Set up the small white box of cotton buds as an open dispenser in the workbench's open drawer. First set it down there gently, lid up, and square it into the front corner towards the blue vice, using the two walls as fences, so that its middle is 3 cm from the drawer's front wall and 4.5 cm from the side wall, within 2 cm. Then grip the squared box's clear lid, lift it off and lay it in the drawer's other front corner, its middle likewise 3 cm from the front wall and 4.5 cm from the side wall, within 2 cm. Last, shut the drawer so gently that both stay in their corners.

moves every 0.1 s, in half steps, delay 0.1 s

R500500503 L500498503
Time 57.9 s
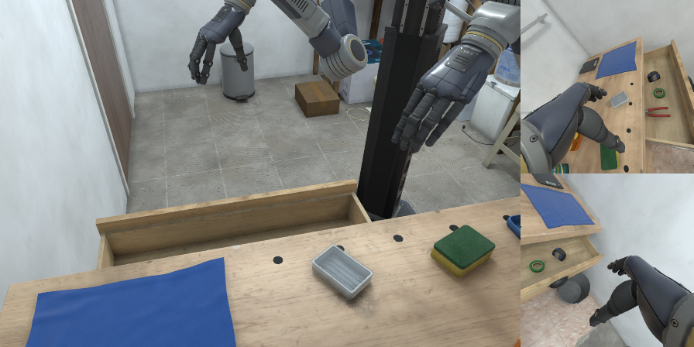C539 R477598461499600491424494435096t515488623i521606624m504606625r487607622l472604602e550602490 L566591391486599501573509568096t515512623i521394624m504394625r487393622l472396602e643597431

Lm500502500
Li498500500m500519499r500511501l500502501
Li496500500m500544485r500542494l502524507
Li495500500m502556462r502564467l506554496
Lm502542456r503552448l507562468
Li498500500m502519468r502525456l504539454
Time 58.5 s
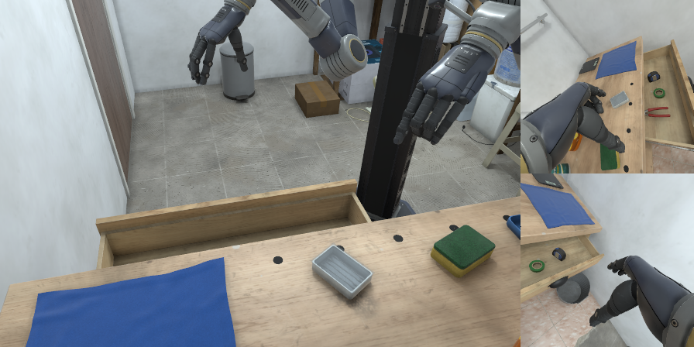C539 R477598461499600491424494435096t515488623i521606624m504606625r487607622l472604602e550602490 L565591391486599501573509568076t515512623i517395624m505447600r488449604l476436606e643597431

Ll502512462
Lm500501494r500500495l500500484
Lm500500495r500499495l501500495
L486508495498500497500
L467524483493500490500
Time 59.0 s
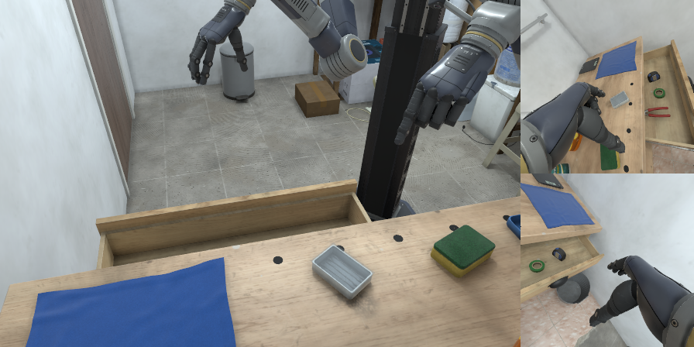C539 R477598461499600491424494435096t515488623i521606624m504606625r487607622l472604602e550602490 L565591391487599501573509568071t515512623i516395624m506457575r490460568l479462561e643597431

R500498503 L445540472488500484500l500499499
L428552462485498481500
L420558458484498479500
L417560458483498478500
L417560458481498479500
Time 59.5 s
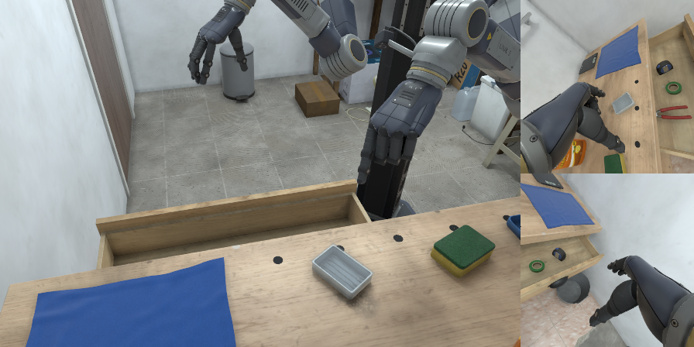C539 R477598461499600491424494435096t515488623i521606624m504606625r487607622l472604602e549602490 L549604380503599490573505568071t515512623i516395624m506457574r490460566l479461560e632593428

L419560457481500479500
L428564459481500479500e422468504
L442566461483498481500
L464562467486498485500
L490556477490500490500
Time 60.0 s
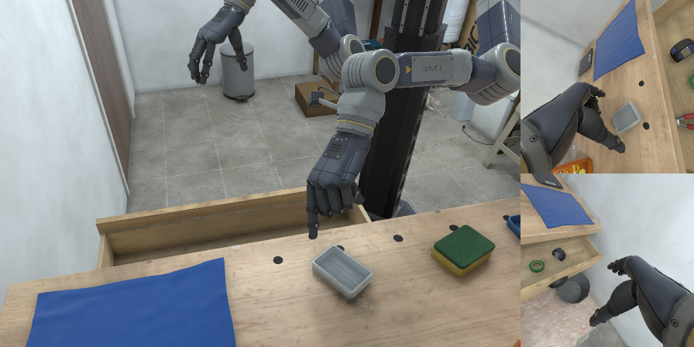C539 R477598461499600491424494435096t515488623i521606624m504606625r487607622l472604602e550602490 L530622368523594476573500568071t515512623i516395624m506457574r490460566l479461560e611586429

L504538489492500496500
L506516498
hold
L503498500499500498500
L501498502
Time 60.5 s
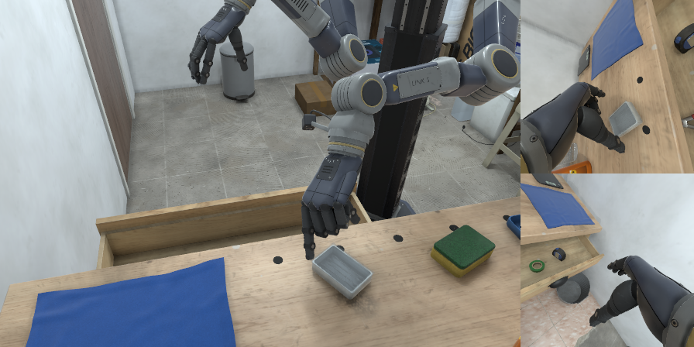C539 R477598462499600491424494435096t515488623i521606624m504606625r487607622l472604602e550602490 L530628366526592472573500568071t515512623i516395624m506457574r490460566l479461560e607587431

L500498503500500500500t500499500i500501500
L506512498t500491501i500509501
L513532490t500489501i500511501
L518548484t500485501i500516501
L518552484t500487500i500514500
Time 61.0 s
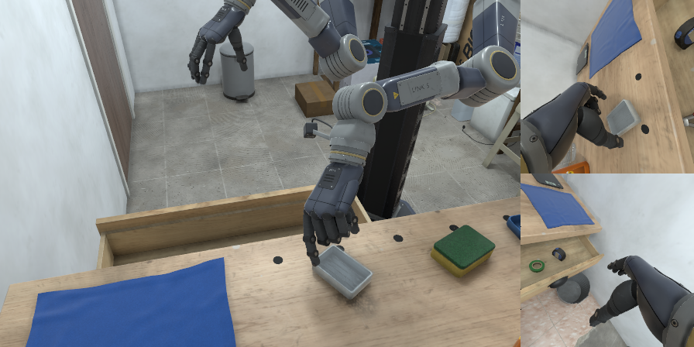C539 R477598462499600491424494435096t515488623i521606624m504606625r487607622l472604602e549602490 L532633364527592471573500568057t515503624i516405625m506457574r490460566l479461560e607588431

L515550486t500487500i500513500
L514540489t500497500i500501500
L511526494t500493500i500506500m500500499r500500499l500500499
Lt500490500i500510500m500500497r500500497l500500497
L501500502t500487499i500513499l501500497
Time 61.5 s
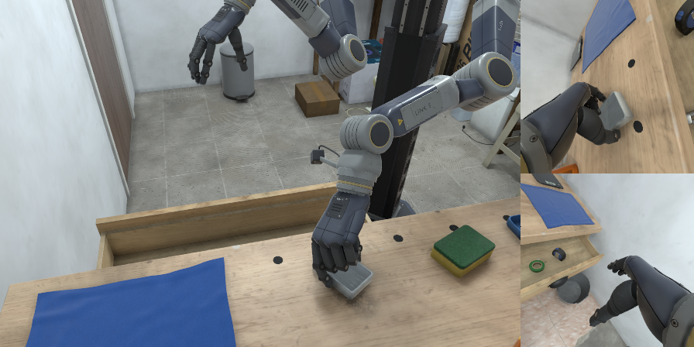C539 R477598461499600491424494435096t515488623i521606624m504606625r487607622l472604602e549602490 L535644360527592472573500568038t515490624i516418625m506457574r490460566l478461559e608591433

Lm500500497r500500497
Lt501487499i501511499m500500497r500500497l501499498
Lt501488499i501512499m500500497l501499498
Lm500500497r500500497l500500498
Lm500500497r500500497l500500498
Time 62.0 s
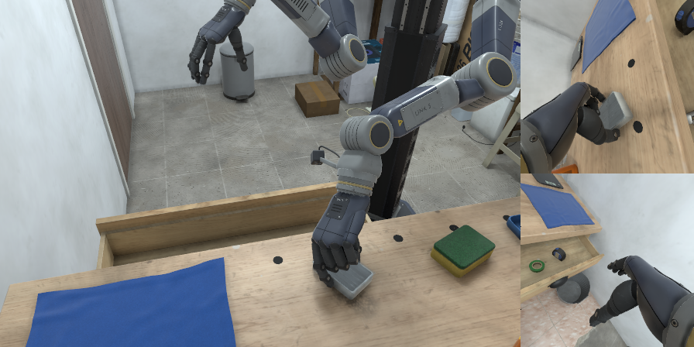C539 R477598461499600491424494435096t515488623i521606624m504606625r487607622l472604602e549602490 L535644360527592471573500568036t515489624i515419625m506457569r490460561l479460555e608591433

hold
L501496504m500500497r500499497l500499498
hold
L502496503
Lt500488499m500499498r500499499l500499499
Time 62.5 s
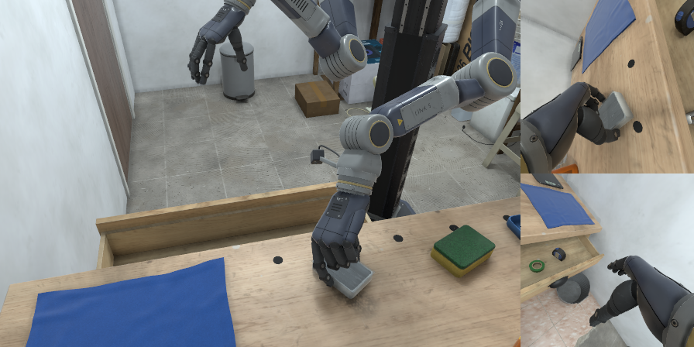C539 R477598461499600491424494435096t515488623i521606624m504606625r487607622l472604602e549602490 L535644360527592472573500568036t515489624i515419625m506457564r490459558l478459552e608591433

hold
L502492506
L504472515500494500500r500499499l500500499
L507450525500488500500
L509438544500480500500e508490491
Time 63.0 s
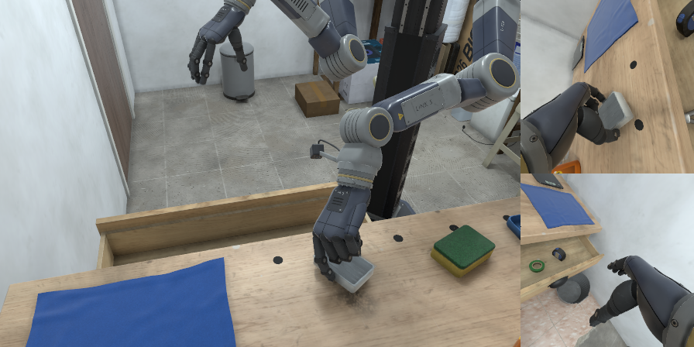C539 R477598461500600491424494435096t515488623i521606624m504606625r487607622l472604602e549602490 L535642361527592472572500570036t515489624i515419625m506456563r490458557l478458551e609592432

L512442559500472500500e504492495
L514464570500466500500e497502502
L514488577502464499500
L515500582502462499500
L515504582502462499500
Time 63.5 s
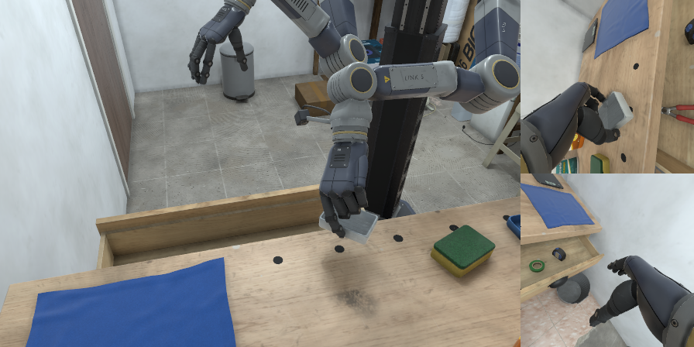C539 R477598462499600491424494435096t515488623i521606624m504606625r487607622l472604602e549602490 L539630377533592480552501586036t515489624i515419625m506456563r490458556l478458551e611592432

L517504581500462497500
L517504581500462497500
L517504581502462499500
L517504581502462499500
L517506581502464499500e475508520
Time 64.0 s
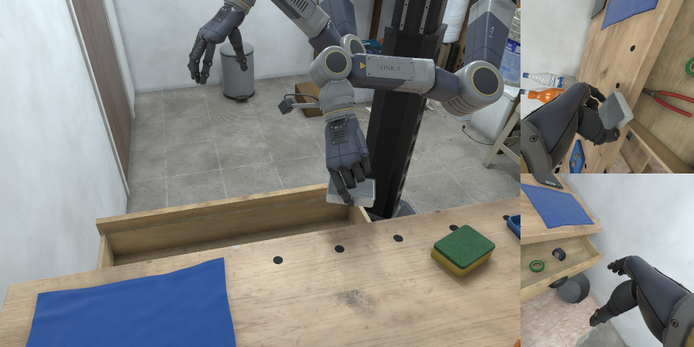C539 R477598462500600491424494435096t515488623i521606624m504606625r487607622l472604602e549602490 L544632401538592494515500599036t515489624i515419625m506456563r490458556l478458551e606598437

L515512579502464499500e477500513
L513534566502466499500e484478495
L511554550502470499500e486468485
L510570525502476499500e489484496
L505580509500484500500e487508513
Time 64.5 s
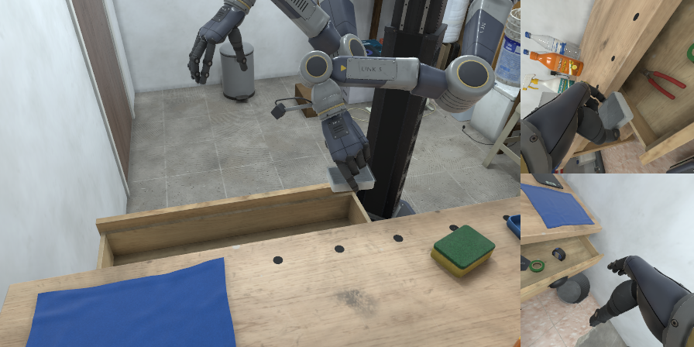C539 R477598462500600491424494435096t515488623i521606624m504606625r487607622l472604602e549602490 L547641418538592505485500599036t515489624i515419625m506456563r490458556l478458551e602596438

L502574503500490500500e489516519
L502556503500492500500
L501530502
L501510502
hold
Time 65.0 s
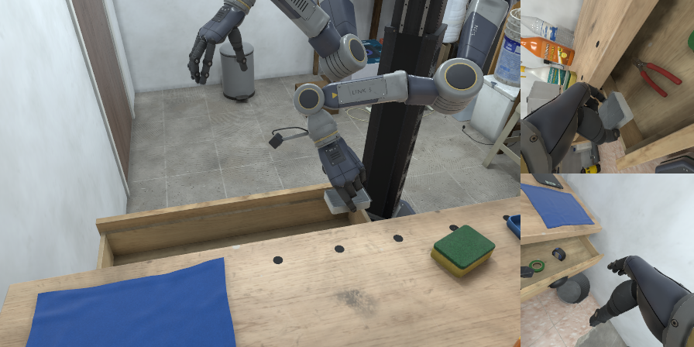C539 R477598462500600491424494435096t515488623i521606624m504606625r487607622l472604602e550602490 L547655419538592509477500597036t515489624i515419625m506456563r490458556l478458551e600598442

hold
L489518499
L479538496
L482552499
L487560500
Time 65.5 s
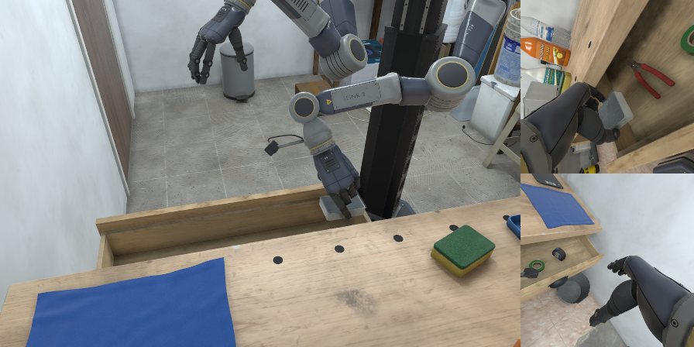C539 R477598462499600491424494435096t515488623i521606624m504606625r487607622l472604602e550602490 L544661418538592509477500597036t515489624i515419625m506456563r490458556l478458551e596599444

L496566501
L501568502
L501564502
L501554502
L502538503
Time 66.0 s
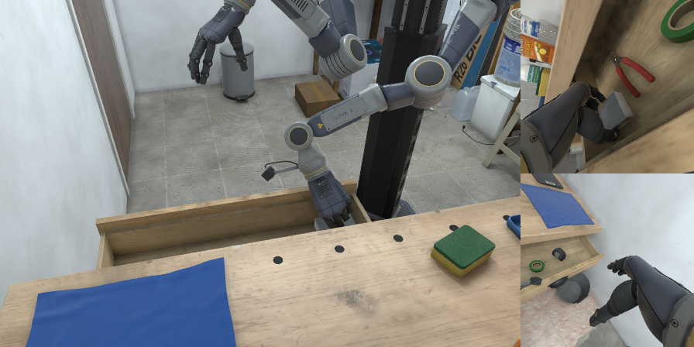C539 R477598462499600491424494435096t515488623i521606624m504606625r487607622l472604602e550602490 L543679418538592509477500597036t515489624i515419625m506456563r490458556l478458551e590601453

L501522502
L501508502
L503500500
hold
hold
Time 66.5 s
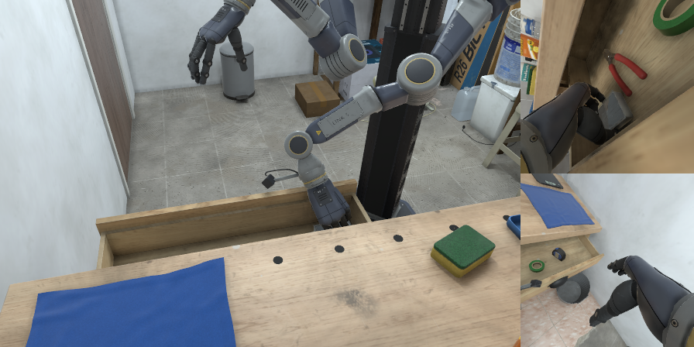C539 R477598462500600491424494435096t515488623i521606624m504606625r487607622l472604602e550602490 L543684418538592508477500597036t515489624i515419625m506456563r490458556l478458551e586602457

Lt500491499i501509499
Lt500497500i500503500
Lt500501500i500499500
Lt500502500i500498500
Lt500503500i500497500
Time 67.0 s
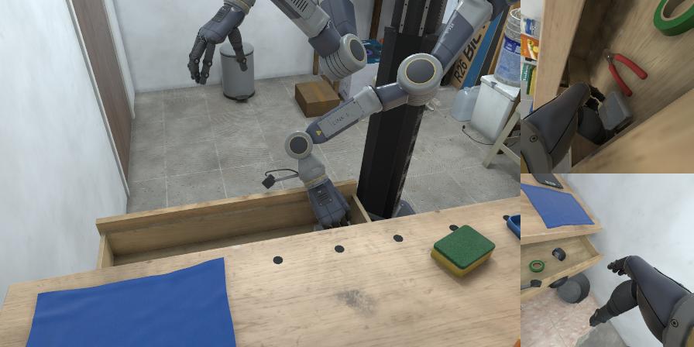C539 R477598462500600491424494435096t515488623i521606624m504606625r487607622l472604602e550602490 L543684418538592508478500597039t515490624i515417625m506456563r490458556l478458551e587602457

Lt500504500i500496500
Lt500504500i500495500m500501505r500500503l501501504
Lm500502507r500501504l500501503
Lt500501500m500502508r500502507l501502506
Lm500500506l500501503
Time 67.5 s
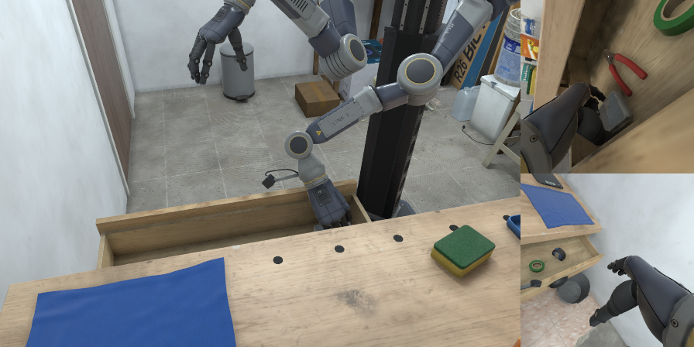C539 R477598462500600491424494435096t515488623i521606624m504606625r487607622l472604602e550602490 L543684418538592508478500597045t515495624i515412625m506457568r490458559l478460554e587602457

Lm500499504r500500504l500500503
Lm500499503r500500502l500500502
L502496503r500500502
L501478502501508502500
L501462502504516502500r500500501l501500501
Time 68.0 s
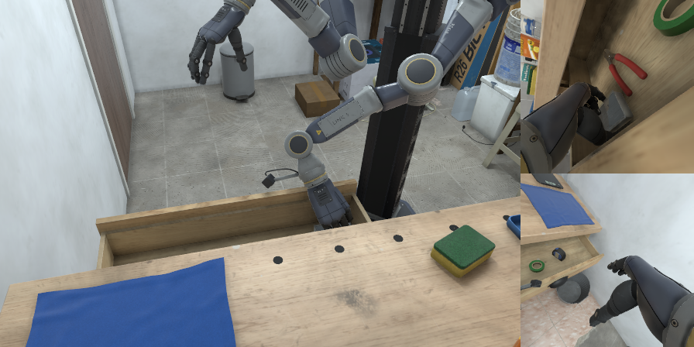C539 R477598462500600491424494435096t515488623i521606624m504606625r487607622l472604602e550602490 L543684418538592508478500597046t515495624i515412625m506457574r490459565l478461558e587602457

L504466499505526504500e550506454
L503480500505534504500l500500501e551506461
L502490499505536504500
L499494498505538504500
L499496498505538504500
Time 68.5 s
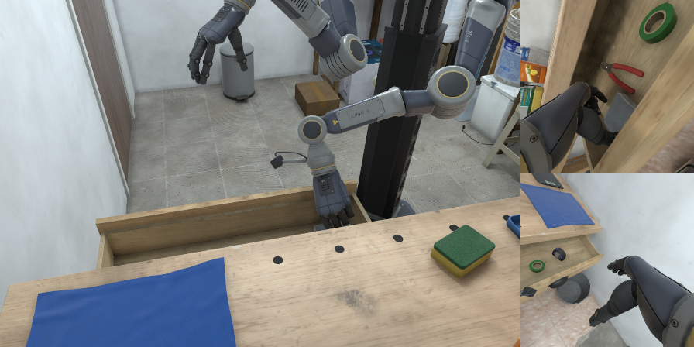C539 R477598462500600491424494435096t515488623i521606624m504606625r487607622l472604602e549602490 L542677417537593502507495600046t515495624i515412625m506457574r490460566l478461559e600604447

L500498497505536504500
L500498497505536504500
L500498497505538504500
L499498498505538504500e539498482
L499498498505536504500
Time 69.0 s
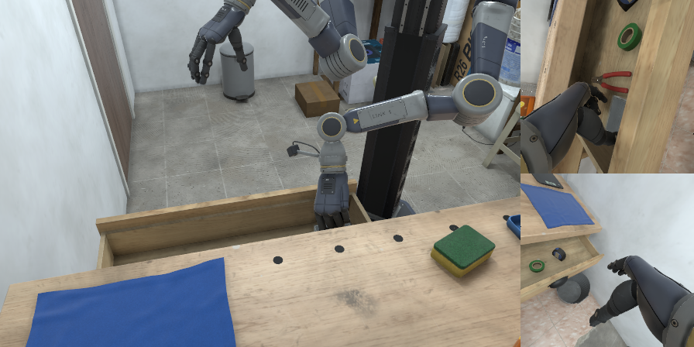C539 R477598462500600491424494435096t515488623i521606624m504606625r487607622l472604602e549602490 L542677416534594495538492592046t515495624i515412625m506457574r490460566l478461559e612606442

L500498497505536504500
L502498499506536505500
L502498499506536505500
L500498497505538504500e532492486
L500498497505538504500
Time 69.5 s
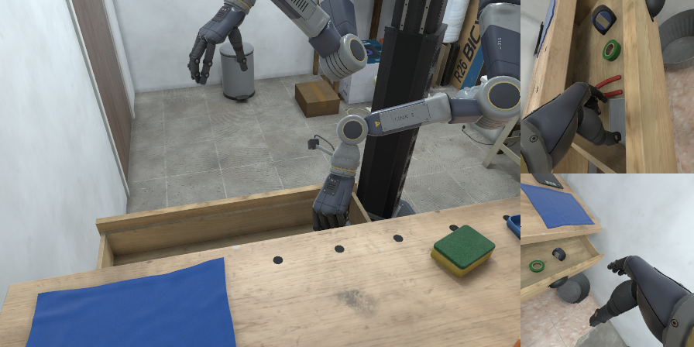C539 R477598462500600491424494435096t515488623i521606624m504606625r487607622l472604602e549602490 L541677415527596489570489570046t515495624i515412625m506457574r490460566l478461559e623606438

L500498497505536504500
L499498498506536505500
L499498496506536505500
L499498496505536504500e518480484
L500498497505538504500
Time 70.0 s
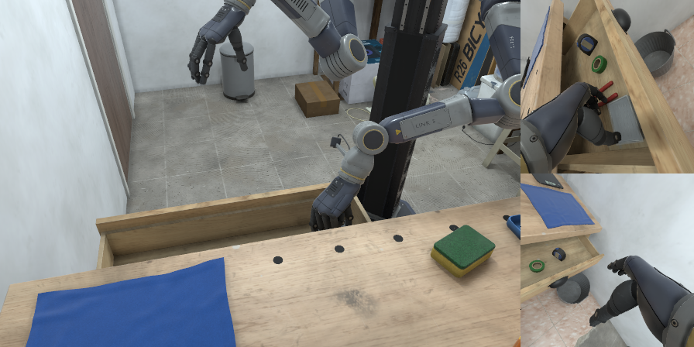C539 R477598461499600491424494435096t515488623i521606624m504606625r487607622l472604602e549602490 L541676414519597486590489541046t515495624i515412625m506457574r490460566l478461559e630604435

L500496497505538504500
L500498497505538504500
L500498497505536504500
L500500497505536504500
L499500496505538504500
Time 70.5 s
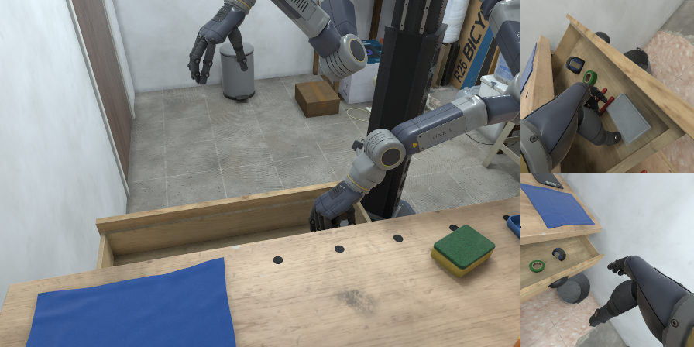C539 R477598461499600491424494435096t515488623i521606624m504606625r487607622l472604602e549602490 L540676412511598485599490507046t515495624i515412625m506457574r490460566l478461559e633598431

L499500496506538505500
L500506497505536504500
L500514500505534504500
L500526507504522502500
L504534512504508502500
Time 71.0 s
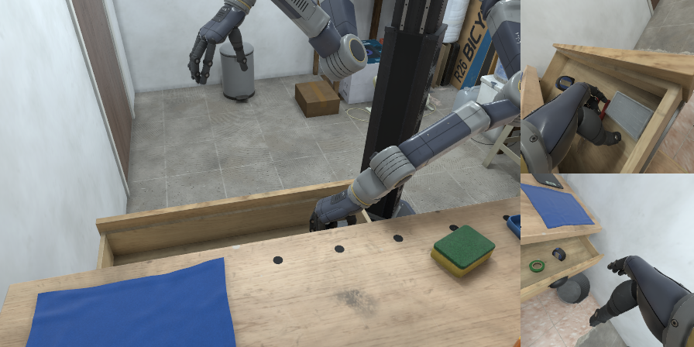C539 R477598461499600491424494435096t515488623i521606624m504606625r487607622l472604602e549602490 L539679411503599488596494474046t515495624i515412625m506457574r490460566l478461559e631600432

L506524521506502501500e496512508
L508508527508500501500e505506504
L509498531510500503500e512506506
L509498531510500503500
L509500531510500503500
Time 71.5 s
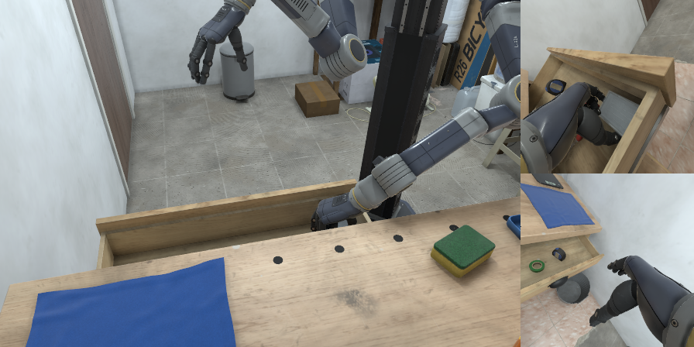C539 R477598461499600491424494435096t515488623i521606624m504606625r487607622l472604602e549602490 L541683418501600495596498472046t515495624i515412625m506457574r490460566l478461559e632603435

L508500529508498501500
hold
L502498509
L502500506t503499500
Lt504499500i500501500
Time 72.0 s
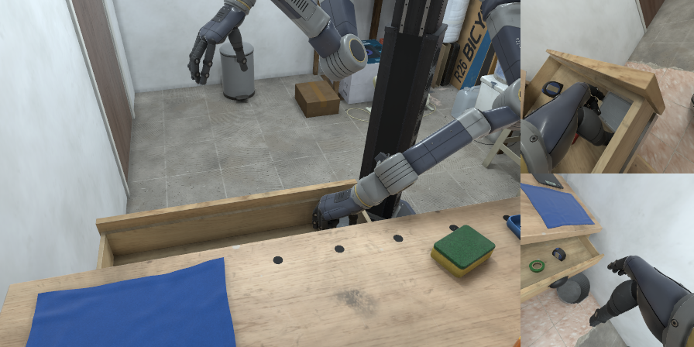C539 R477598461499600491424494435096t515488623i521606624m504606625r487607622l472604602e550602490 L542684422500600500596500473046t512495624i515411625m506457574r490460566l478461559e635605436

L500498503t505504500i501496500
L494496492t506514500i501486499
L487492483501500502500t506518499i501483498
L489474486t503515498i500489499
L496458495500496500500t499504499i500497500
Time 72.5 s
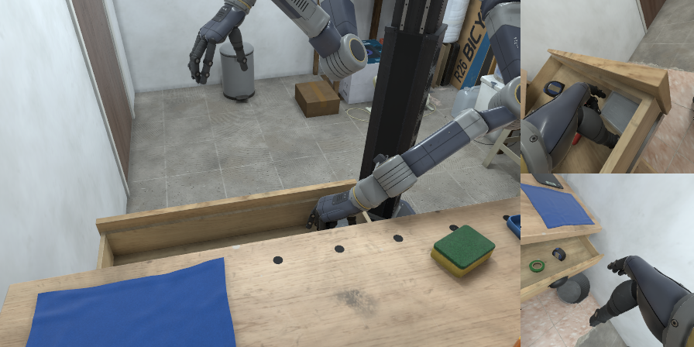C539 R477598462499600491424494435096t515488623i521606624m504606625r487607622l472604602e550602490 L541683420500600500596500473065t517508624i515398625m506457574r490460566l478461559e632605436

L501466504499484498500t497498500e518480484
L499482511499472498500
L498492514500468500500
L497496515500466500500
L497500515500466500500
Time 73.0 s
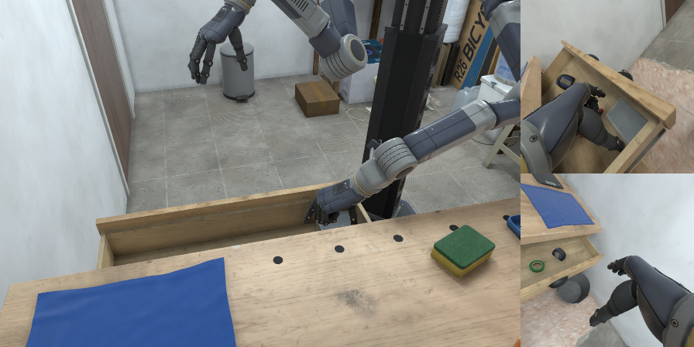C539 R477598461499600491424494435096t515488623i521606624m504606625r487607622l472604602e549602490 L540676421500600500599500490069t515510623i516396624m506457574r490460566l478461559e637601433

L498500517500466500500
L498502517500468500500e504506505
L498506514500472500500e500514510
L497510510498482501500e499516511
L500514503
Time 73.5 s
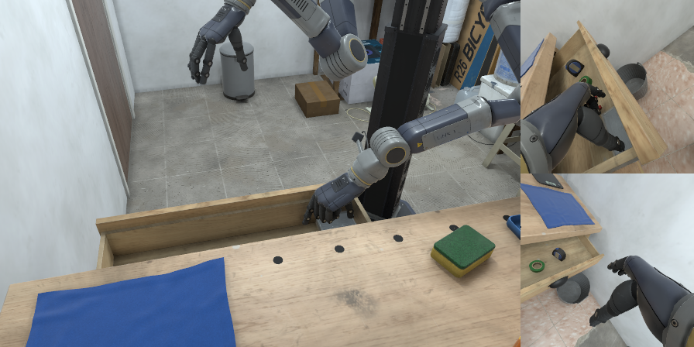C539 R477598461499600491424494435096t515488623i521606624m504606625r487607622l472604602e549602490 L539678424500600500598500521069t515510623i516396624m506457574r490460566l478461559e639602434

L500510503
hold
hold
hold
L496498501
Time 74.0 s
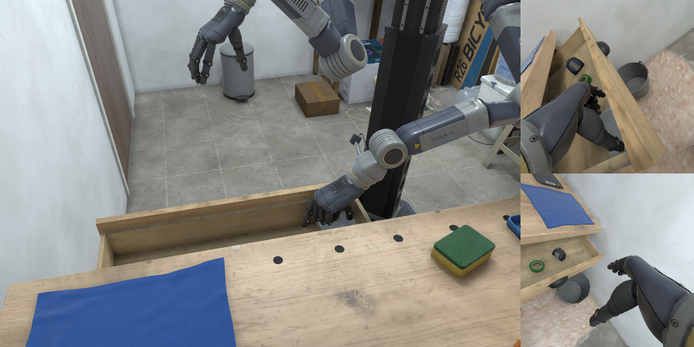C539 R477598461499600491424494435096t515488623i521606624m504606625r487607622l472604602e549602490 L539679425500600500597500522069t515511623i516396624m506457574r490460566l478461559e639604435

L489498499
L488500497
L486498498t501499500
L487498500
L489498499
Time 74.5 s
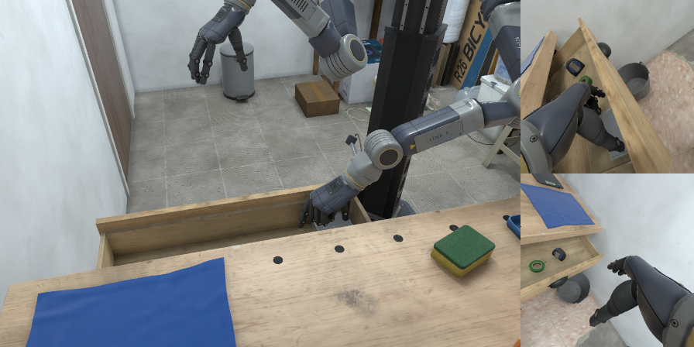C539 R477598461499600491424494435096t515488623i521606624m504606625r487607622l472604602e549602490 L536679424500600500597500522069t515511623i516396624m506457574r490460566l478461559e636603434

L496494501
L502490503
L512488503t500500501
L520488507
L523496507
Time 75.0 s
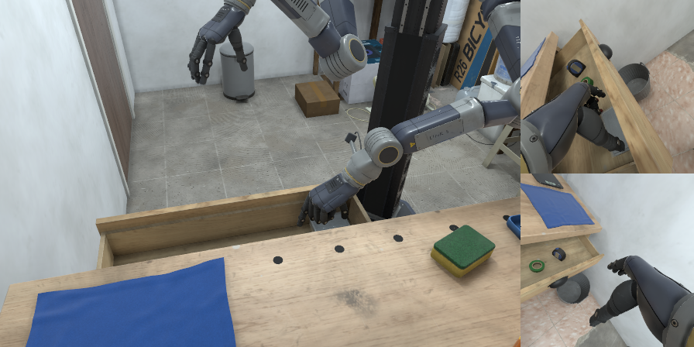C539 R477598461500600491424494435096t515488623i521606624m504606625r487607622l472604602e549602490 L536677424500600499597500522069t515511623i516396624m506457574r490460566l478461559e636603434

L520504507
L514510505
L505512504
L501512502
L500510503
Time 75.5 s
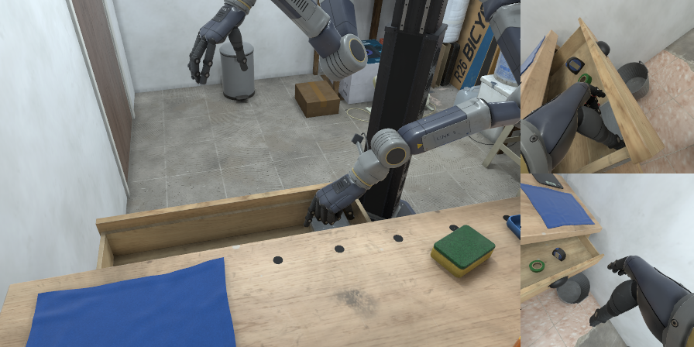C539 R477598461499600491424494435096t515488623i521606624m504606625r487607622l472604602e549602490 L540679425500600500597500522069t515510624i516396624m506457574r490460566l478461559e640604435

hold
hold
hold
L504498502t500493500i500509501
L507498502t500490501
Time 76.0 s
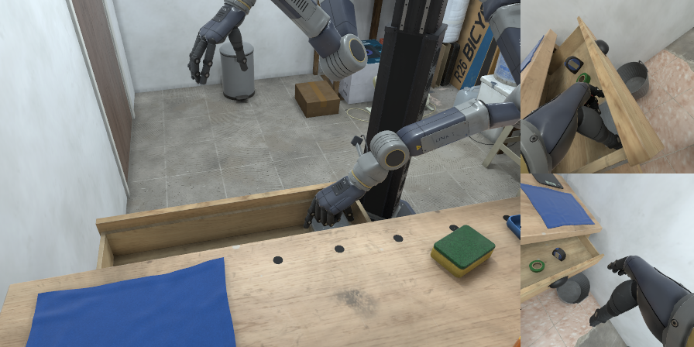C539 R477598461499600491424494435096t515488623i521606624m504606625r487607622l472604602e549602490 L540681425500600500597500522069t515510624i516396624m506457574r490460566l478461559e639605436

L508500504t500494501i500508501
L506500505i500503501
Lt500493502i500508502m500500498r500500499l501500499
L501498502t500491502i500509502m500500497r500500497l501500497
Lt500492501m500500497
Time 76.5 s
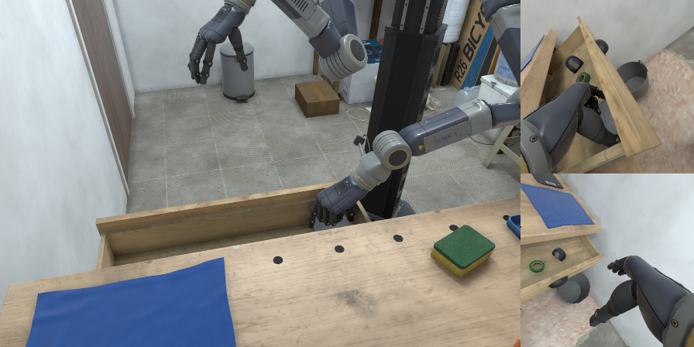C539 R477598461499600491424494435096t515488623i521606624m504606625r487607622l472604602e549602490 L541681425500600499597500522061t515505625i515402625m506457573r490459565l479461559e641605436

Lm500500497r500500497
Lm500500497r500500497l500500498
Lm500500497l500500498
L501498502502500499500m500500497r500500497l500499498
L497492502505500486500
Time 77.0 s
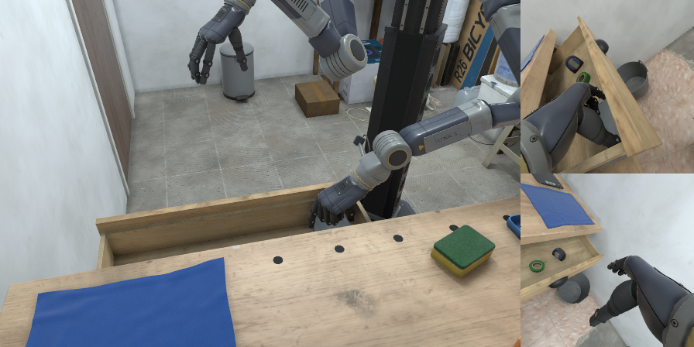C539 R477598461499600491424494435096t515488623i521606624m504606625r487607622l472604602e549602490 L541680425500600500597500522060t515505624i515402625m506457568r491460561l479460555e641605436

L493486500505500474500m500500497r499499498l500499498
L493484500507500467500e435458472
L496486501509500465500e432458477
L498486501508500464500m500499499r500499499
L501484502508500464500
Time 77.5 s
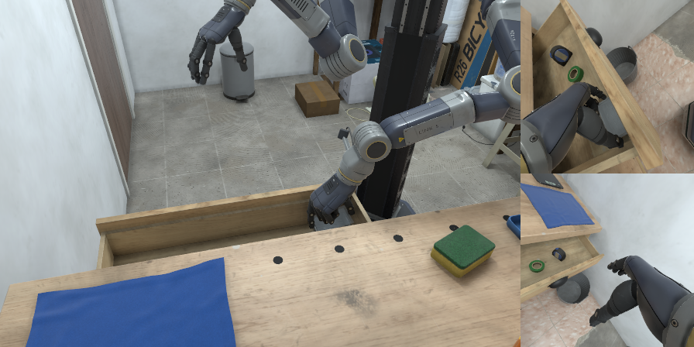C539 R477598461499600491424494435096t515488623i521606624m504606625r487607622l472604602e549602490 L541678425523597505595477522060t515505624i515402625m506457565r490459558l478459553e628597431

L502486503508500464500
L501484502507500467500
L500468500504500479500
L495450496
L484434492499500506500
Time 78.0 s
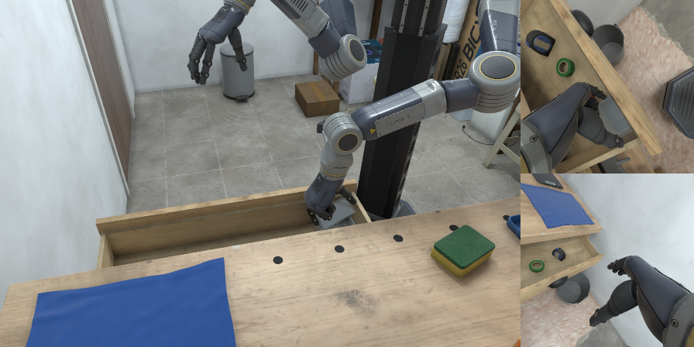C539 R477598462500600491424494435096t515488623i521606624m504606625r487607622l472604602e549602490 L542671425550586511583448519061t515505624i515402625m506456564r490458558l478459553e612590431

L472426486499500511500e499466486
L457420483496500518500e495462486
L443420481493500523500e493468490
L435420482492500526500e486476495
L433422481495500526500e483474498
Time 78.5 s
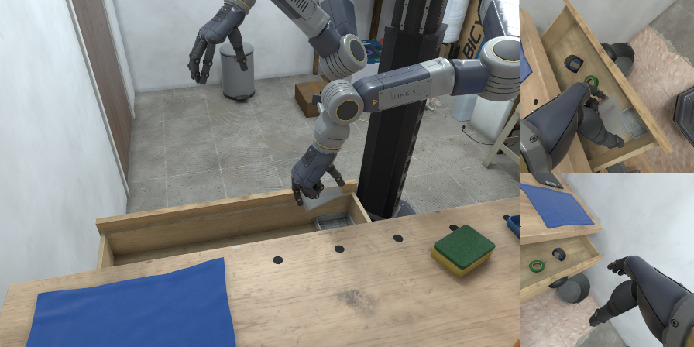C539 R477598461500600491424494435096t515488623i521606624m504606625r487607622l472604602e549602490 L530651420537593508590463521061t515505624i515402625m506456564r490458558l478459553e612582427

L433424481494500525500
L432426484493500523500
L429426487494500522500
L426428486494500522500
L425430487493500520500
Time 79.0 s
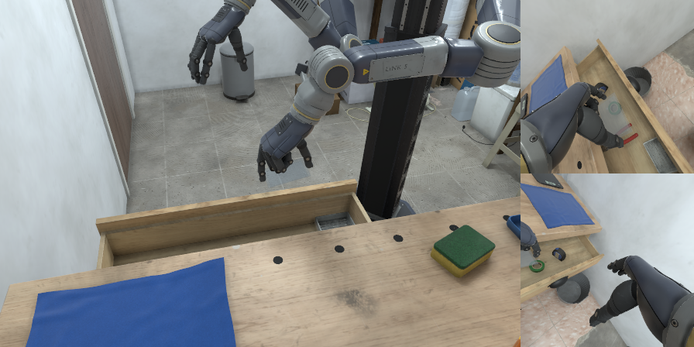C539 R477598461499600491424494435096t515488623i521606624m504606625r487607622l472604602e549602490 L511633416517598504596482522061t515505624i515402625m506456564r490458558l478459553e605575428

L426432489493500520500e452472519
L426432489495500519500e451466525
L430434488495500519500
L443446491495500516500
L461462495496500511500
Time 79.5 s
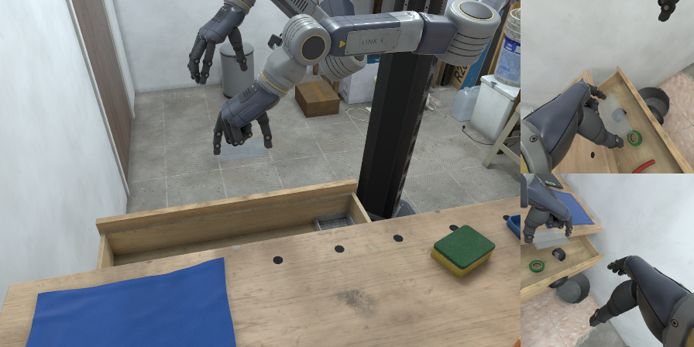C539 R477598462499600491424494435096t515488623i521606624m504606625r487607622l472604602e550602490 L490614412499600499597501522061t515505624i515402625m506456564r490458558l478459553e592567433

L482480499498500507500
L497492500
hold
hold
hold
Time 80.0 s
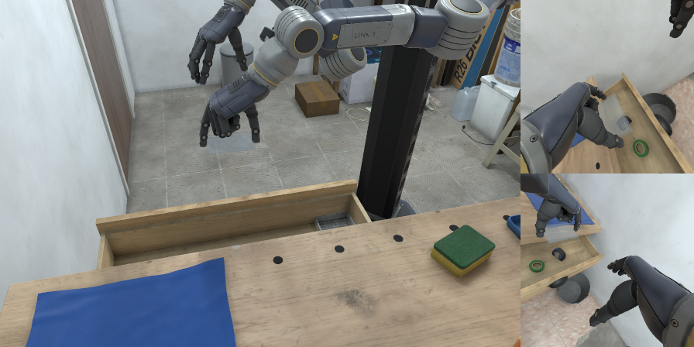C539 R477598462500600491424494435096t515488623i521606624m504606625r487607622l472604602e550602490 L484609410494600497597507522061t515505624i515402625m506456564r490458558l478459553e588565436

hold
hold
hold
hold
R503502500 L504502502
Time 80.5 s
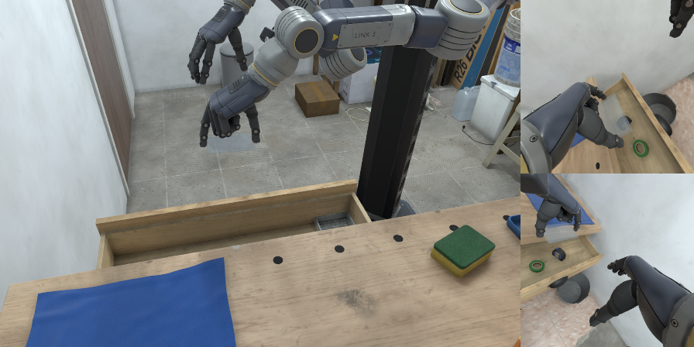C539 R477598462500600491424494435096t515488623i521606624m504606625r487607622l472604602e549602490 L484609410494600497597507522061t515505624i515402625m506456564r490458558l478459553e588565436

R501508502e500510500 L504508502e498510501
R501518502e499520498 L502518503e498520501
R501528502e499530498 L502528503e497530502
R503538500e500538500 L501536502e497538502
R501546502e501546502 L504544502e497546502
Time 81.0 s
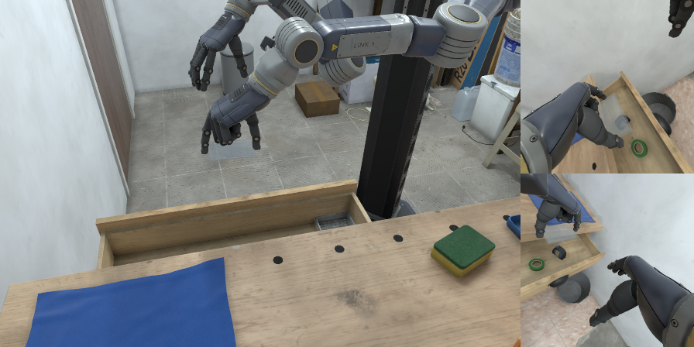C539 R477604461499600491424494435096t515488623i521606624m504606625r487607622l472604602e550606490 L484615410494600497597507522061t515505624i515402625m506456564r490458558l478459553e589569436

R502550503e501550504 L504550502e497550502
R502548503e501548504 L504548502e497548502
R503542500e501542502 L502542503e497544502
R503538500e500540500 L502538503e497540502
R501536502e499538498 L501536502e497540502
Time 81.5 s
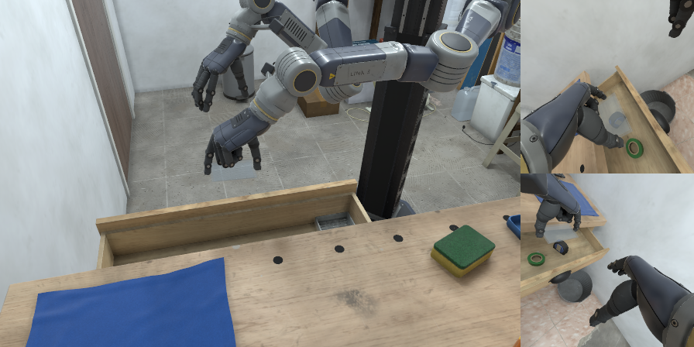C539 R477617461500600491424494435096t515488623i521606624m504606625r487607622l472604602e550619491 L484628411494600497597507522061t515505624i515402625m506456564r490458558l478459553e589582436

R501538502e499540498 L501538502e497540502
R501542502e500542500 L502540503e497542502
R501540502e500542500 L504538502e497542502
R502538503e498540501 L504540502e497542502
R502536503e500538500 L501538502e497540502
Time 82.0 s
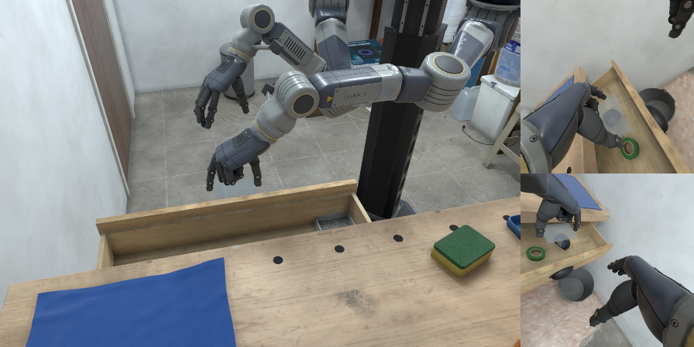C539 R477628461500600491424494435096t515488623i521606624m504606625r487607622l472604602e550630490 L484639410494600497597507522061t515505624i515402625m506456564r490458558l478459553e589593436

R501536502e499538498 L501534502e497538502
R503536500e499540498 L502536503e497540502
R503542500e500542500 L504542502e498544501
R501542502e500542500 L503540500e497544502
R501540502e497540500 L501538502e497542502
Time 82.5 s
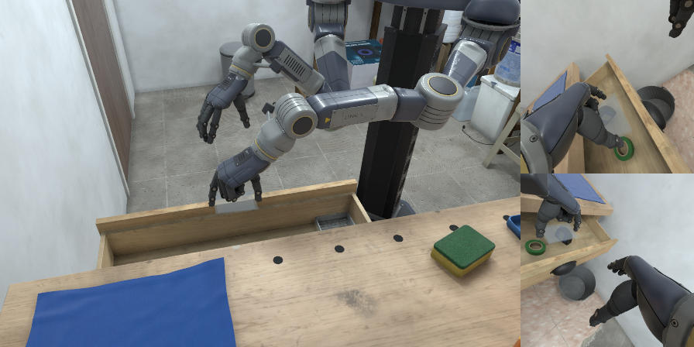C539 R477639462500600491424494435096t515488623i521606624m504606625r487607622l472604602e550641490 L484650410494600497597507522061t515505624i515402625m506456564r490458558l478459553e589604436

R501540502e497542500 L502540503e497542502
R501542502e500542500 L502542503e498544501
R501540502e500542500 L503540500e497542502
R503534500e498538497 L501534502e497540502
R501524502e495530494 L502524503e497534502
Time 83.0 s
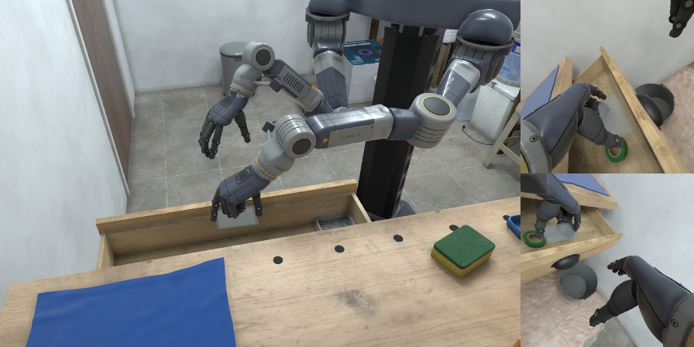C539 R477650462500600491424494435096t515488623i521606624m504606625r487607622l472604602e550653490 L484661410494600497597507522061t515505624i515402625m506456564r490458558l478459553e588615436

R501514502e496518495 L502514503e498522501
Lt501492501i500508501
hold
hold
hold
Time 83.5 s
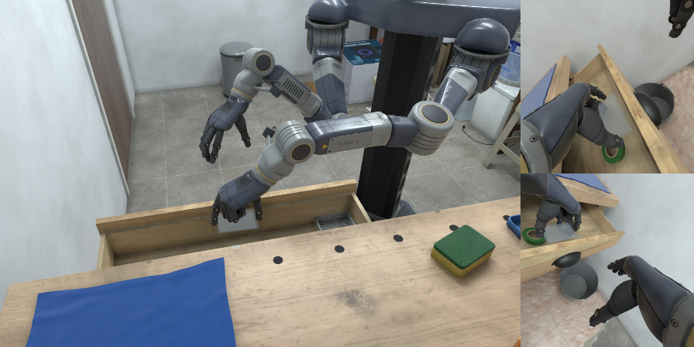C539 R477653462500600491424494435096t515488623i521606624m504606625r487607622l472604602e549657490 L484664411494600497597507522061t516505624i515403625m506456564r490458558l478459553e588620436

L493520498
L484540495
L480552497
L483558498502500499500
L492558499
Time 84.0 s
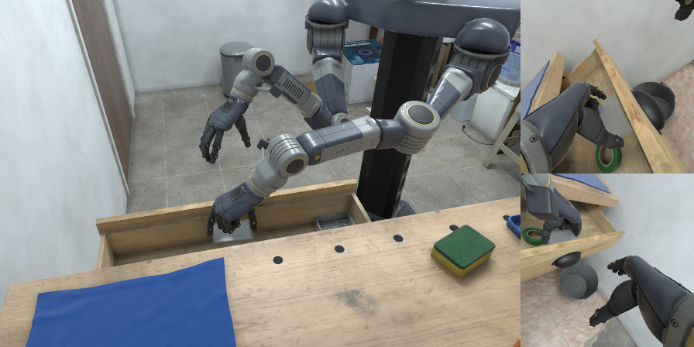C539 R477653462500600491424494435096t515488623i521606624m504606625r487607622l472604602e550657490 L480673409494600497597506522061t516505624i515403625m506456564r490458558l478459553e583622441

L498554501
L503542500
L504526502
L504510502t499491502
hold
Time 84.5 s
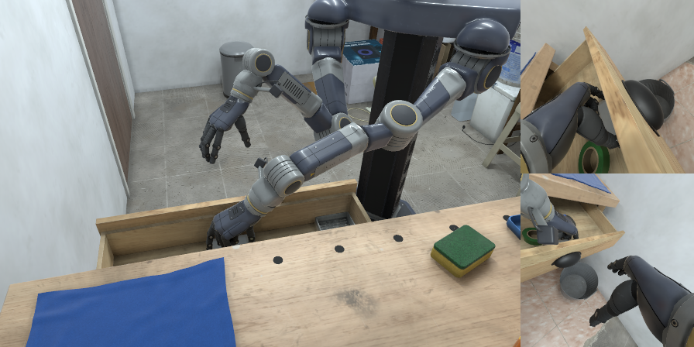C539 R477653462500600491424494435096t515488623i521606624m504606625r487607622l472604602e550657490 L479684409494600498597506522061t516505624i515403625m506456564r490458558l478459553e577626449

hold
hold
hold
Rt518509502i501507497m500503500r500501500 L504500502498498501500
Rt548539497i502520490m500516497r499508497l499502499
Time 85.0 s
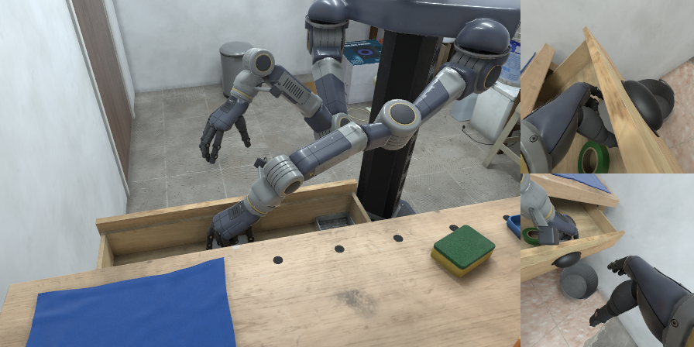C539 R477653462500600491424494435096t515488623i521606624m504606625r487607622l472604602e550657490 L479684409495600498597506522061t515505625i515403625m506456564r490458558l478459553e577626449

Rt559569479i504529482m500529491r498521491l496506496
Rt538589459i505531476m500538481r497526486l492512490
Rt500580455m501530481r496527481l491514487
Rt482551468m501515488l492513486
Rt481524486m500507493r498510491l495509490
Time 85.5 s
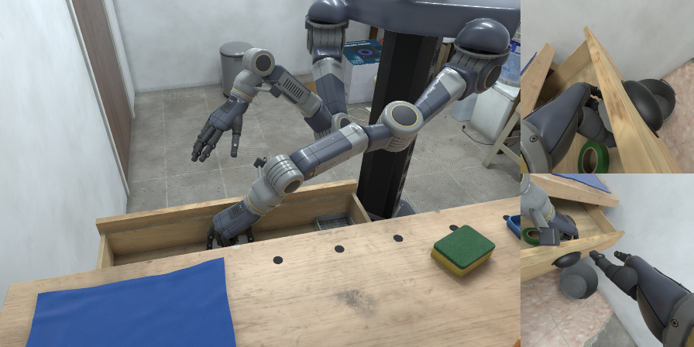C539 R477653462500600491424494435041t573589583i526639602m504649606r484638605l464615594e550657490 L479684409495600497597506523061t515505625i515403625m506456564r490458558l478459553e577626448

Rt490509495i500504495r499505495
Rt494504499 Lt501494501i500505501
Lt500498500i500502500
Lt500501500i500499500
Rt497501500 Lt500502500i500498500
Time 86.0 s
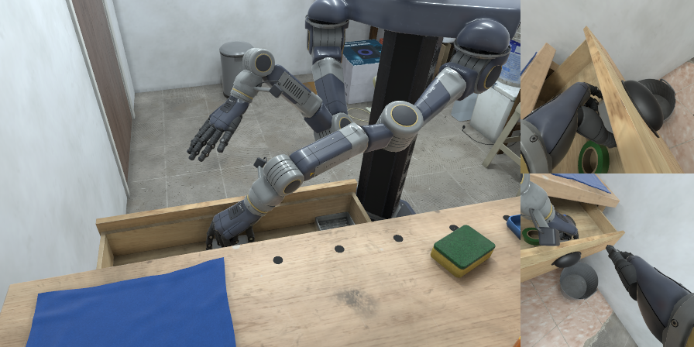C539 R477653462500600491424494435028t557604574i526640601m504653602r482645597l461620589e550657490 L479684409495600497597506523061t515505625i515402625m506456564r490458558l478459553e577626448

Rt496501500 Lt500503500i500497500
Rt497501500 Lt500504499i500497500
Rt502499500 Lt500506498i500495499m500501504r500500502l500500502
Rt502499500 Lt500506498i500497499m500500506
Lt500506498m500500506r500501506l500501505
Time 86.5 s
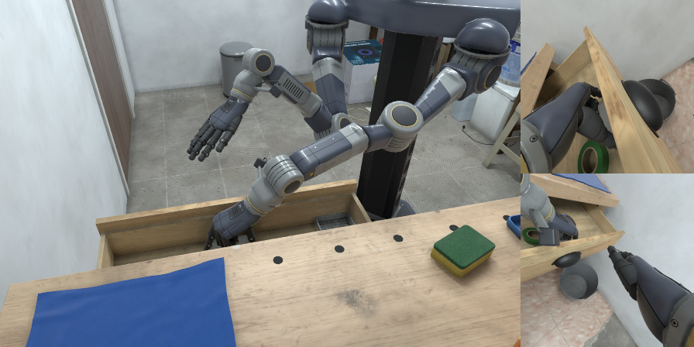C539 R477653462500600491424494435028t554604574i526641601m504653602r482645597l461620589e550657490 L479685409495600497597506523069t515510624i515396624m506456566r490458559l478459553e578627448

Lt501504499m500500506
Lr500501505l501501504
Lr500500502
Lt500499500m500500501r500500502
Lt500498501l500500501
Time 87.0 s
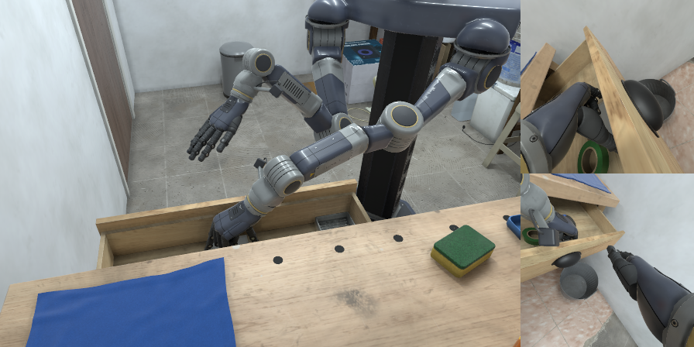C539 R477653462500600491424494435028t555604574i526641601m504653602r482645597l461620588e550657490 L479685409494600497597506523073t515515622i515398625m506456574r490459565l479461559e578627448

L505494504t500497501
L505478504
L506458501t500498501
L510434500500500503500
L519418498
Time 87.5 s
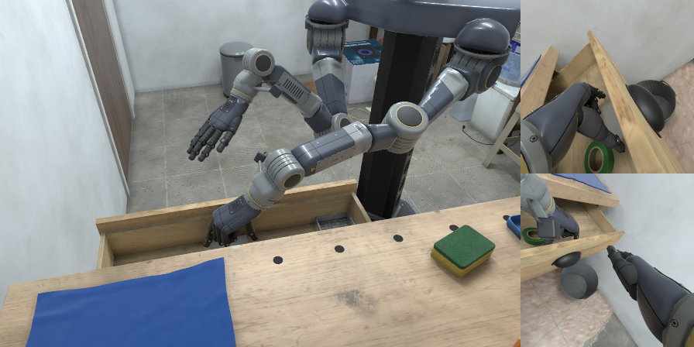C539 R477653462500600491424494435028t555604574i526641601m504653602r482645597l461621588e550657490 L480679409494600497597506523069t515512623i515398625m506456574r490459566l478461560e579626446

L526406495499498506500e546466452
L532402496499496506500
L545406493499494506500
R503498498499502498500 L555412490499494506500
R514494482494510495500 L572428485501494504500
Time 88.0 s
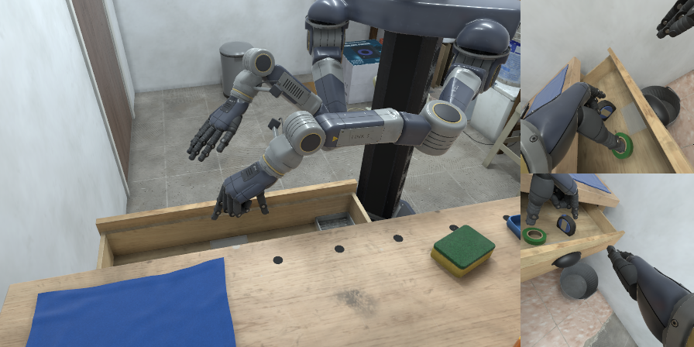C539 R477653462500600491424494435028t555604574i526641601m504653602r482645597l461621588e549657489 L488654407489599496596512526069t515512623i515398625m506456574r490459566l478461560e593617433

R524486466485520491500l499502497 L583440484501492504500e581480458
R534482456483526488500 L591450480500490503500e583480464
R536482452482528486500 L594456481500492503500e584486471
R535482450481528485500 L592458482500492503500e587490478
R535484450481528485500 L592458482501490502500e585490485
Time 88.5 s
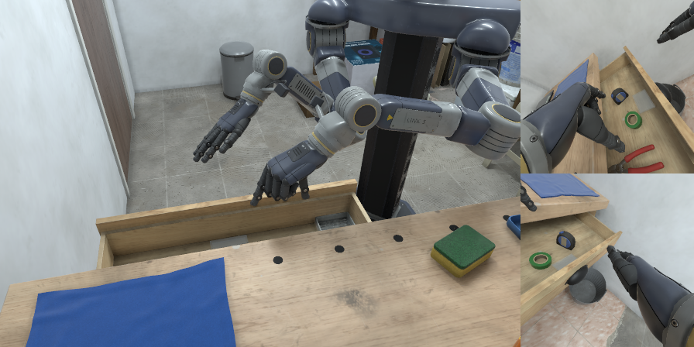C539 R485649450507597476412495453028t555604574i526641601m504653602r482645597l460621588e557655488 L511639402485599494593516534069t515512623i515398625m506456574r490459566l478461560e616612422

R535484450479528486500 L592458482501490502500e581490490
R535482450480528487500 L592458482498492501500e578492496
R536484452482528486500 L592458482498492501500e577490501
R536484452481530485500 L591458480500492503500e578492506
R533482452481530485500 L591456480500490503500
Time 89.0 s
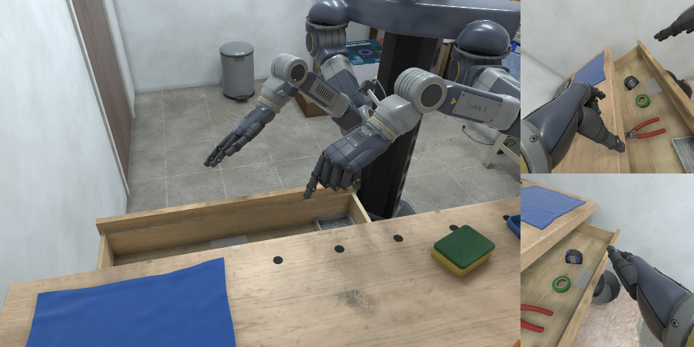C539 R494645435511590457402502479028t555604574i526641600m504653602r482645597l460621588e566651488 L536628396484598491589518542069t515512623i515398625m506456574r490459566l478461560e639609420

R531484451479528486500 L592456482500490503500
R526490452479528486500 L591460483500492500500
R523492452481528485500 L585462482500492500500e562492518
R521494451481528485500 L567468489500494500500
R519494453481528485500 L548476493500496500500
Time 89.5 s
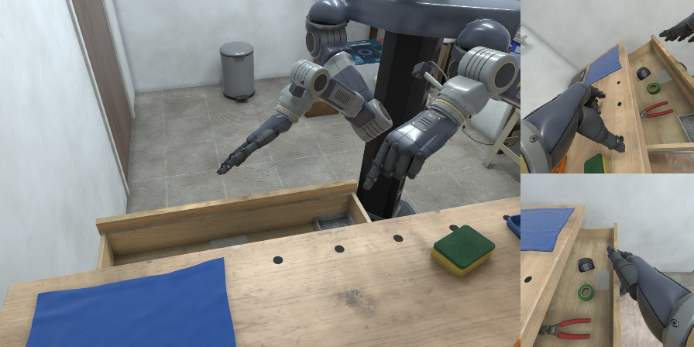C539 R502642420509579439401514504028t555604574i526641600m504653602r482645597l460621588e573647489 L561617390482598489585521549069t515512623i515398625m506456574r490459566l478461560e659608423

R515496453479530486500 L523486497500498500500
R515498453479530486500 L507494500500498500500
R515498453481528485500
R516498452481528485500
R515504453479528486500
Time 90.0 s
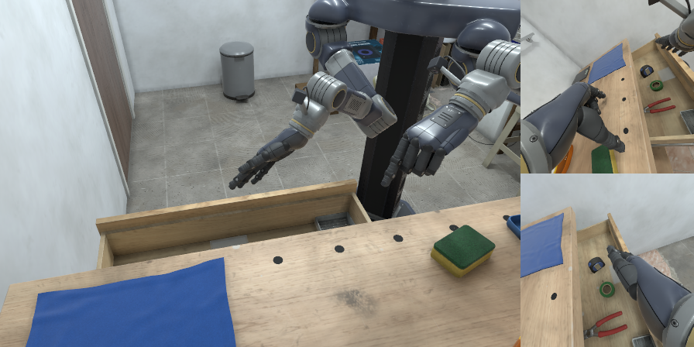C539 R506641406500566425409530527028t555604574i526641600m504653602r482645597l460621588e575643488 L565615390482598489584521551069t515512623i515398625m506456574r490459566l478461560e663607425

R515514453479528486500
R512538463486522488500
R508558474490516493500e498514504
R503572488494508495500
R502572499l500502497
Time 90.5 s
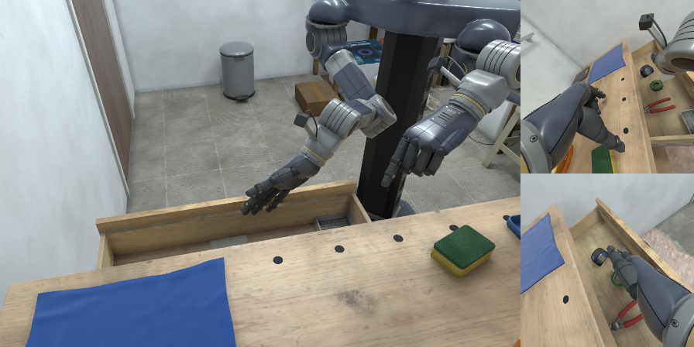C539 R509650395490555417419544539028t555604574i526641600m504653602r482645597l460621588e574643487 L565615390482598489584521551069t515512623i515398625m506456574r490459566l478461560e663607425

R500564503
R501552502
R501530502
hold
hold
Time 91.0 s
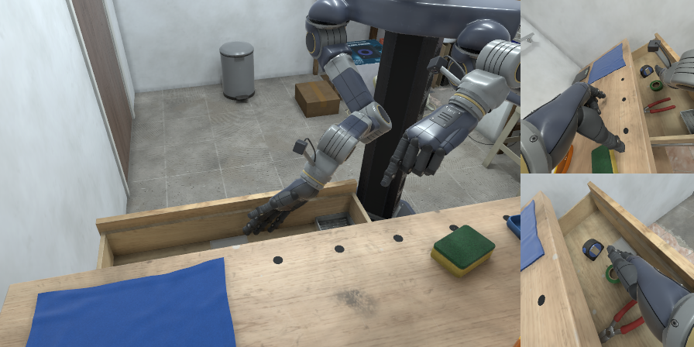C539 R509664395490555417419544539028t555604574i526641600m504653602r482645597l461621588e573650491 L565615390482598489584521551069t515512623i515398625m506456574r490459566l478461560e663607425

hold
hold
R498498504
R498496504 L497498502
hold
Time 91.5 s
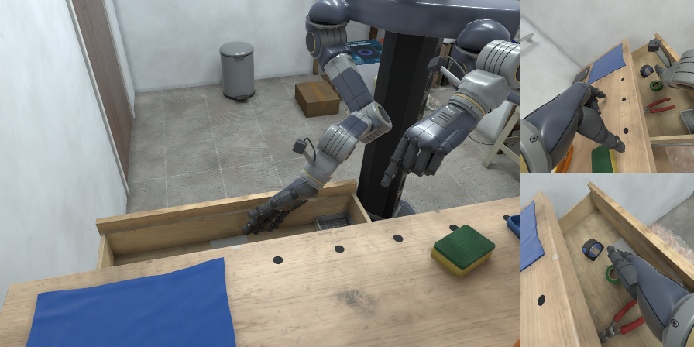C539 R509663395490555417419544539028t555604574i526641600m504653602r482645597l461621588e573651491 L565615390482598489584521551069t515512623i515398625m506456574r490459566l478461560e663607425

hold
hold
hold
hold
hold
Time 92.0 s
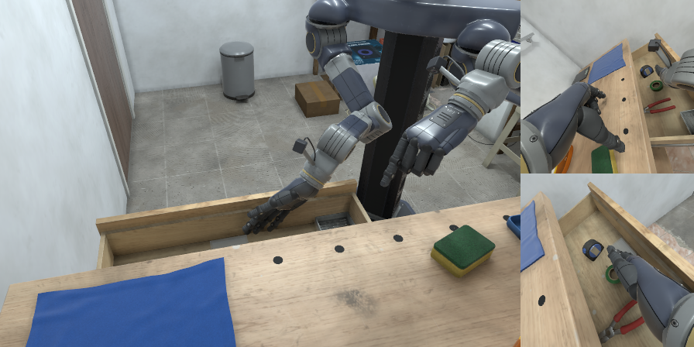C539 R509663395490555417419544539028t555604574i526641600m504653602r482645597l461621588e573650491 L565615390482598489584521551069t515512623i515398625m506456574r490459566l478461560e663607425

hold
hold
hold
hold
hold
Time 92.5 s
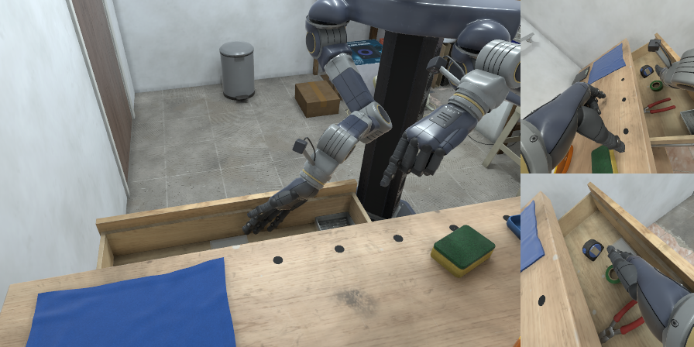C539 R509663395490555417419544539028t555604574i526641600m504653602r482645597l461621588e573650491 L565615390482598489584521551069t515512623i515398625m506456574r490459566l478461560e663607425

hold
hold
hold
hold
hold
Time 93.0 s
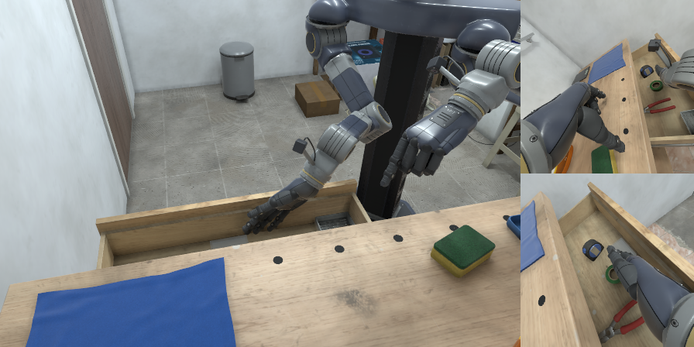C539 R509663395490555417419544539028t555604574i526641600m504653602r482645597l461621588e573650491 L565615390482598489584521551069t515512623i515398625m506456574r490459566l478461560e663607425

hold
hold
hold
hold
hold
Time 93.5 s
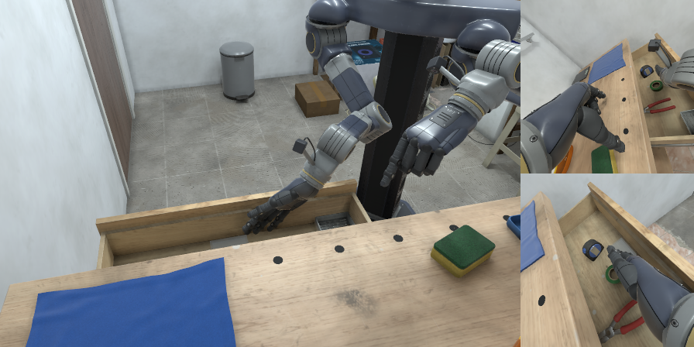C539 R509663395490555417419544539028t555604574i526641600m504653602r482645597l461621588e573650491 L565615390482598489584521551069t515512623i515398625m506456574r490459566l478461560e663607425

hold
hold
hold
Rl499502497
hold
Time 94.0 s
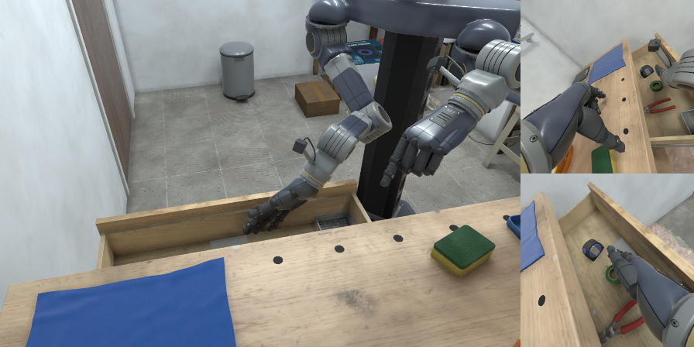C539 R509663395490555417419544539029t555604574i526641600m504653602r482645597l460621587e573650491 L565615390482598489584521551069t515512623i515398625m506456574r490459566l478461560e663607425

hold
hold
hold
R500520500
R498540497
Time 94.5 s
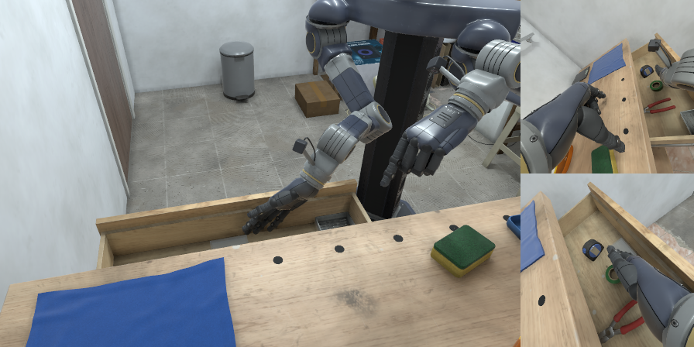C539 R509664395490555417419544539029t555604574i526642600m504653602r482645597l460621588e573650491 L565615390482598489584521551069t515512623i515398625m506456574r490459566l478461560e663607425

R495544496
R492534496
R483520498
R475506497
R458500495i500501499
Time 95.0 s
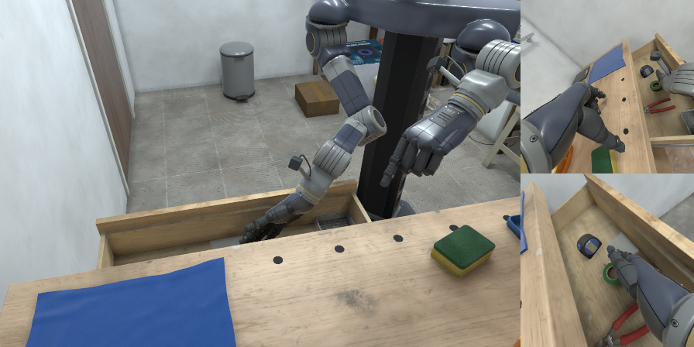C539 R507673393490555417419544539029t555604574i526642599m504653602r482645597l460621588e571654492 L565615390482598489584521551069t515512623i515398625m506456574r490459566l478461560e663607425

R441498490498498501500
R430498488500496503500i500501498e460480475
R429498489501496502500
R429498489500496500500
R426500489498496501500i500501499
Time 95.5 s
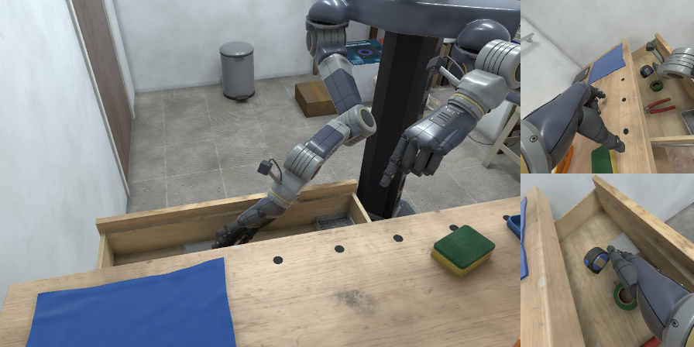C539 R490673390491555417418543537028t555604574i526641601m504653602r482645597l460621587e562650487 L565615390482598489584521551069t515512623i515398625m506456574r490459566l478461560e663607425

R426498489498496501500i500501499
R427498491500496503500
R427498491i501502498
R427500488500496500500i501502497
R430498488498496501500i500501498l500502497
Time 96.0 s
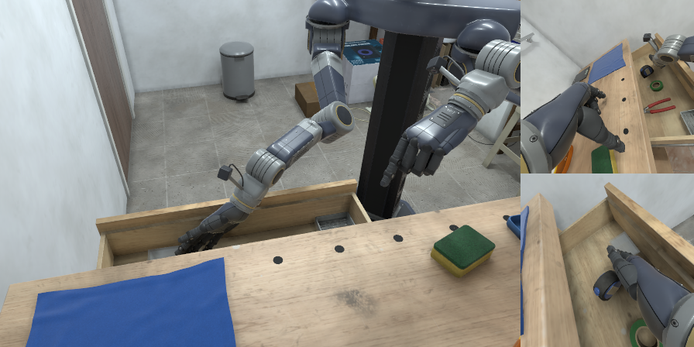C539 R470673386494555417416542534029t555604574i526642599m504653602r482645597l460621587e546644482 L565615390482598489584521551069t515512623i515398625m506456574r490459566l478461560e663607425

R435498492
R448498495501498502500i500500499
R459498496501496502500i500501499
R469498499i500501499
R476498501i501504495
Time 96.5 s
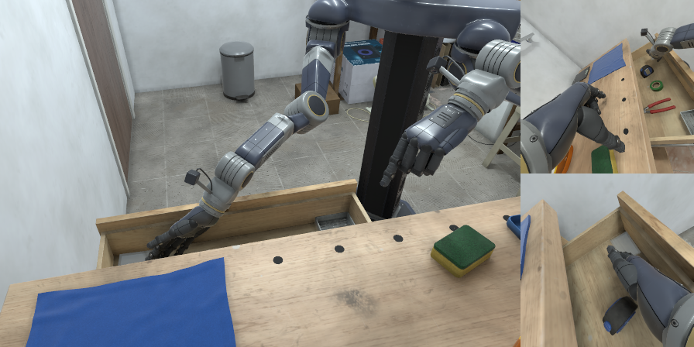C539 R455673383496555417414541532028t555604574i526640602m504653602r482645597l460621588e528636481 L565615390482598489584521551069t515512623i515398625m506456574r490459566l478461560e663607425

R487498503
hold
R500500503
Ri500503496r501500500
hold
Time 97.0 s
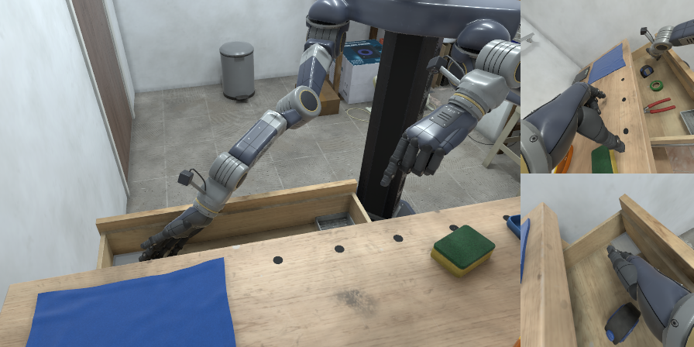C539 R452673382495555417415541532028t555604574i527640601m504653602r482645597l460621588e522633482 L565615390482598489584521551069t515512623i515398625m506456574r490459566l478461560e663607425

hold
Rr501499500
hold
hold
Rr501499502
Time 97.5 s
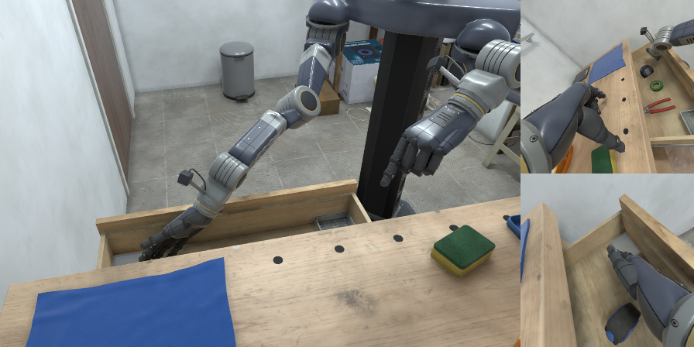C539 R452673383495555417415541532028t555604574i526641601m504653602r482644597l460621587e522633482 L565615390482598489584521551069t515512623i515398625m506456574r490459566l478461560e663607425

Rr501499502
hold
Rr501500500
hold
hold
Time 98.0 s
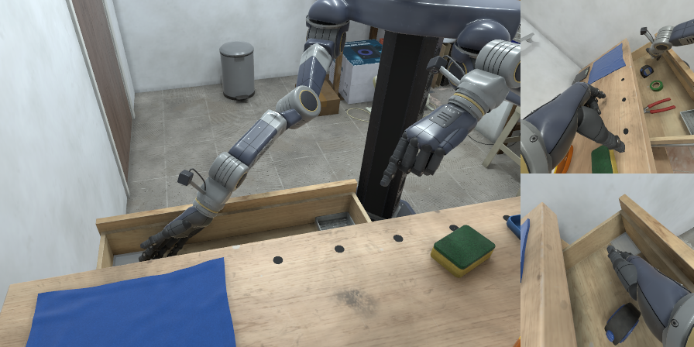C539 R452673383495555417415541532028t555604574i526641601m504653602r483644598l460621587e522633482 L565615390482598489584521551069t515512623i515398625m506456574r490459566l478461560e663607425

Rr500501500
hold
hold
Rr500499501
Rr500498502
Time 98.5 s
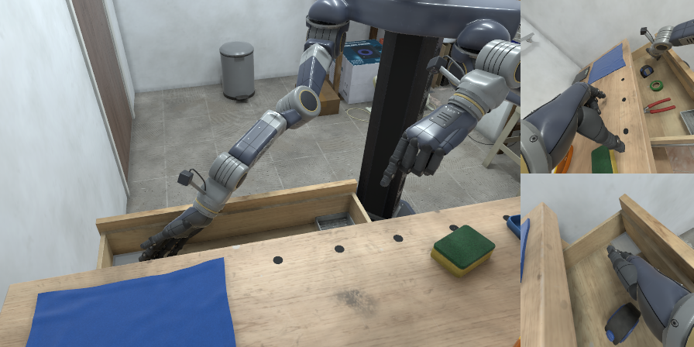C539 R452673382495555417415541532028t555604574i526641601m504653602r483645598l460622587e522633482 L565615390482598489584521551069t515512623i515398625m506456574r490459566l478461560e663607425

Rr500498501
Rr500500499
hold
hold
hold
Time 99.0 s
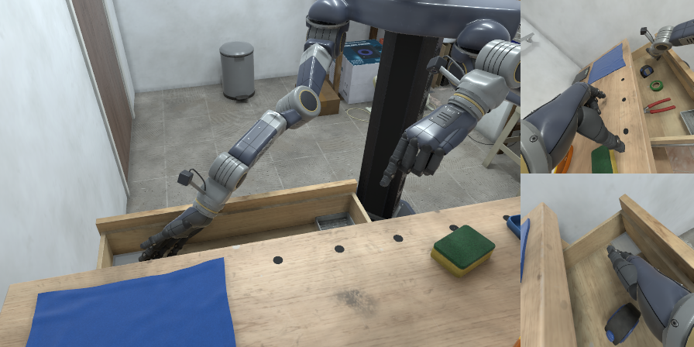C539 R452673382495555417415541532028t555604574i526641601m504653602r483644598l460622587e522633482 L565615390482598489584521551069t515512623i515398625m506456574r490459566l478461560e663607425

hold
Rr499500500
hold
hold
hold
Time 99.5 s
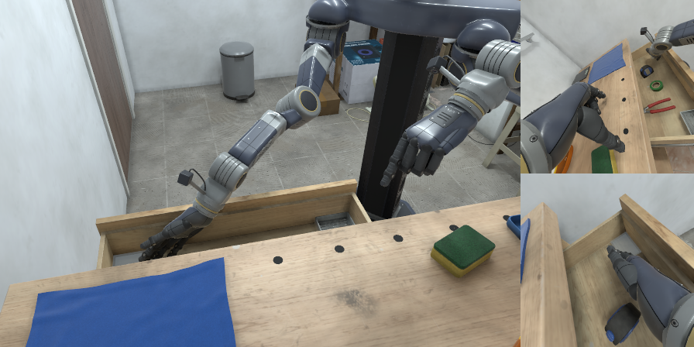C539 R452673382495555417414541532028t555604574i526641600m504653602r482644598l460622587e522633482 L565615390482598489584521551069t515512623i515398625m506456574r490459566l478461560e663607425

hold
hold
Rl500502497
Rl500501498
Rl500502497
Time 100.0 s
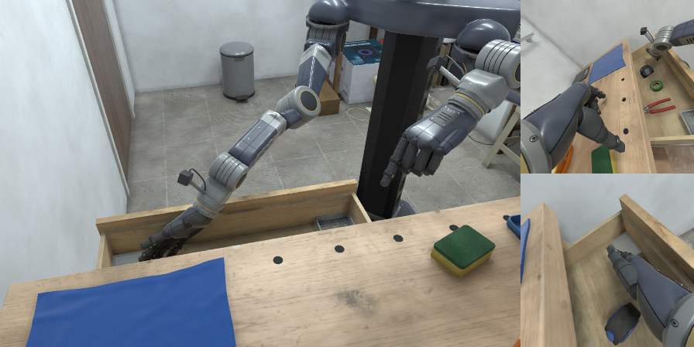C539 R452673382495555417414541532028t555604574i526641600m504653602r482644598l460622587e522633482 L565615390482598489584521551069t515512623i515398625m506456574r490459566l478461560e663607425

Rl499502497
Rl499502497
Rr500500501
hold
Rr500501499
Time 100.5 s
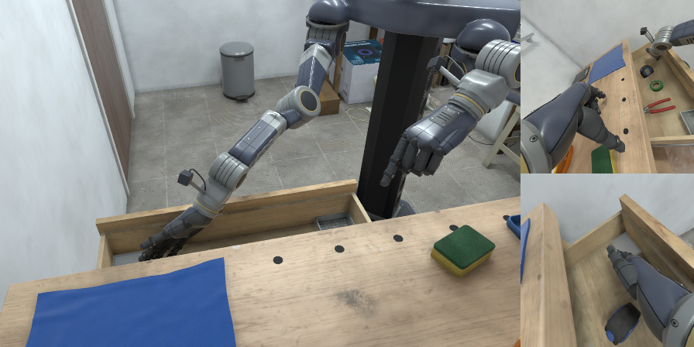C539 R452673382495555417414541532028t555604574i526641600m504653602r482644598l460621588e522633482 L565615390482598489584521551069t515512623i515398625m506456574r490459566l478461560e663607425

Rr500502498
hold
Rr499502498
Rr499499501
Rr500498502
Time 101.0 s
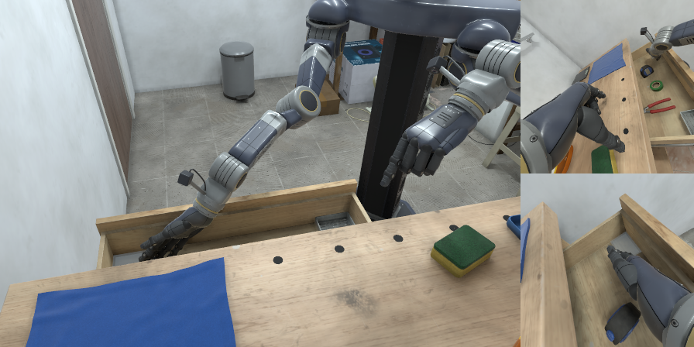C539 R452673382495555417415541532028t555604574i526641600m504653602r483645597l460621588e522633482 L565615390482598489584521551069t515512623i515398625m506456574r490459566l478461560e663607425

Rr500499501
Rr500501499
Rr499502497
R502498503r499501499
R511484504498496501500r500498502
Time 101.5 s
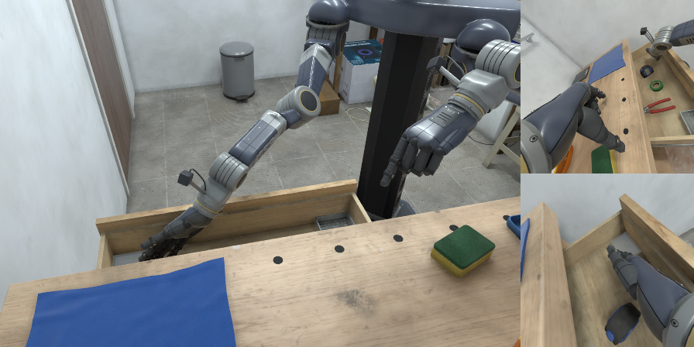C539 R452673382495555417415541532028t555604574i526641600m504653602r482645598l460621588e522633482 L565615390482598489584521551069t515512623i515398625m506456574r490459566l478461560e663607425

R528466506500494503500r500501498
R544444511501490504500r500501498
R551426517502484509500r500501498e574506488
R546432527505476514500
R537444538505470516500 L498500504
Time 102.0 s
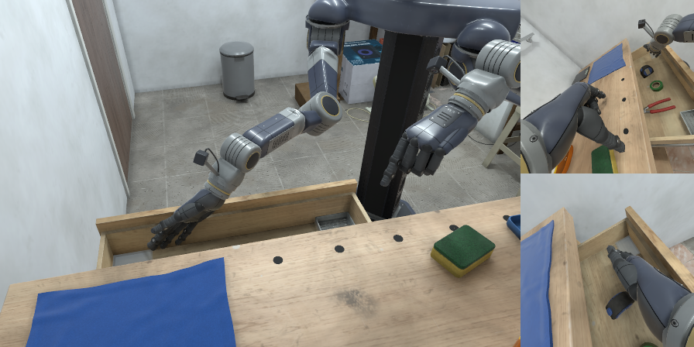C539 R462660385501556417410536523028t555604574i526641600m504653602r482645597l460621587e536636480 L565615390482598489584521551069t515512623i515398625m506456574r490459566l478461560e663607425

R526460543505468516500
R520472545505468516500
R518476547506468518500
R519478548506468518500
R516480553505468516500
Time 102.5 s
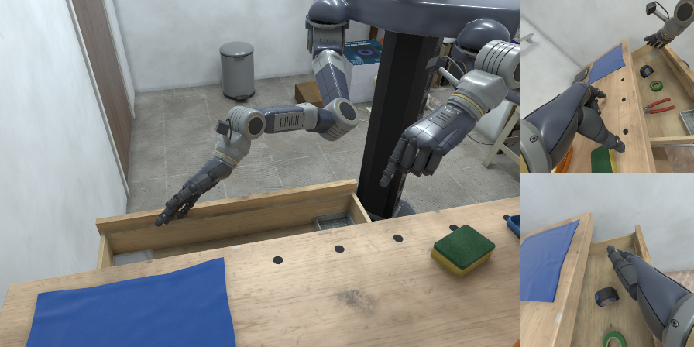C539 R469652395514561422402522500028t555604574i526641600m504653602r482645597l460621587e548641481 L565615390482598489584521551069t515512623i515398625m506456574r490459566l478461560e663607425

R513486556505468516500
R504496565506468518500e496520508
R498504572508466517500
R493512579507468515500
R489516584505468516500
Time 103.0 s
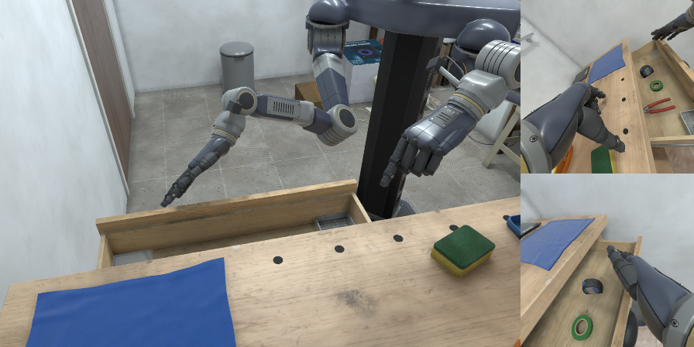C539 R472650414526569433405505468028t555604574i526641600m504653602r482645597l460622587e549648484 L565615390482598489584521551069t515512623i515398625m506456574r490459566l478461560e663607425

R489518584505468516500
R489518584507468515500 L500498503
R490526581508468517500
R491536573506468518500l500502497
R493552553505470514500
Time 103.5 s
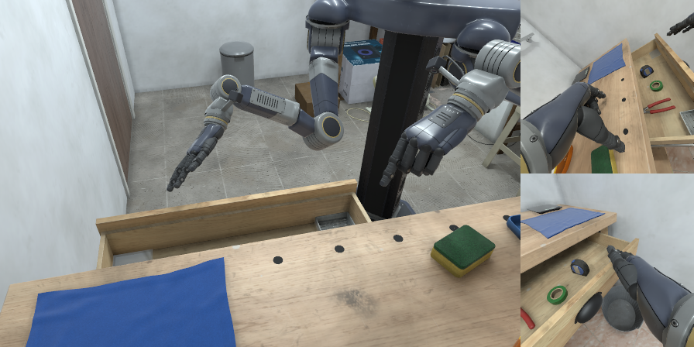C539 R470657436532578446419493442028t555604574i526641600m504653602r482645597l460622587e541656489 L565615390482598489584521551069t515512623i515398625m506456574r490459566l478461560e663607425

R494566532504476512500e486528524
R497576515503480510500e496528524
R500576507503482508500e498528524
R501568504503486508500e497522522
R501554504502488506500
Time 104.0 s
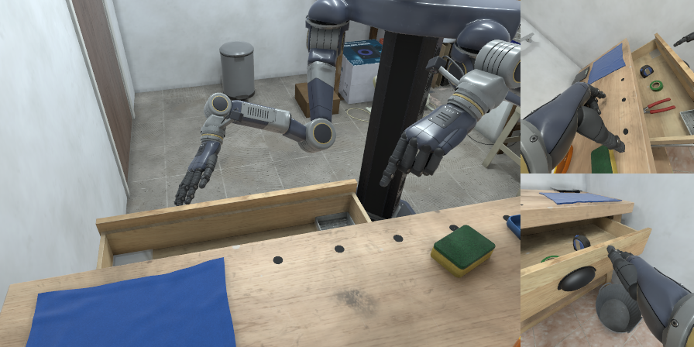C539 R469676443535583456434488426028t555604574i526641600m504653602r482645597l461622587e537664496 L565615390482598489584521551069t515512623i515398625m506456574r490459566l478461560e663607425

R500532503501492504500
R500512503
Ri500500499
hold
hold
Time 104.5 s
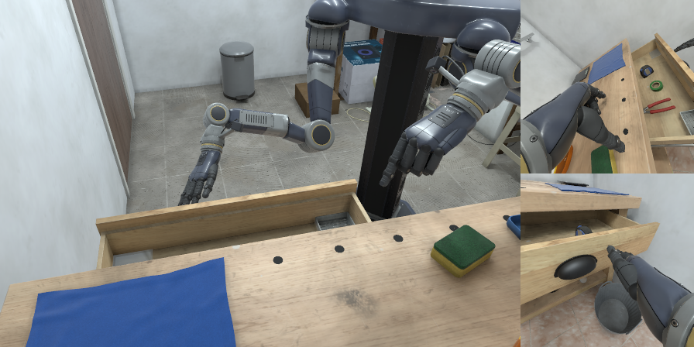C539 R469682443534584458438487423028t555604574i526640601m504653602r482645597l461622587e537667499 L565615390482598489584521551069t515512623i515398625m506456574r490459566l478461560e663607425

Ri501504495
hold
hold
hold
R500500500i500503496
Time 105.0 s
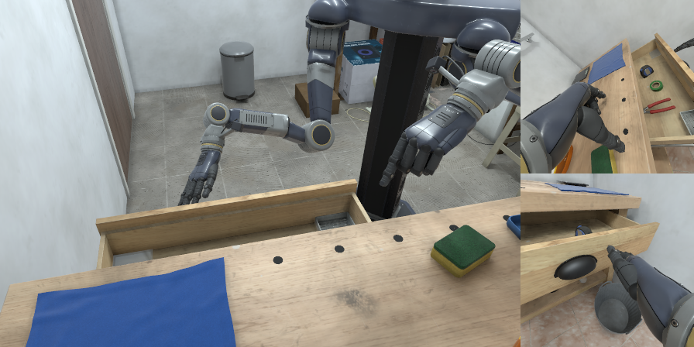C539 R469682443534584458438487423028t555604574i527641601m504653602r482645597l461622587e537667499 L565615390482598489584521551069t515512623i515398625m506456574r490459566l478461560e663607425

hold
R501498502
hold
hold
hold
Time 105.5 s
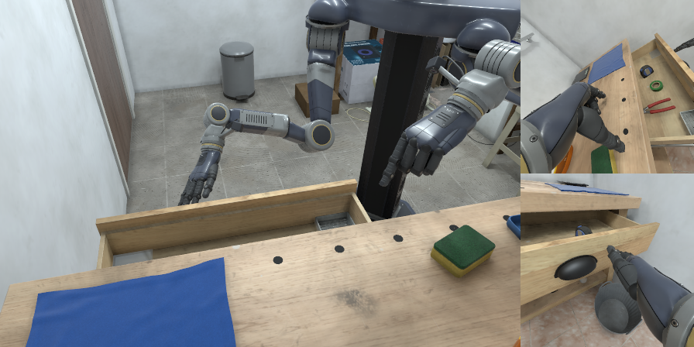C539 R469682443534584458438487423028t555604574i526641601m504653602r482645597l461622587e537667499 L565615390482598489584521551069t515512623i515398625m506456574r490459566l478461560e663607425

hold
hold
hold
hold
hold
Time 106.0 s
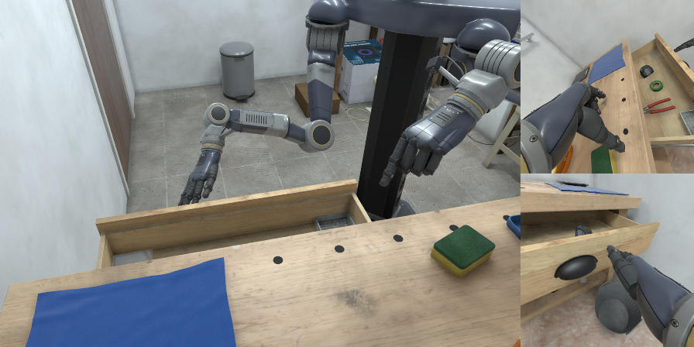C539 R469682443534584458438487423028t555604574i526641601m504653602r482645597l461622587e537667499 L565615390482598489584521551069t515512623i515398625m506456574r490459566l478461560e663607425

hold
hold
hold
hold
hold
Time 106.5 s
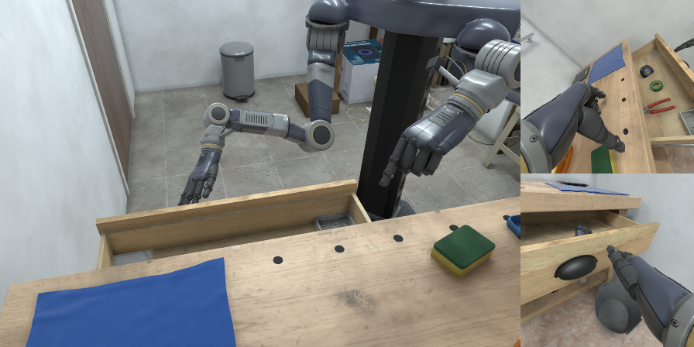C539 R469682443534584458438487423028t555604574i526641601m504653602r482645597l460622587e537667499 L565615390482598489584521551069t515512623i515398625m506456574r490459566l478461560e663607425

hold
hold
Rl500501498
hold
Rl499502497
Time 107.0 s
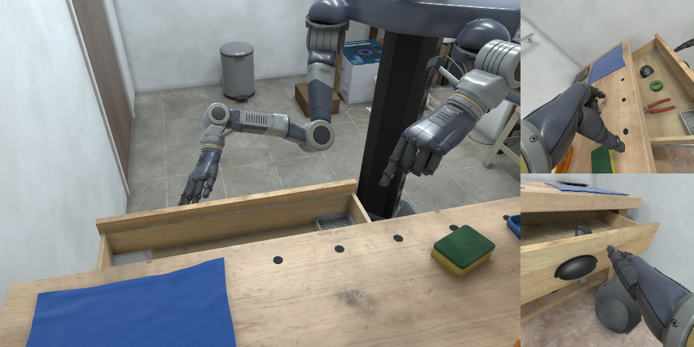C539 R469682443534584458438487423028t555604574i526641600m504653602r482645597l461622587e537667499 L565615390482598489584521551069t515512623i515398625m506456574r490459566l478461560e663607425

Rl499502497
hold
hold
R502500493
R504500482
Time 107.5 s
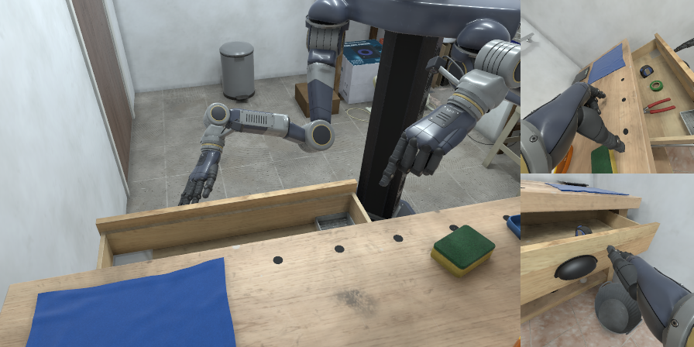C539 R469682443534584458438487423028t555604574i526641600m504653602r482645597l460621587e537667499 L565615390482598489584521551069t515512623i515398625m506456574r490459566l478461560e663607425

R506500472498498501500
R507502467498498504500
R510504454498496504500
R514508439496492505500i504503495
R513510432498492507500i505504495
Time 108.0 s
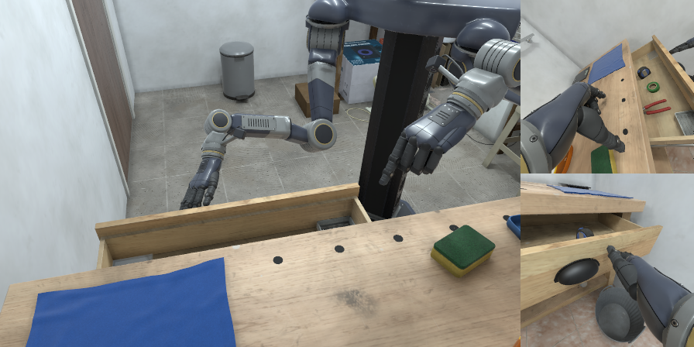C539 R470682434533584457439484422028t555604574i523640601m504653602r482645597l460621587e538666498 L565615390482598489584521551069t515512623i515398625m506456574r490459566l478461560e663607425

R513508432499492508500i505504495 L500500500
R514506433498490507500i504503495
R514506436498490507500i504503494
R513506435496492508500i505502495e494478482
R513508435496492508500i505502495 L501498502
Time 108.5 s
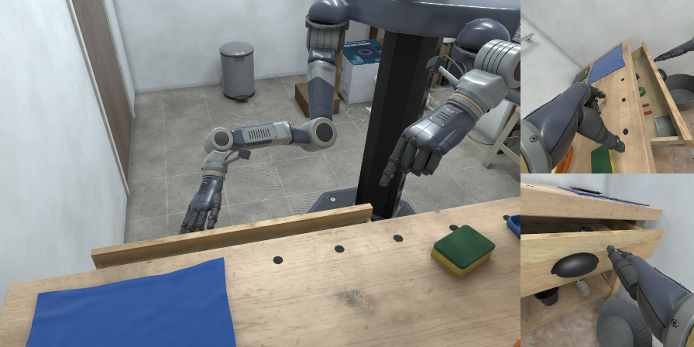C539 R472685418530585457445479419029t555604574i525643598m504653602r482645597l460621587e537663495 L565615390482598489584521551069t515512623i515398625m506456574r490459566l478461560e663607425

R514506433496490508500i505502494
R514506436497490510500i505502494
R514506436497492510500i505501496
R514506439496492508500i505500497
R513504445498492507500i505501497
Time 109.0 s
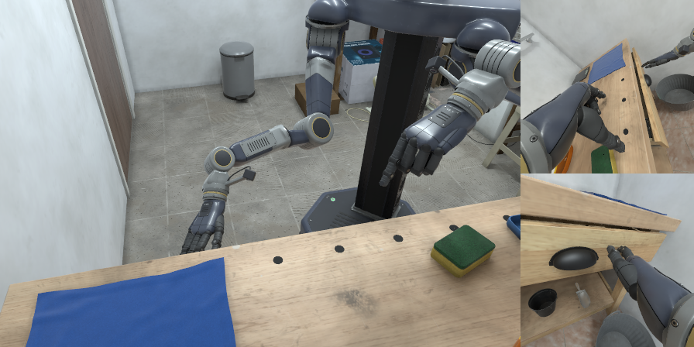C539 R475687399527585455452472417030t555604574i526645593m504653602r482645597l460621587e534657491 L565615390482598489584521551069t515512623i515398625m506456574r490459566l478461560e663607425

R513502452499494506500
R514500459498496504500i505501500
R512498466i505500501
R511498471i505500502
R509498475
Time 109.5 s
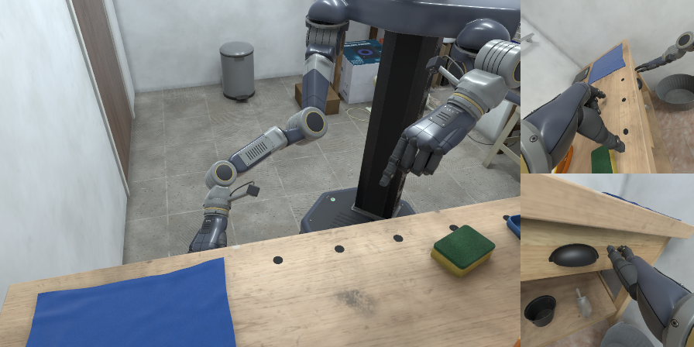C539 R477688387526585454454469417031t555604574i527645592m504653602r482645597l460622587e529651488 L565615390482598489584521551069t515512623i515398625m506456574r490459566l478461560e663607425

R510498477i505499502
R510498480
R509498483
R506498485i501498504
R503496488i496498504
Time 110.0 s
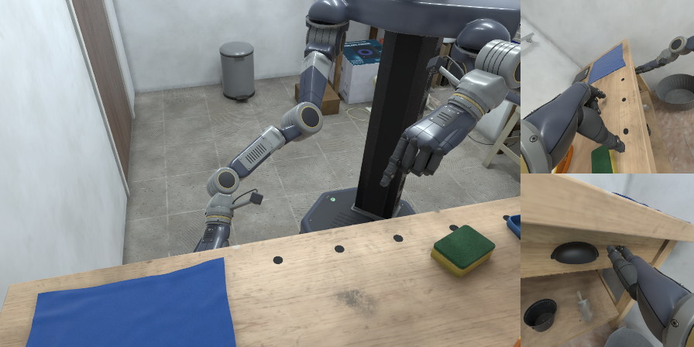C539 R479688382526585455455469416030t555604574i531645594m504653602r482645597l460622587e525647486 L565615390482598489584521551069t515512623i515398625m506456574r490459566l478461560e663607425

R504498489i497499501
R505500491501498502500i497500500
Ri499501499
R506502498
L500500500
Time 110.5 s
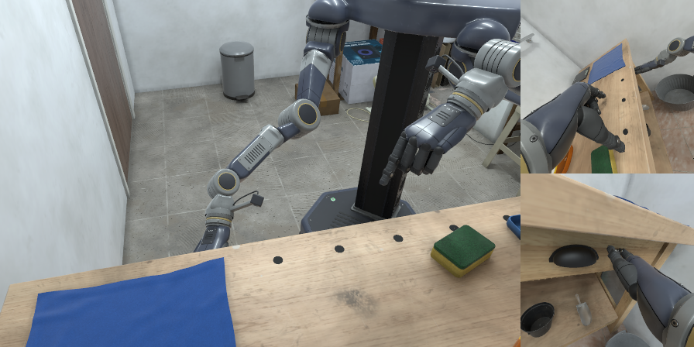C539 R479687379524585453455467417029t555604574i525642598m504653602r482645597l460622587e523645486 L565615390482598489584521551069t515512623i515398625m506456574r490459566l478461560e663607425

hold
R504500502i503502498l500502497
R500502523m501500500
R492500549i504502498
R485496575504498499500i501500500 L502498503
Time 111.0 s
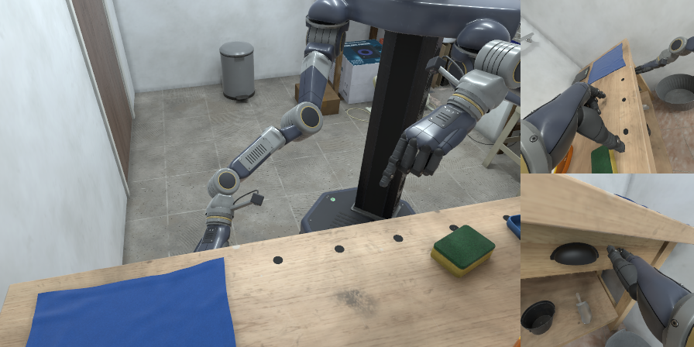C539 R479688382525585454456468416030t555604574i527644596m504653602r482645597l461622587e525647486 L565615389482598489584521551069t515512623i515398625m506456574r490459566l478461560e663607425

R482492587506500498500i499499501e532540516
R481486590508504497500e529530511
R478478590512506496500e520524513
R478470590515508496500e510518510
R480468586516508495500
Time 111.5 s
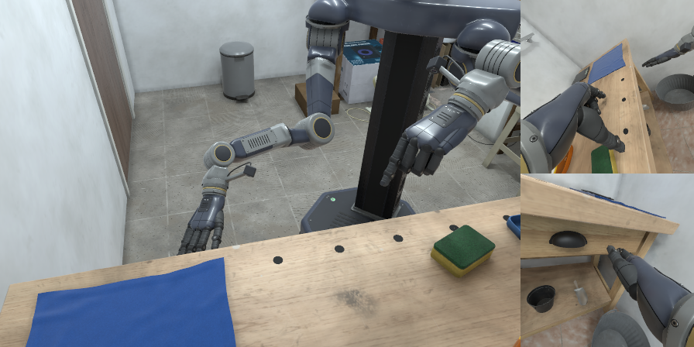C539 R473684405525588459452474416030t555604574i527643597m505653602r482645597l461622587e535657490 L565615390482598489584521551069t515512623i515398625m506456574r490459566l478461560e663607425

R484472571515506496500 L500498503
R486478554510504497500
R493488530506502498500
hold
R500498503
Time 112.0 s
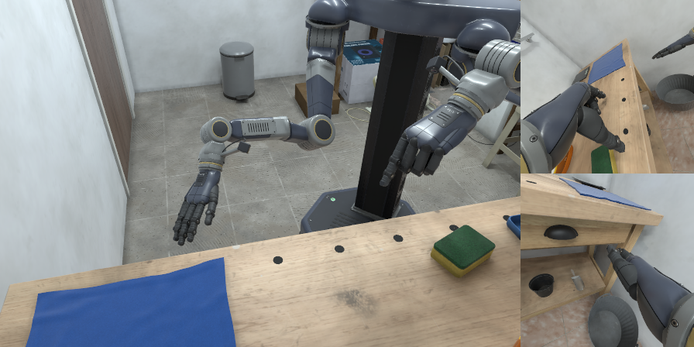C539 R470679419525590466448483416030t555604574i527643597m505653602r482645597l461622587e535659492 L565615390482598489584521551069t515512623i515398625m506456574r490459566l478461560e663607425

R500498503
hold
hold
hold
hold
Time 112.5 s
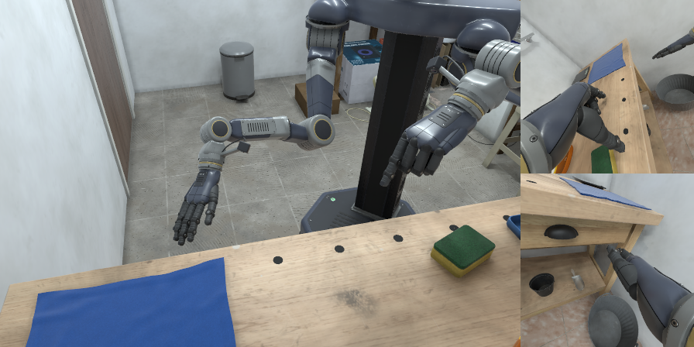C539 R470679419525591466448483416030t555604574i527643597m505653602r482645597l461622587e535659492 L565615390482598489584521551069t515512623i515398625m506456574r490459566l478461560e663607425

hold
hold
hold
hold
hold
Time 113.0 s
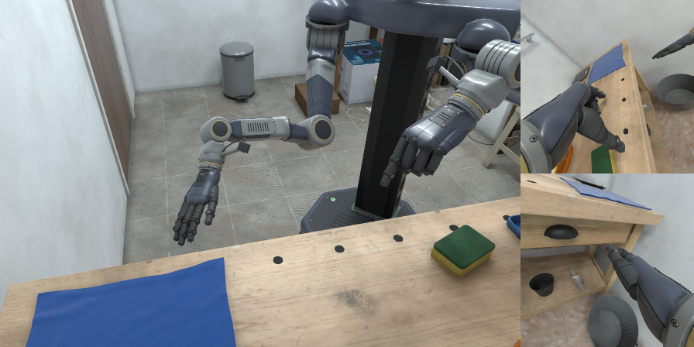C539 R470679419525591466448483416030t555604574i527643597m505653602r482645597l461622587e535659492 L565615390482598489584521551069t515512623i515398625m506456574r490459566l478461560e663607425

hold
hold
hold
hold
hold
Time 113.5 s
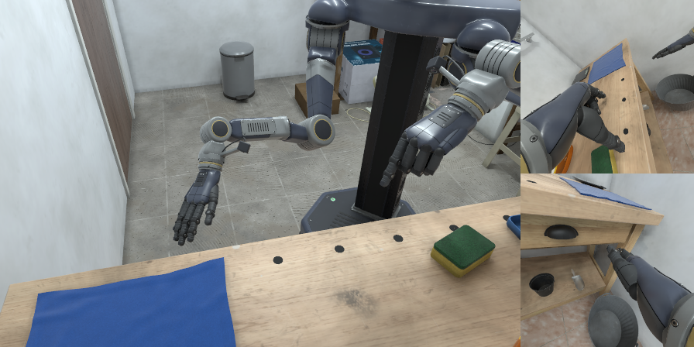C539 R470679419525591466448483416030t555604574i527643597m505653602r482645597l461622586e535659492 L565615390482598489584521551069t515512623i515398625m506456574r490459566l478461560e663607425

hold
Rl499501499
Rl499502498
hold
Rl500502498
hold
Rl500501498
Rl500500499
Rl500499501
done
